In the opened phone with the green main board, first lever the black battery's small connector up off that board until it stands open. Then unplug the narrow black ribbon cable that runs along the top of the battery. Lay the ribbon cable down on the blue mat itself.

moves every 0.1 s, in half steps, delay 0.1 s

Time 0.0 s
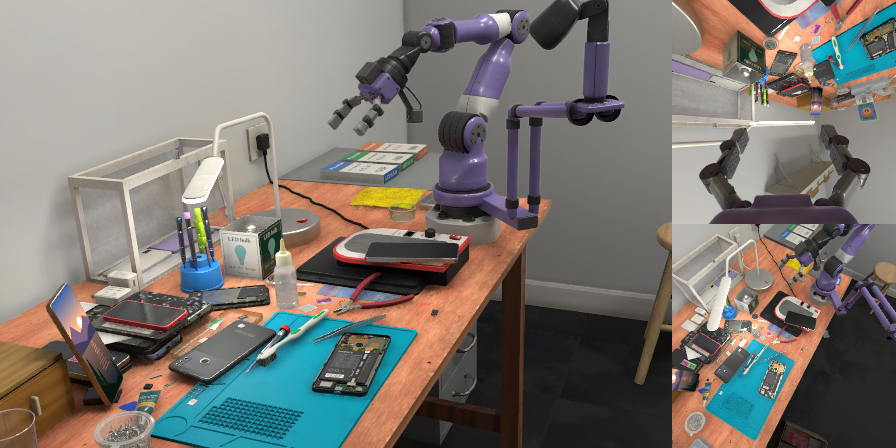C520 R498572571434563460549496413082

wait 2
R497500495498502498500
R495500487491504496500
R493500479486508493500
R490502472481510488500
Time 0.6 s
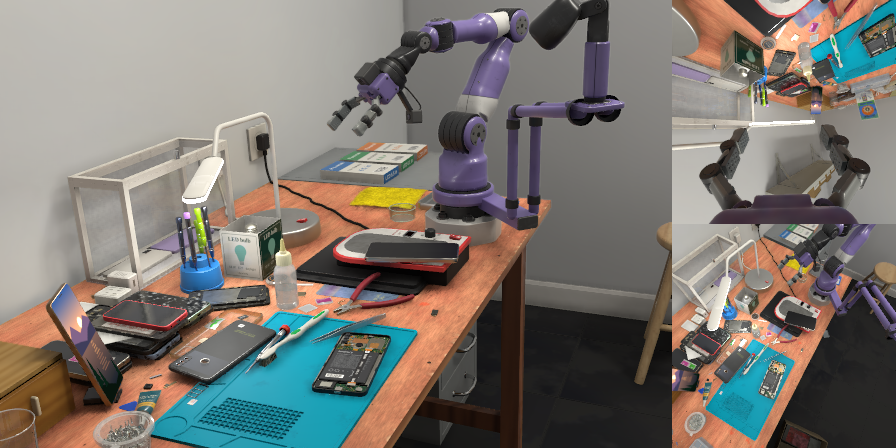C520 R498572570434563459547493412082

R488504462476514485500
R486504454471516482500
R484508446466518477500
R482512438461520474500
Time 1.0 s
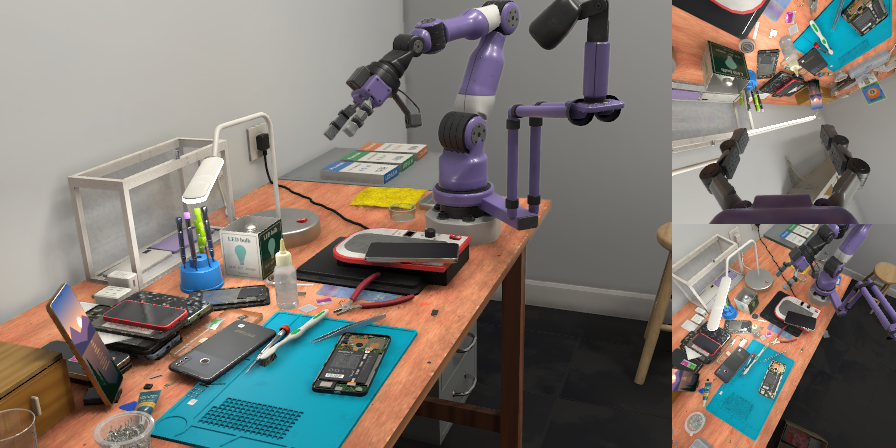C520 R495573562437563455536473411082

R485518432458522468500
R488522425457526462500
R489528421454526459500
R492536418453528455500
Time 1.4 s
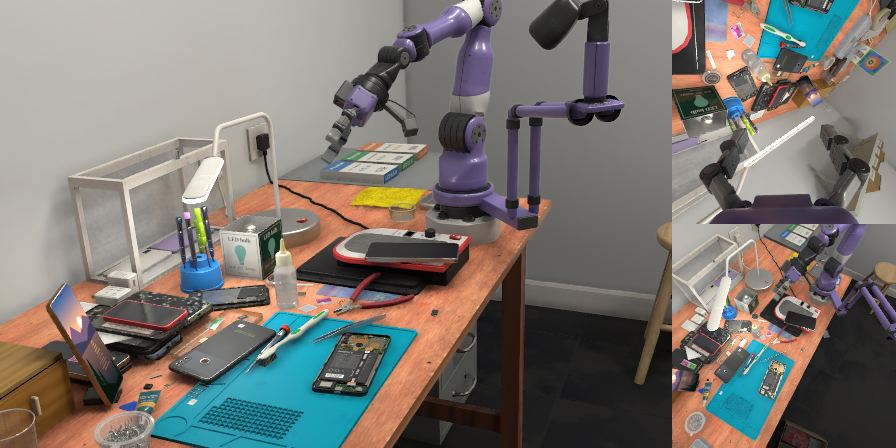C520 R491576547443563447510441420082

R496542417454530451500
R500546418454530447500
R505552419453530443500
R508558423456532440500
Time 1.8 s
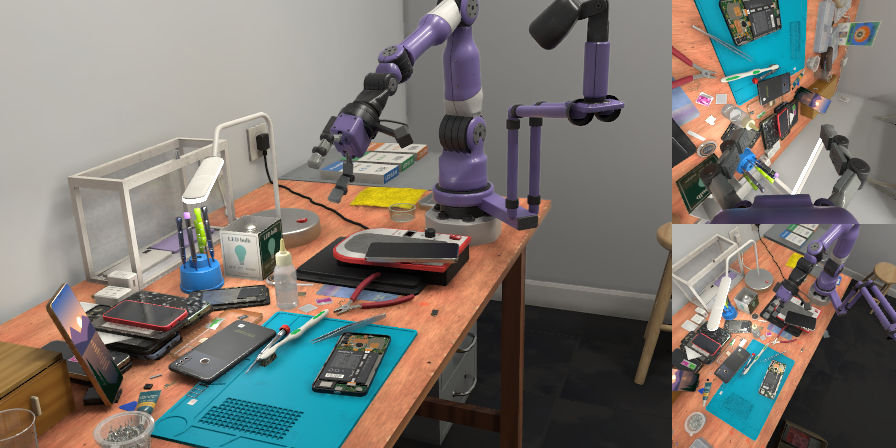C520 R490586528453562437468421447082

R513562428460532439500
R516562433462530439500
R520562440464528438500
R521562448469528441500
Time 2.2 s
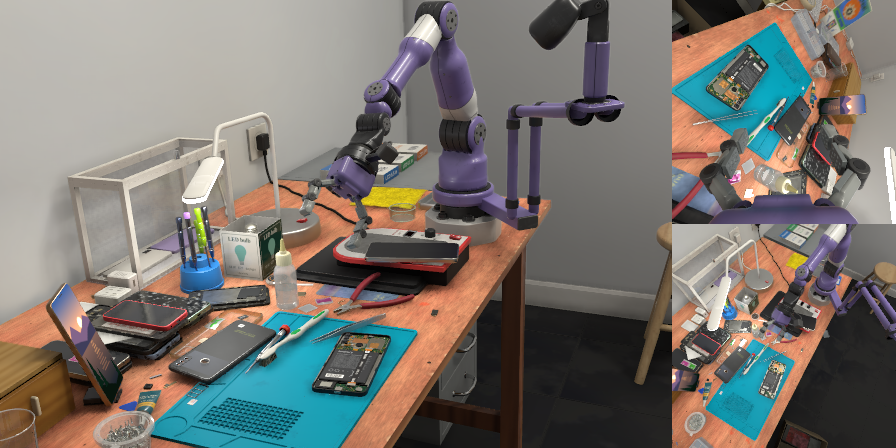C520 R492599512464559428425435484082

R521560455473526444500
R521556463476524448500
R520550469481522451500
R519544475485520458500
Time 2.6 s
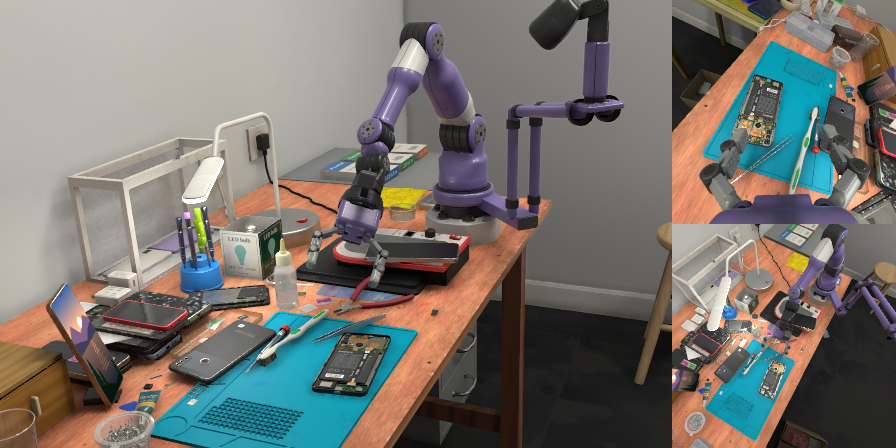C520 R496612502474556422405472512082

R517536482486516466500
R513528487490512474500
R510520492494508481500
R505512495495504489500
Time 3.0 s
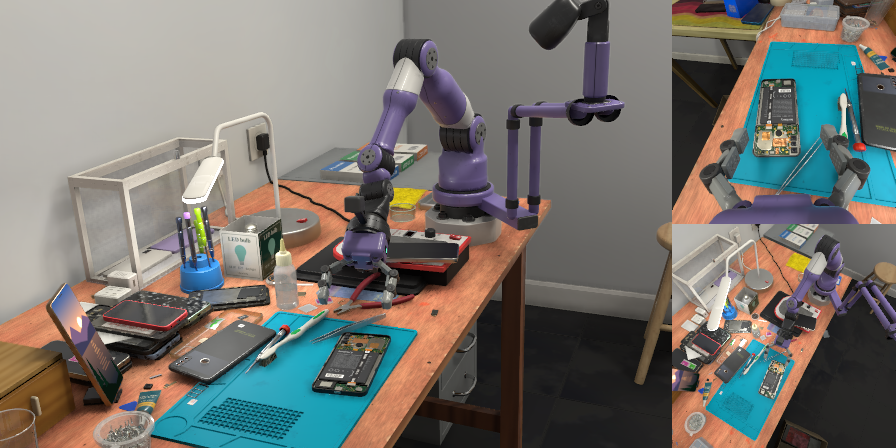C520 R500621497479555419403500526082

R502504498
hold
hold
hold
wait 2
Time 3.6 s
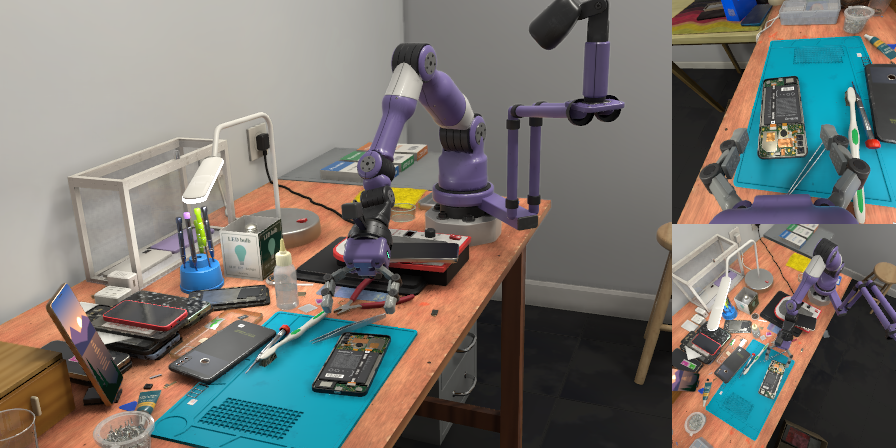C520 R500622497480554418404505527082

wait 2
R500506498498498500460
R499514494494494499460
R497522488489490498460
R497528486487488499500
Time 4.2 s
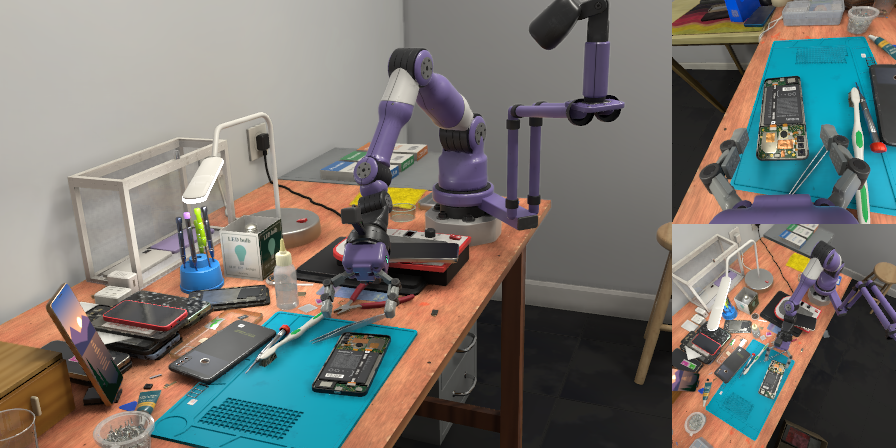C520 R500624496483551416403507524081

R498524490489490498460
R497514495492494500460
R498508498496496501471
hold
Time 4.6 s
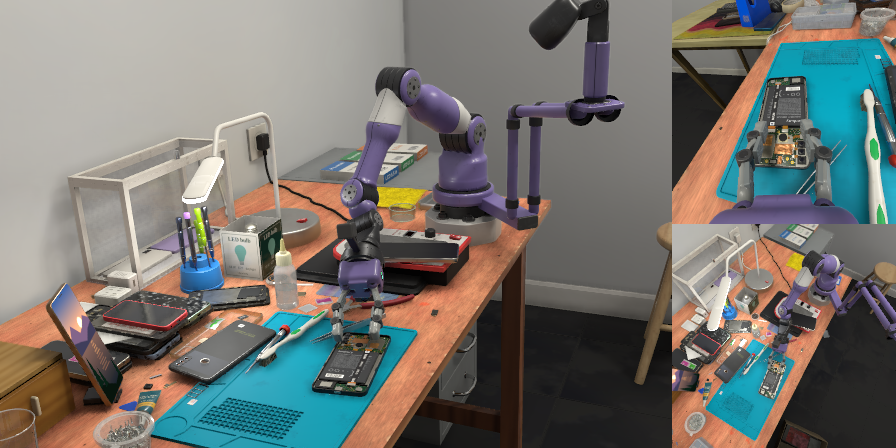C520 R499629493489545412402508517042

hold
hold
hold
hold
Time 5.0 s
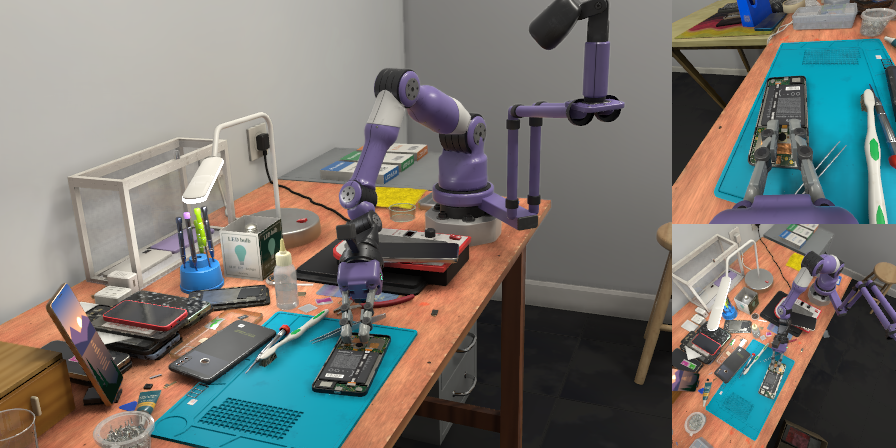C520 R499629494489545411402508517013

hold
R502506498
R501510496
R499510496
R500510498
R500506500
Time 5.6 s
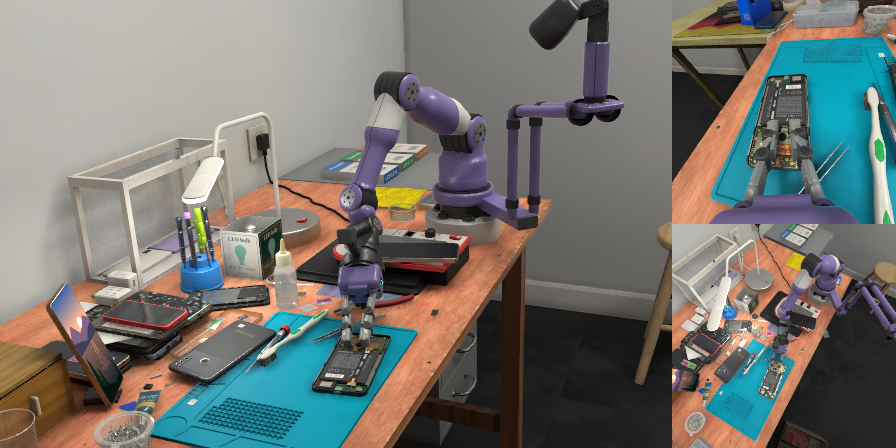C520 R499630493489545411402508516013

hold
hold
R500504500502500500496
hold
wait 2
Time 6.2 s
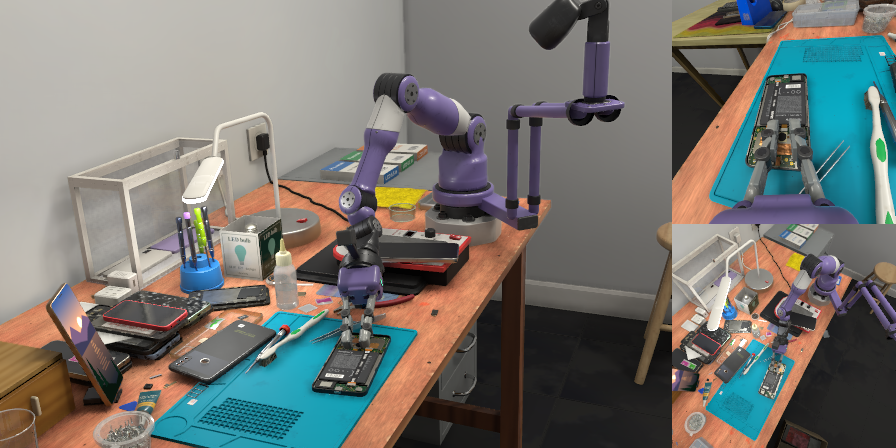C520 R499631493489545411402509516013

hold
hold
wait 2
R500500500510500498500
R500498498518500498500
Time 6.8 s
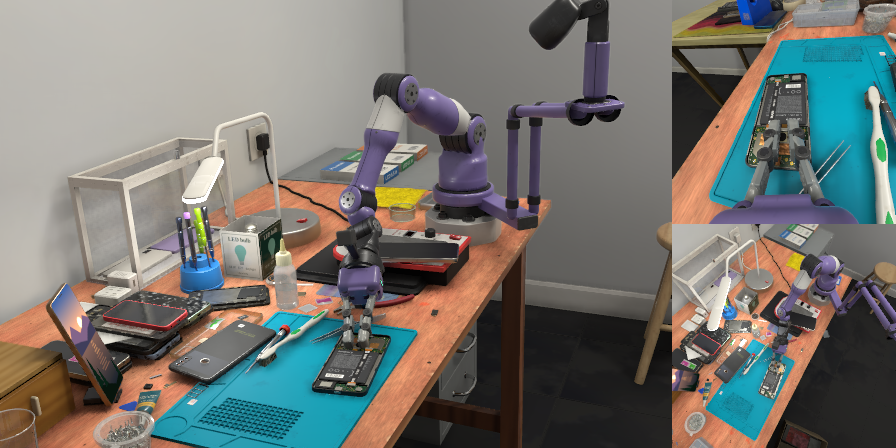C520 R499631493489546412402509516009

R500496498520498498500
R500496498520498498500
R500496498520498500500
R500494498521498502500
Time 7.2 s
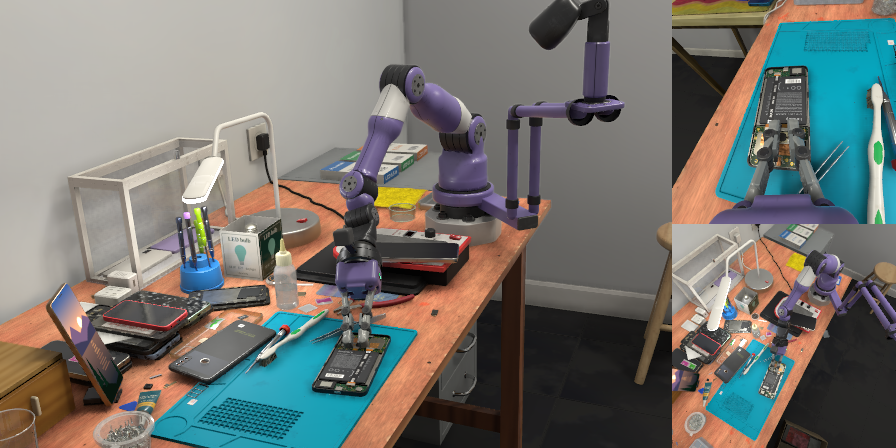C520 R499630492491559420402508517009

R499494496521500502500
R499496496518500500500
hold
R500498500502500500500
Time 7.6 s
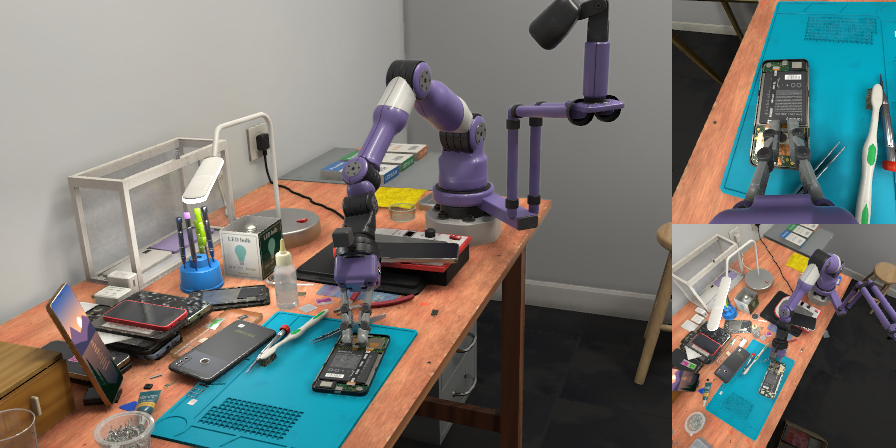C520 R499629492492570430402505517009

hold
hold
hold
R500500500500500500504
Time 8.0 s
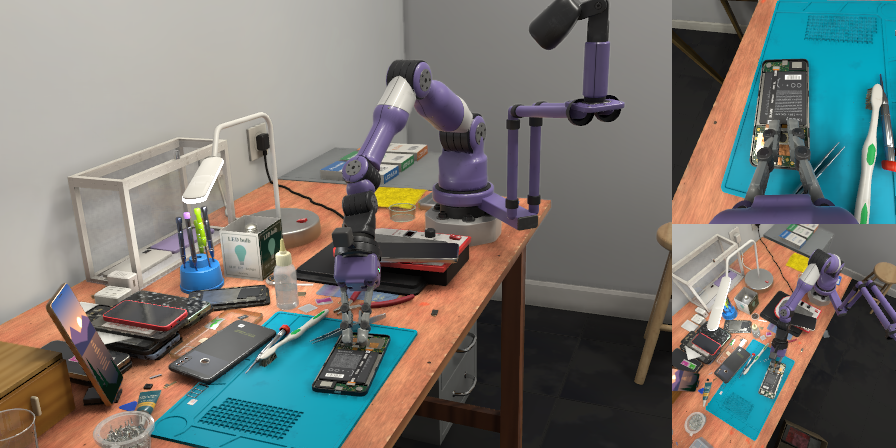C520 R499629492492571430402505517008

hold
hold
hold
hold
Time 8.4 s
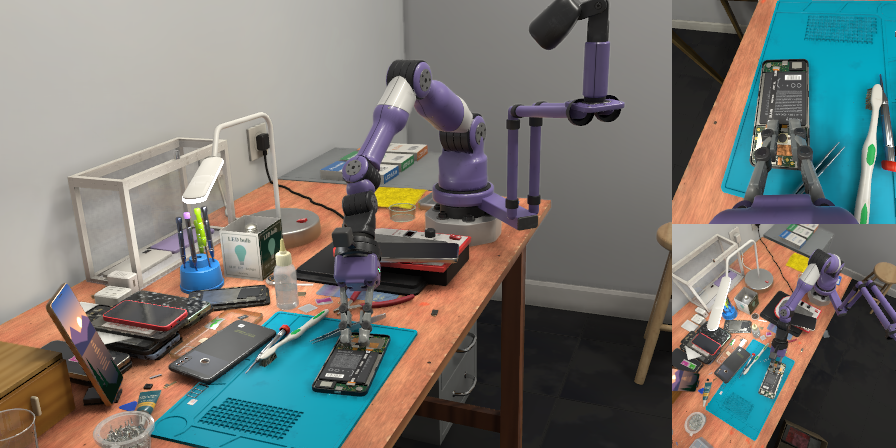C520 R499629492492571430402505517013

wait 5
R500500500497500503500
R502502500491502506500
R502502500486504509500
R502502502480506511500
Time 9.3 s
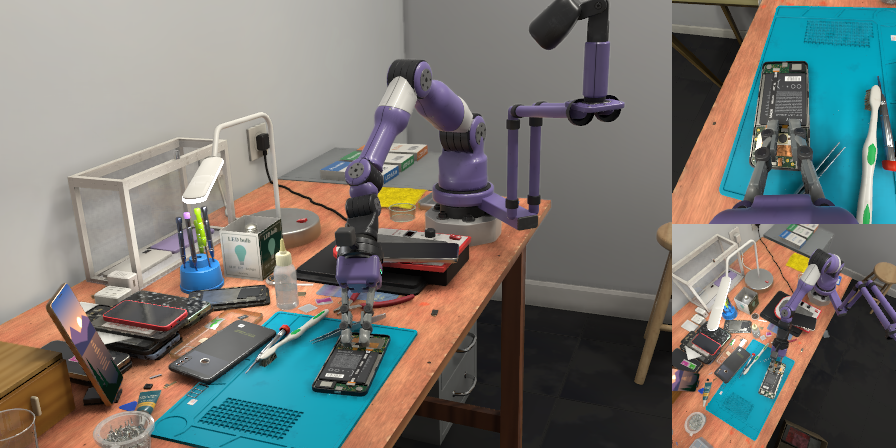C520 R499630492489567427402503518013

R502502502476506513500
R502502502476506513500
R503502503476506513500
R503502503478506513500
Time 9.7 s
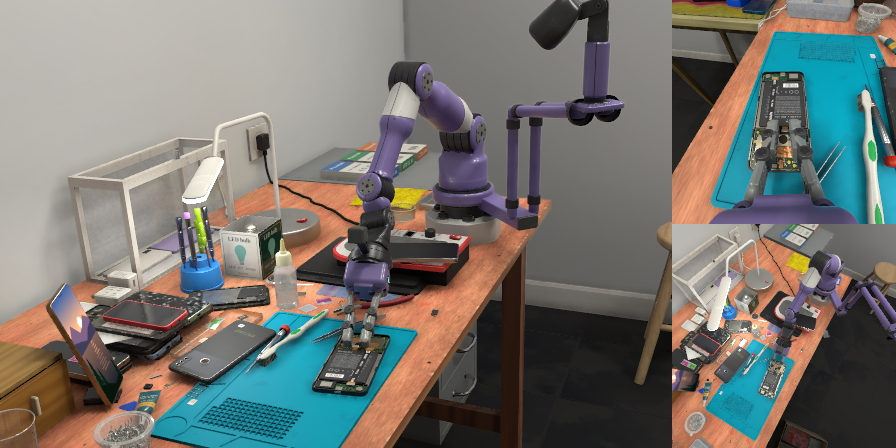C520 R500630492479551417403497523012

R500502502484506510500
R500502500491504506500
hold
hold
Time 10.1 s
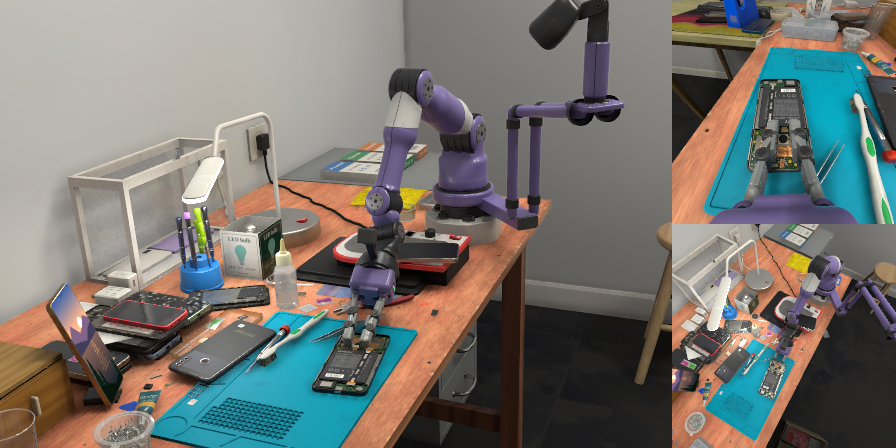C520 R500630493473541413404493527012

R500500500500500500500
hold
hold
R500500500500500500496
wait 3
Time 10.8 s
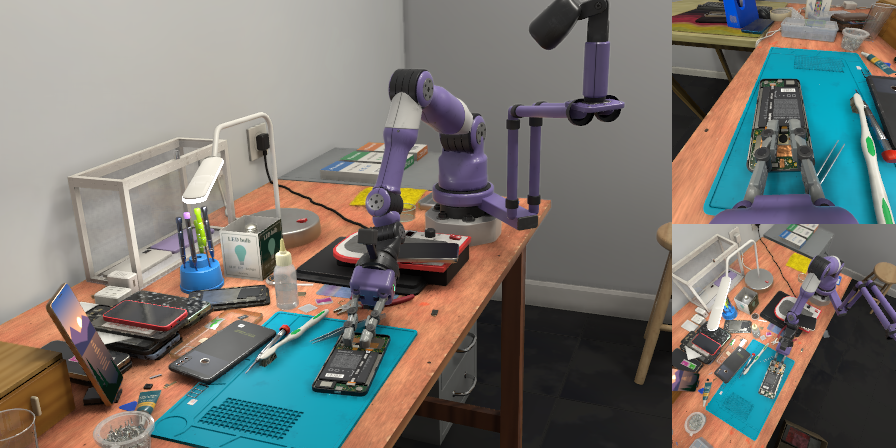C520 R500630493473541413404493527012

hold
hold
R500498498509500496500
R499496496519500494500
R499496496521502495500
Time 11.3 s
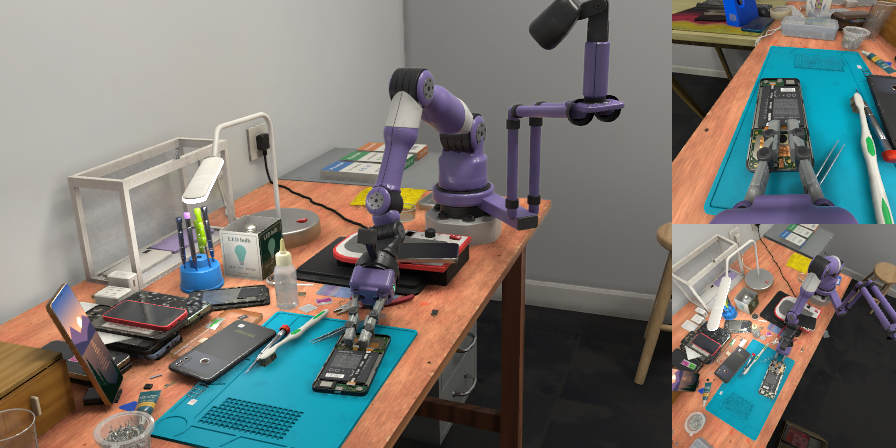C520 R500630492473544414404493527009

R500496498520502496500
R500496498521502495500
R499496496521502495500
R501496496521502495500
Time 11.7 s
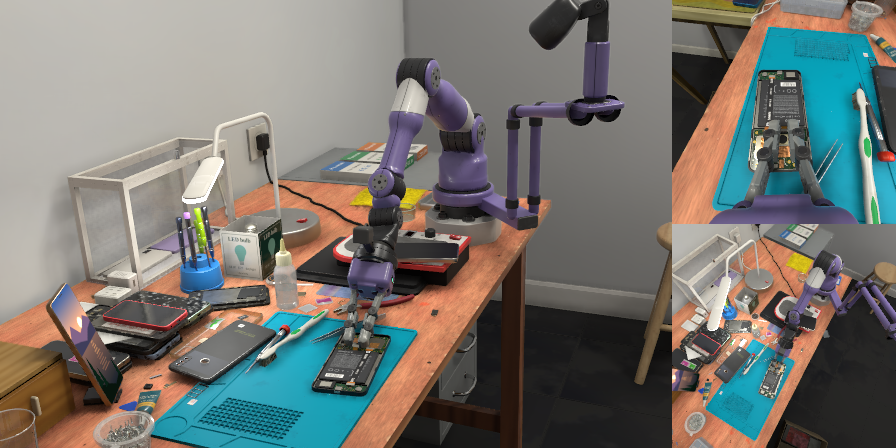C520 R500629492474559423404492527009

R499496496522502497500
R499496496522502497500
R499496496520502496500
R499498496520502498500
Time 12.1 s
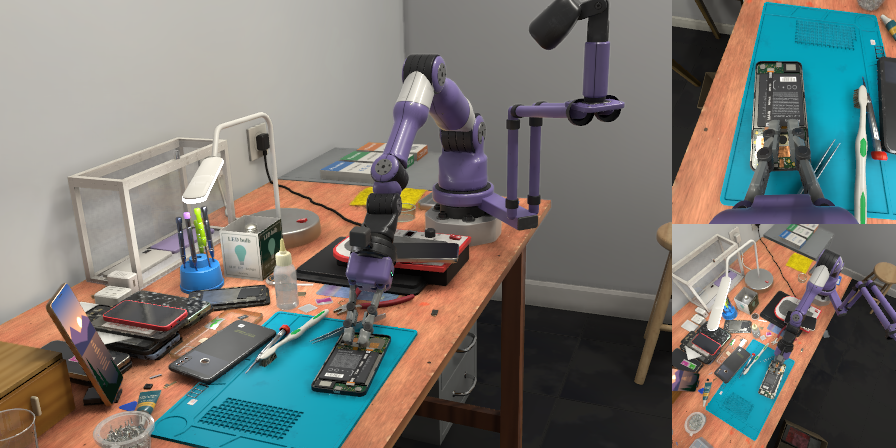C520 R500629491475572435404491527009

R499498496520502498500
R502498498512502497500
hold
hold
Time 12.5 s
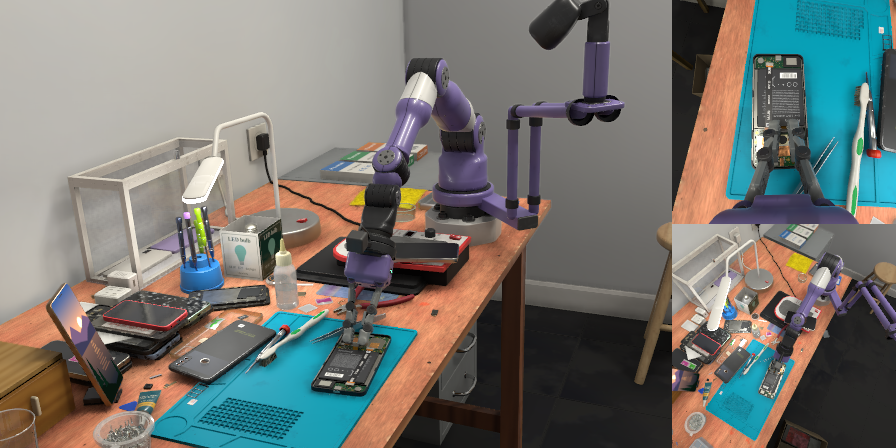C520 R500628490476580446404490527009

R500500498500500500504
hold
hold
hold
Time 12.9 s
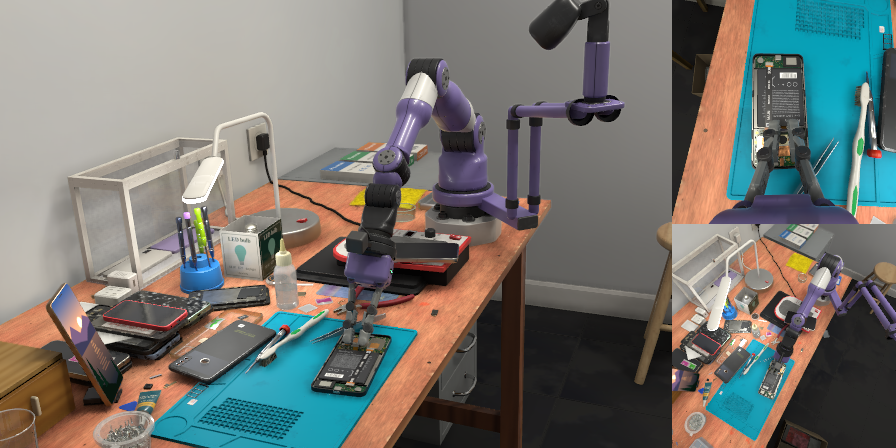C520 R500628490476581446404490527009

hold
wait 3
R500502500494498501500
R500502502486498503500
R498502502477500505500
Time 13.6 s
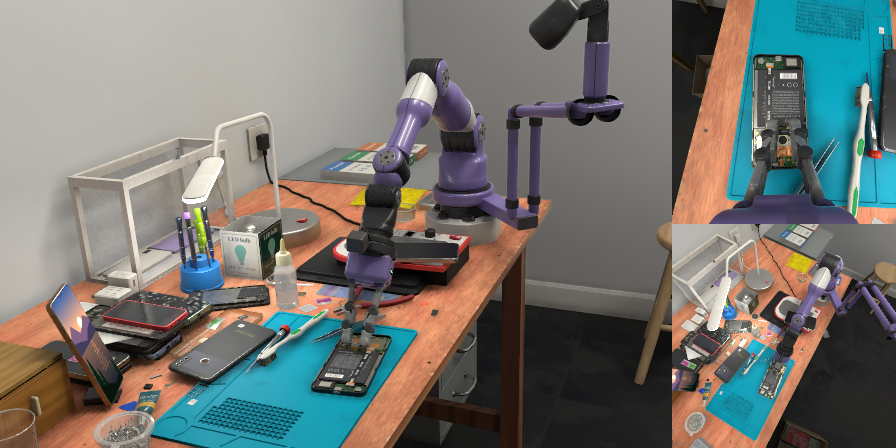C520 R500629490476579444404490527013

R500504502469498507500
R503504503467498507500
R501504504467498507500
R501502504465498508500
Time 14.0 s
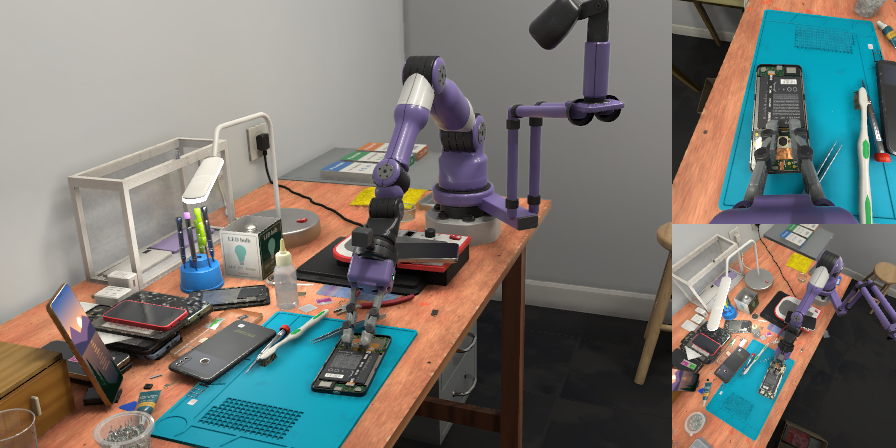C520 R500629491473564428404491528013

R501502504467498507500
R500502502475498506500
R500502502482500504500
hold
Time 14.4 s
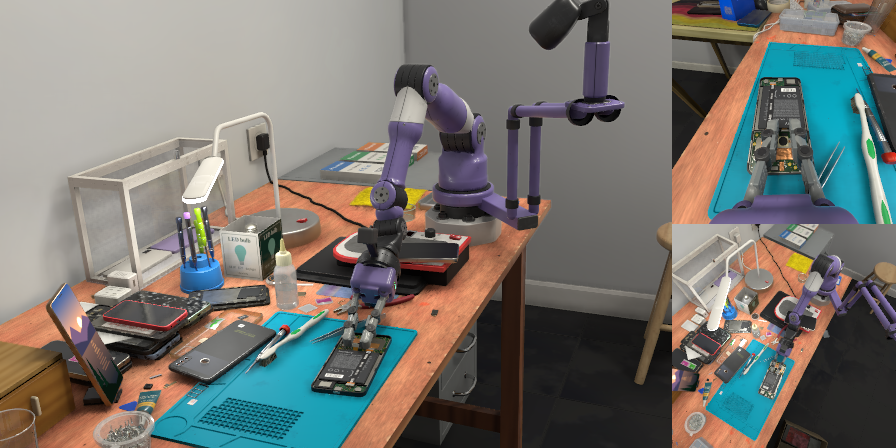C520 R500630491471544415404492528013

R500500500498500500500
hold
hold
R500500500500500500496
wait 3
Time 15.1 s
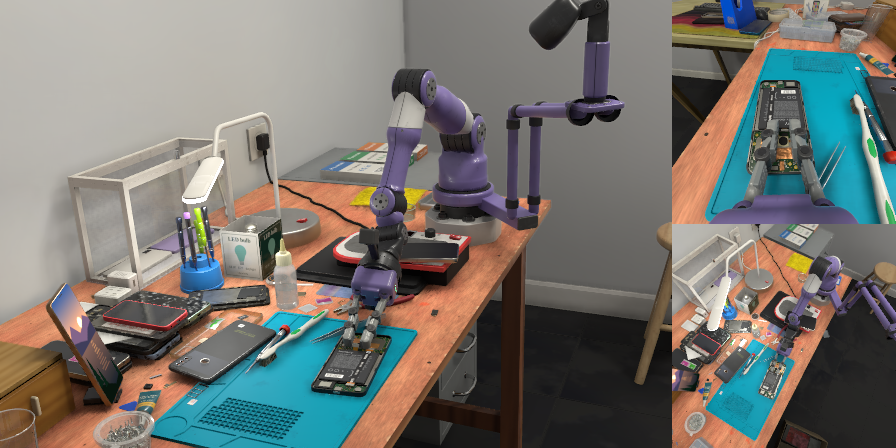C520 R500630492471540413405493529013

hold
R500500500500500500497
hold
hold
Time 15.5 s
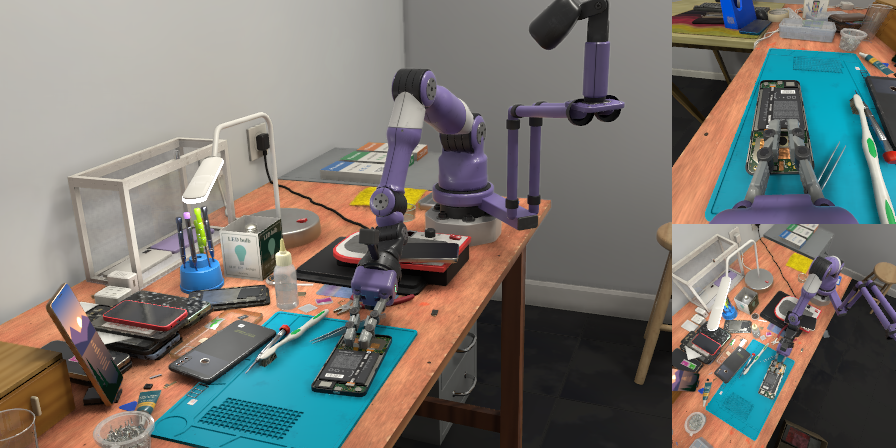C520 R500630492471540413405493529008

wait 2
R500498498509500496500
R499496496519500494500
R499496496521502493500
R499496496521502495500
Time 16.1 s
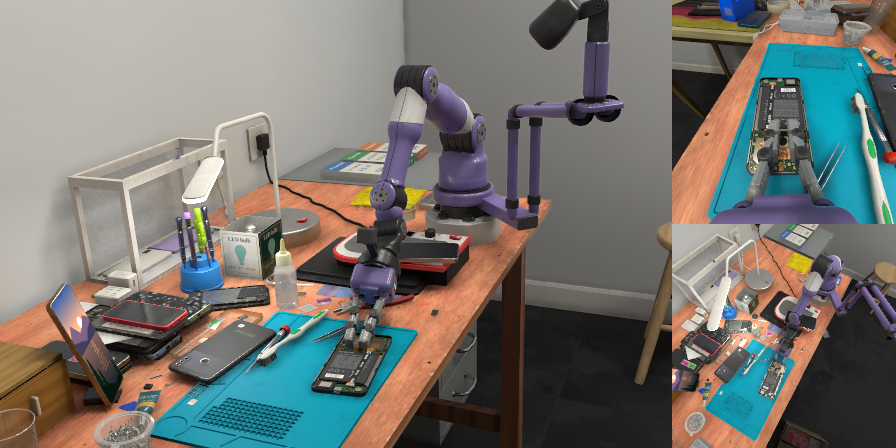C520 R500630491472548417404493528008

R499496496521502495500
R499496496521502495500
R499496496520502498500
R499496496520502498500
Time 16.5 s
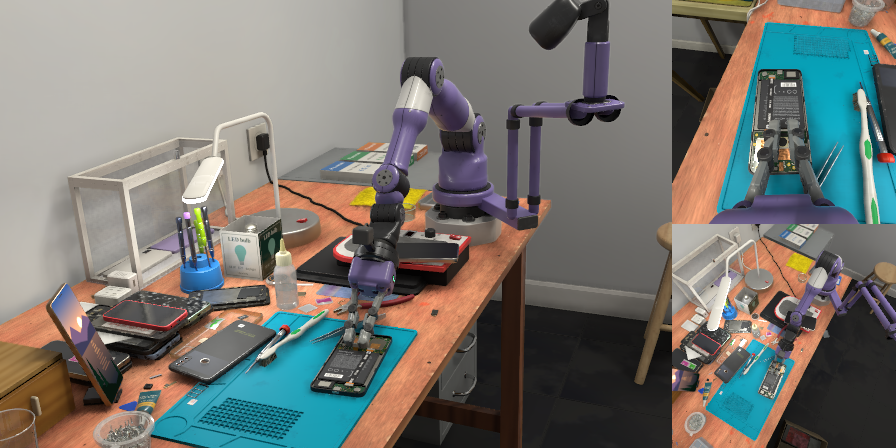C520 R500629490473562427404492529008

R499498496522502497500
R499498496520502498500
R500500498512502497500
R500500500
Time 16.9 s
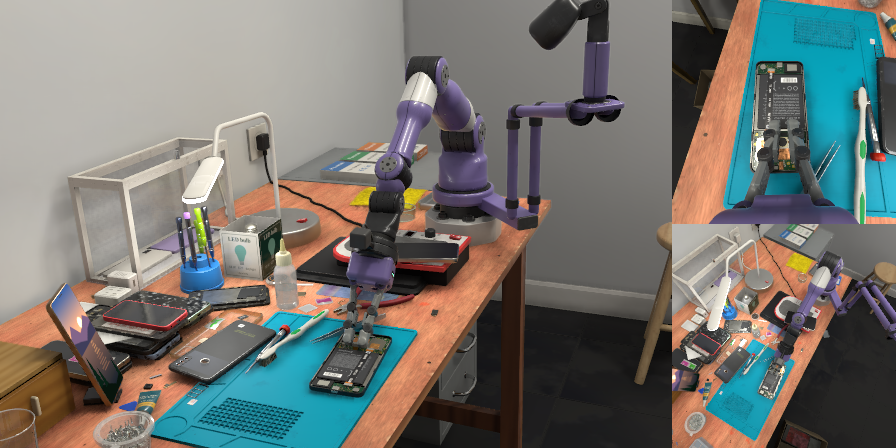C520 R500628490473574438405489528008

hold
hold
R500502500500500500506
hold
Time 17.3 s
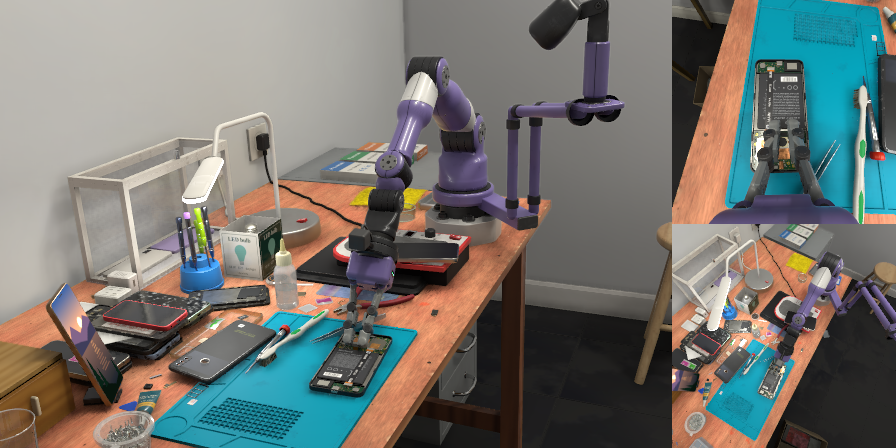C520 R500628490474575439405490529008

hold
hold
hold
hold
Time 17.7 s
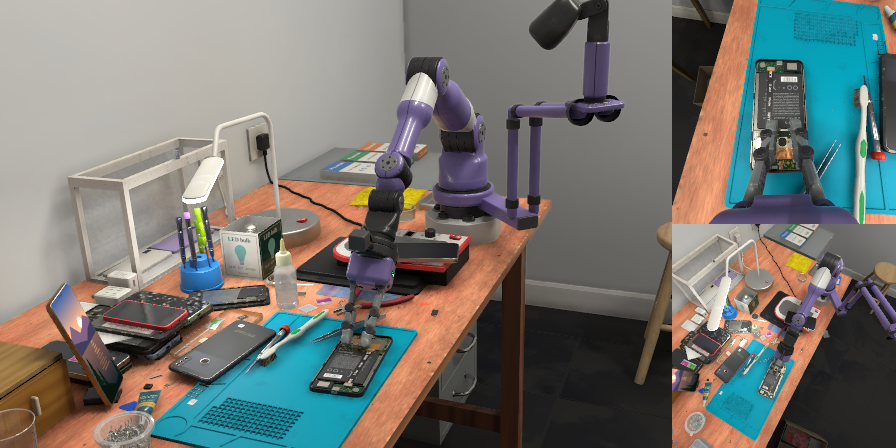C520 R500629490474575439405490529014

hold
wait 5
R503496505
R506492511496500501500
R508494508486500501500
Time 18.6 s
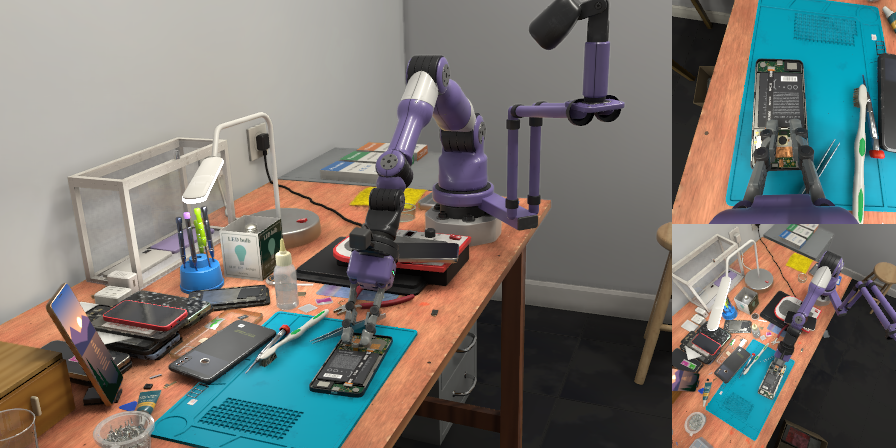C520 R500628490473575439405490529014

R511498504474500502500
R513502501468502503500
R515502501466502503500
R515500503466502501500
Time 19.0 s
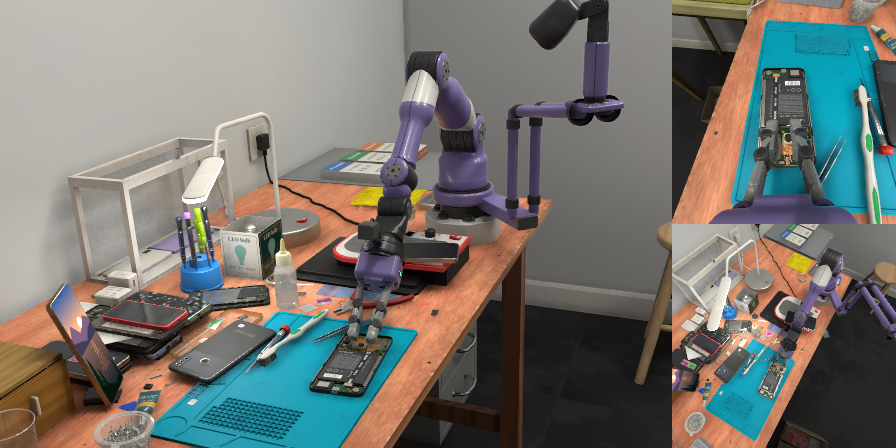C520 R503628491471560426405494531014

R513500503467502501500
R511500502476500501500
R506500501484500501500
hold
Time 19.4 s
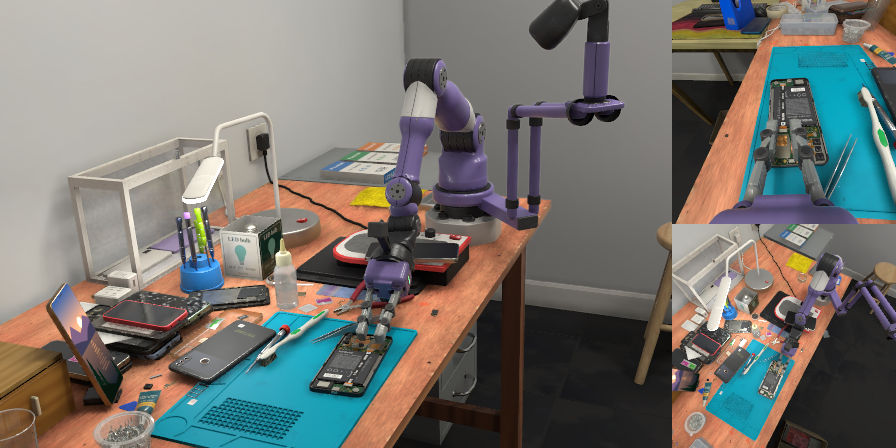C520 R505628492470543415406500533014

R500502500498500500500
R500500500
hold
hold
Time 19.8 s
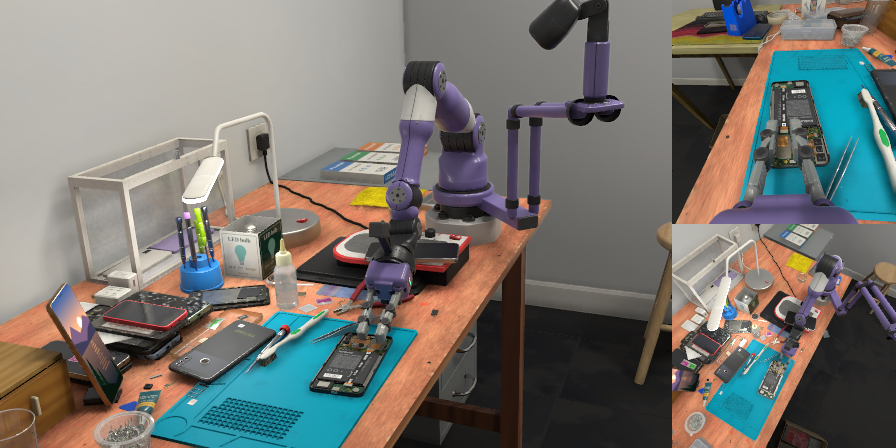C520 R506628492470541414406500533014

hold
R502508498
R501516496
R499516496
R500514498
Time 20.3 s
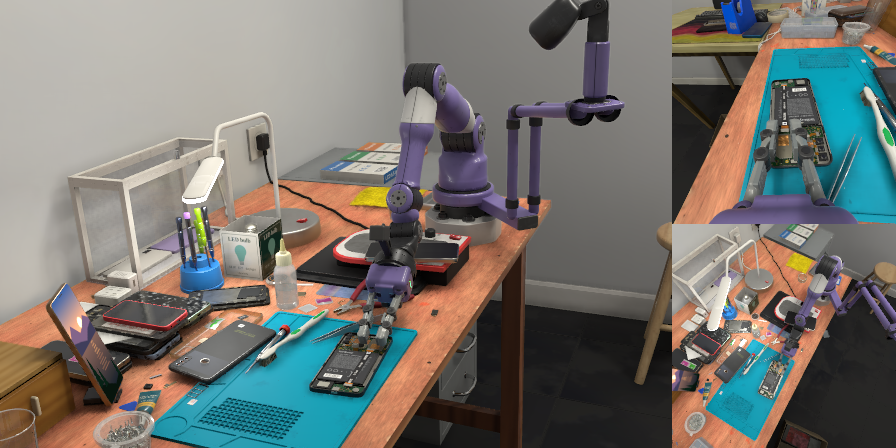C520 R506629491470541414406500533014

hold
hold
hold
R500504500500500500495
hold
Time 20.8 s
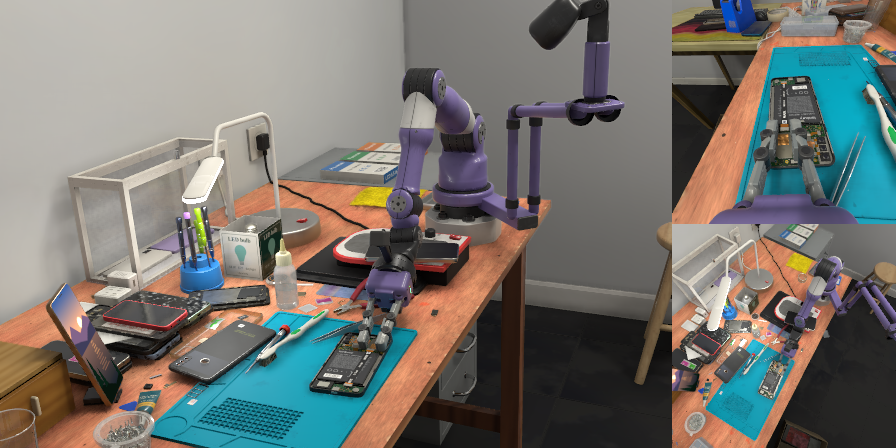C520 R506631491470540414406500533014

hold
hold
hold
R502504502502500498500
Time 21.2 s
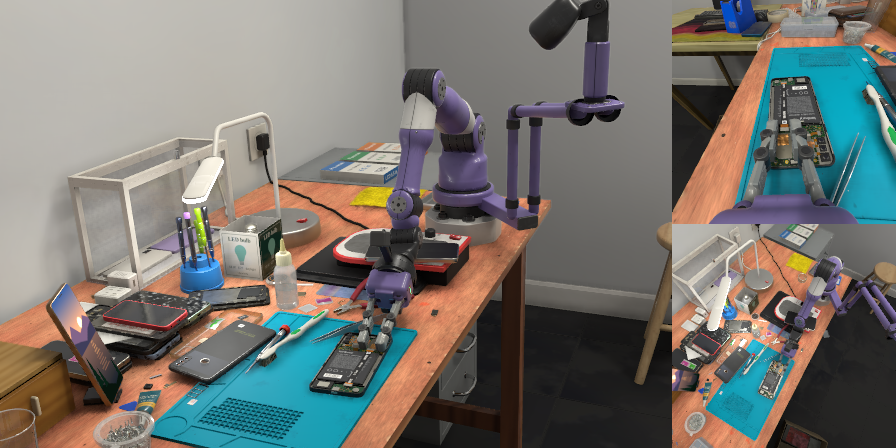C520 R505631491469540413406499533012

R500504502502500498497
hold
hold
R500504502501500494500
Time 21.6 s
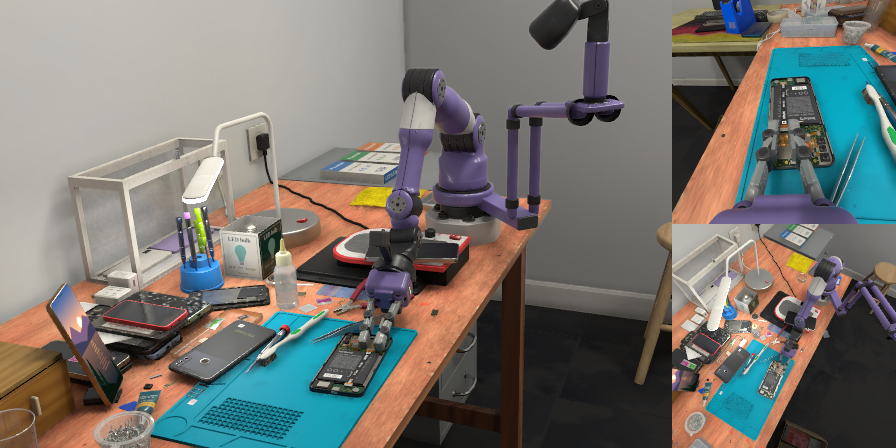C520 R505631491470540413406500533010

R500502502497500488500
R500502502497500486500
R498502502497500486500
R498502502497500484500
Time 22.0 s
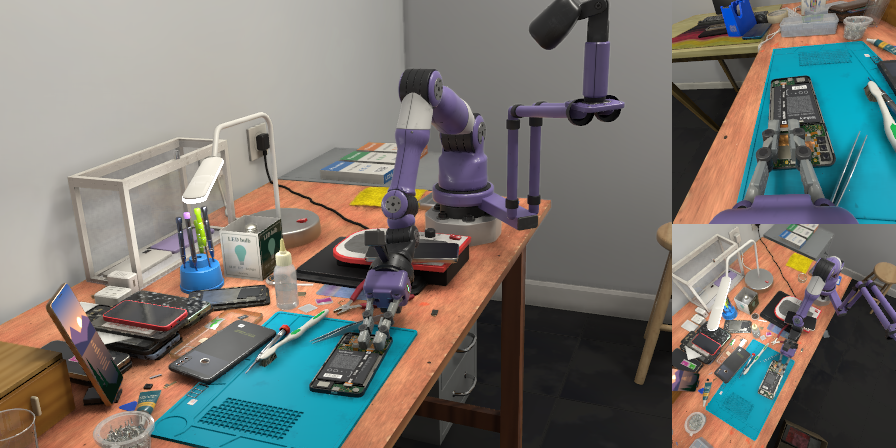C520 R505631491472540413406506533010

R498502502497500486500
hold
R500504500501500496500
hold
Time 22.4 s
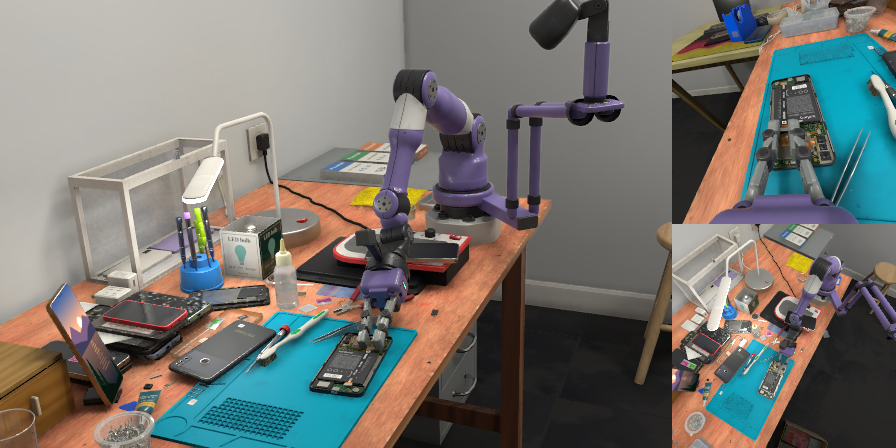C520 R505630491475539411407515532010

hold
R500498502
R500490502
R500480500500498500500
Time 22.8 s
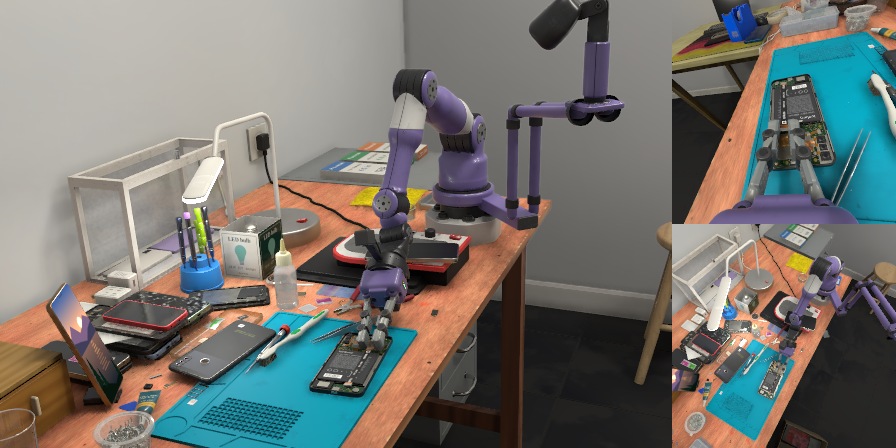C520 R505630491476540412407515533010

R500474500500496500500
R500478500500496500500
R500484500500496500500
R500490500
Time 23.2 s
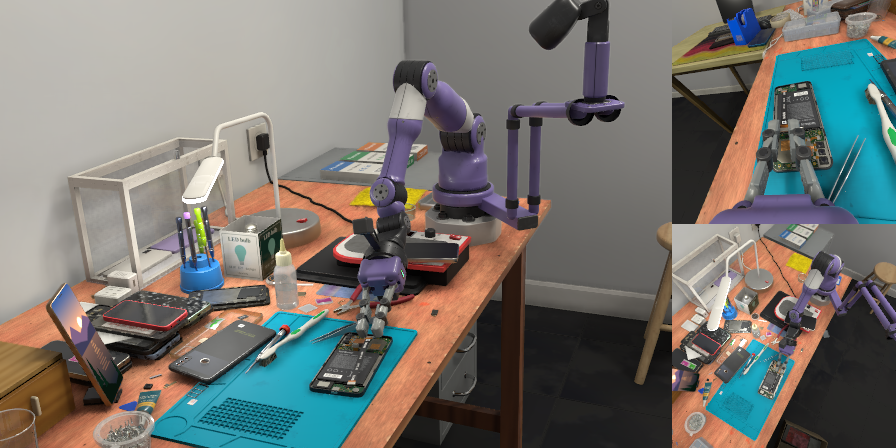C520 R505625491478540411406515531010

hold
hold
hold
R500492498500498502500
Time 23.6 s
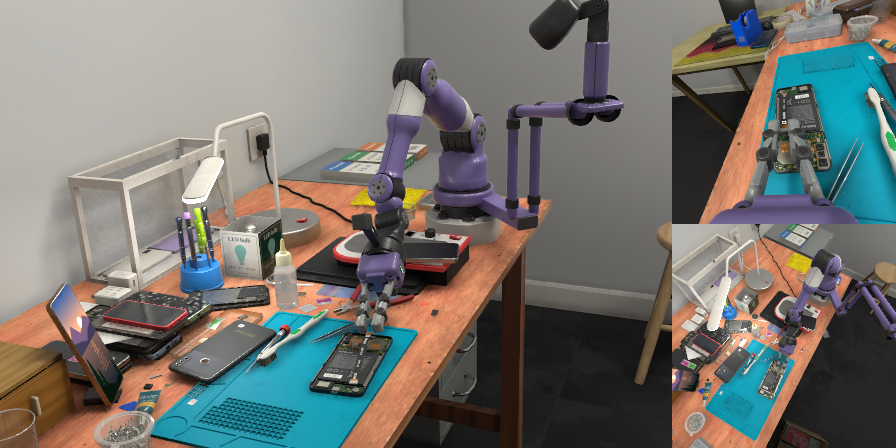C520 R505624491479540411406516530010

R499480496502498502500
R499462494505496505500
R494448491506494509500
R474446483508494510500
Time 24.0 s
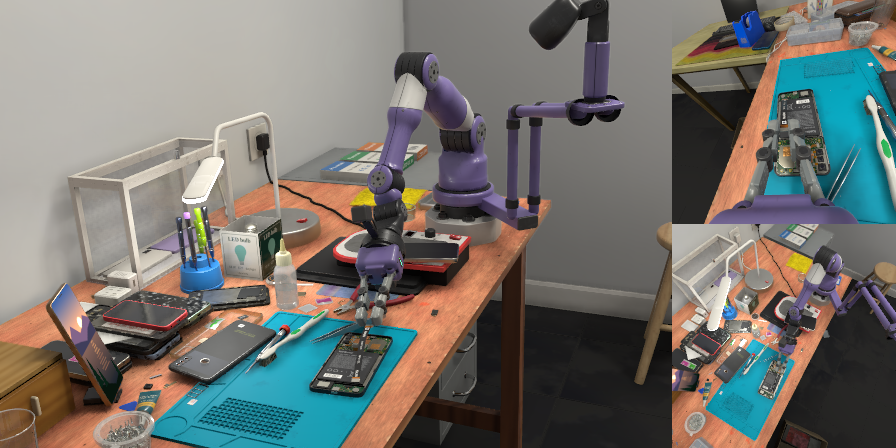C520 R505619491480541411405513528010

R452454476511494514500
R433472474511494514500
R425492474511496514500
R425508477509498512500
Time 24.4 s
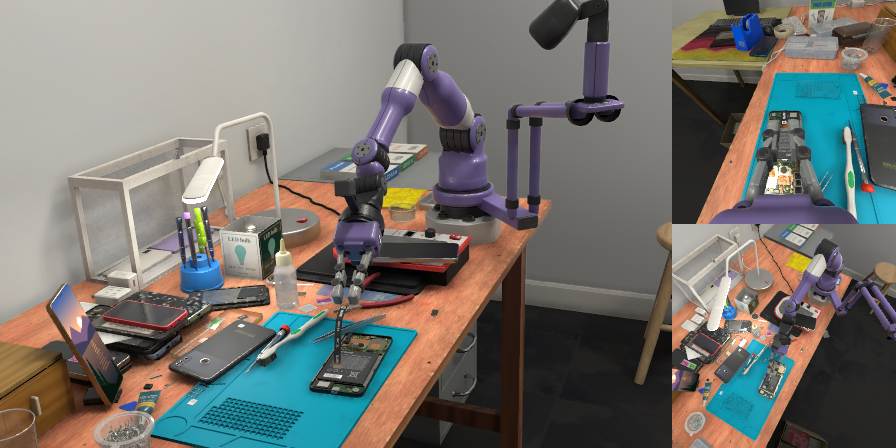C520 R495610486480547414403502524010

R436518487506500509500
R464534504502504502500
R490550519499506496500
R504554526498506492500
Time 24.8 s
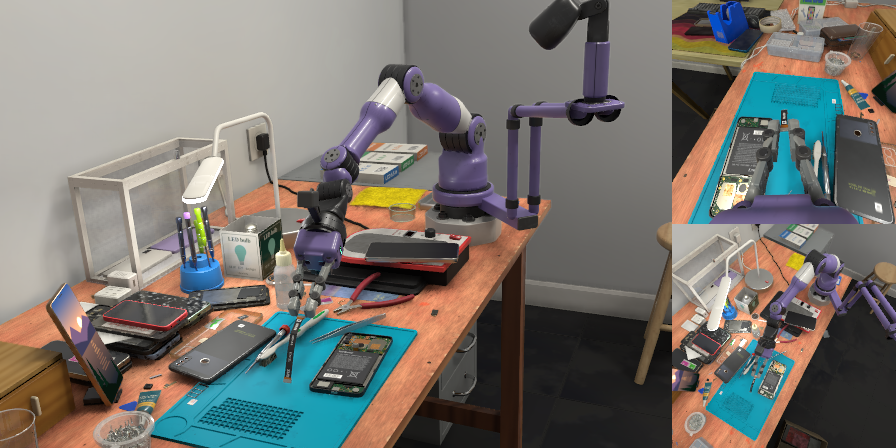C520 R482614483477550416403495524010

R506552525498504492500
R504546520
R505542513
R502534510
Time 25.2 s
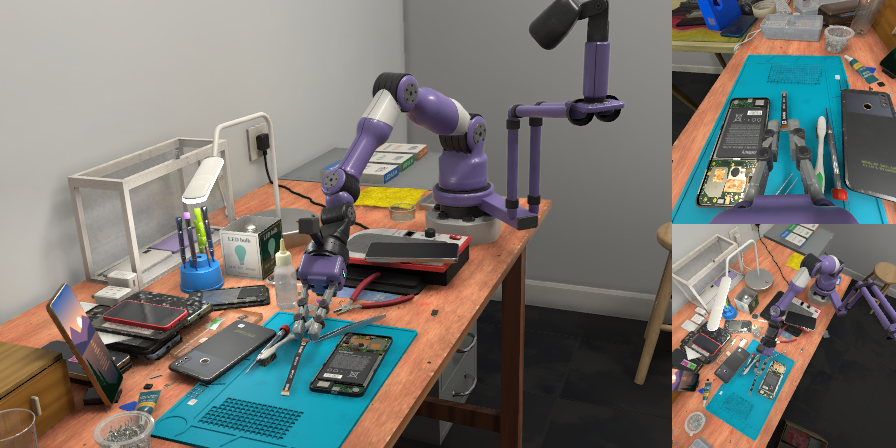C520 R483625488477550416404500526010

R501526506
R501518504
R500514500
hold
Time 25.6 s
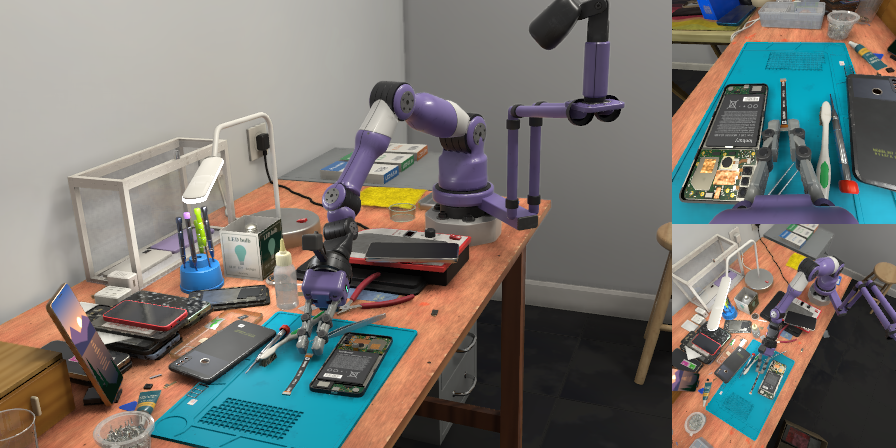C520 R483631490477550416404500526010

hold
hold
R500502500500502500508
hold
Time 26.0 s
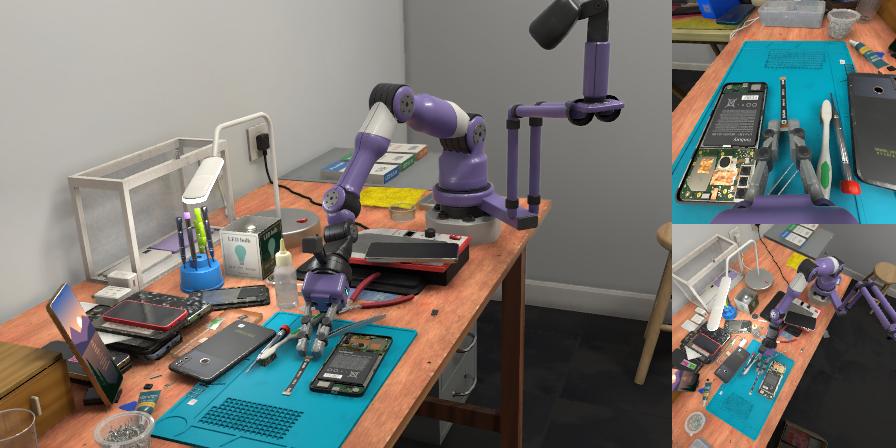C520 R483632490477550416404500527010

R500502500502500500500
hold
hold
hold
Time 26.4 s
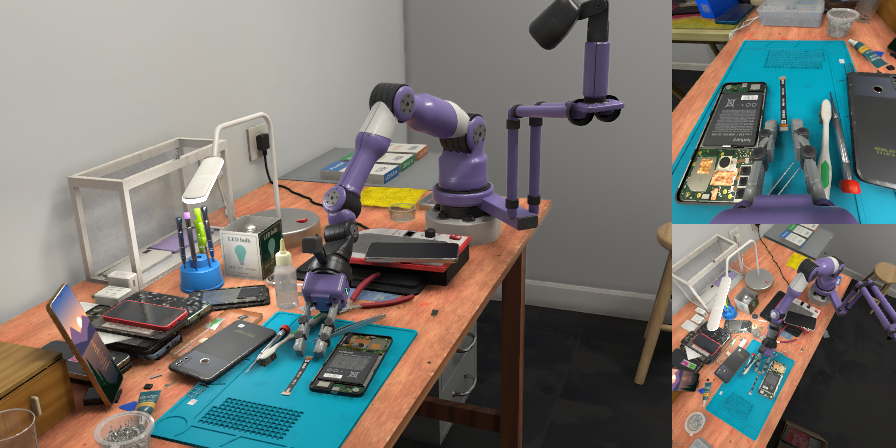C520 R483632490476550417404500527018

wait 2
R502494502
R503486503500500500504
R502476508
R503470514502498500518
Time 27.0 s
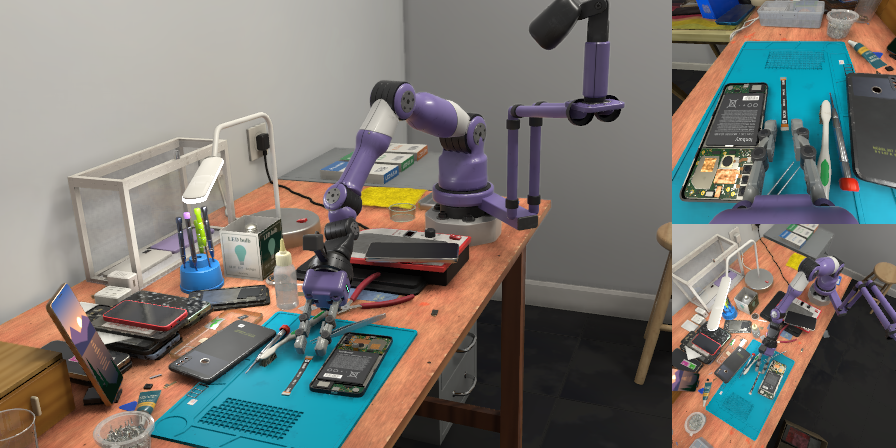C520 R484630490476550417404500527018

R505460521506498501500
R506452529511498502527
R509454531511496502500
R508458527509496502503
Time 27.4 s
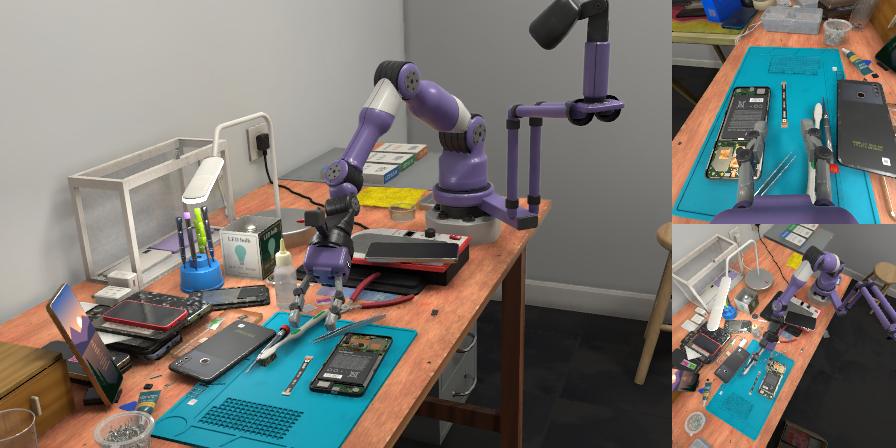C520 R485622495477554419403498526047

R504470518
R502482510504500501500
R501492504
hold
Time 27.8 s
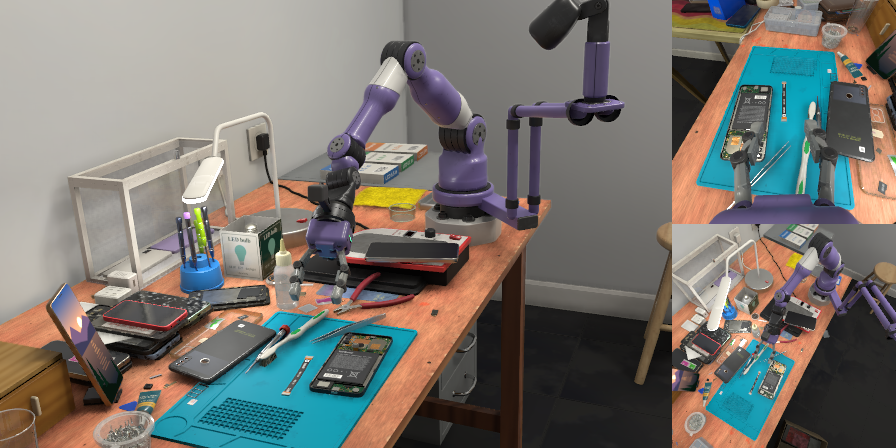C520 R486615499478557421403496524050

R500500500
hold
hold
hold
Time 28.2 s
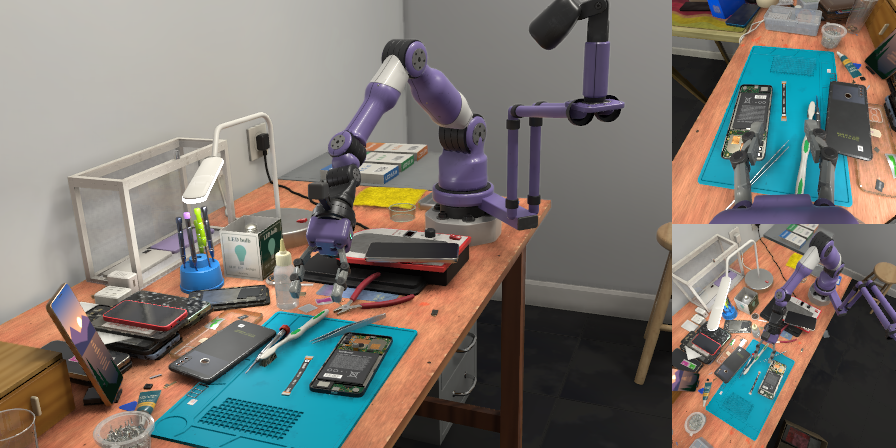C520 R486615500478558421403495524050

hold
hold
hold
hold
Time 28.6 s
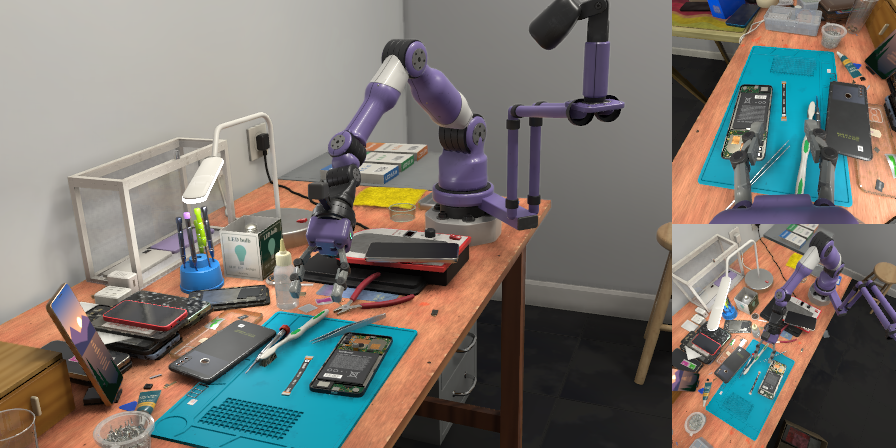C520 R486615500478558421403495524050

done
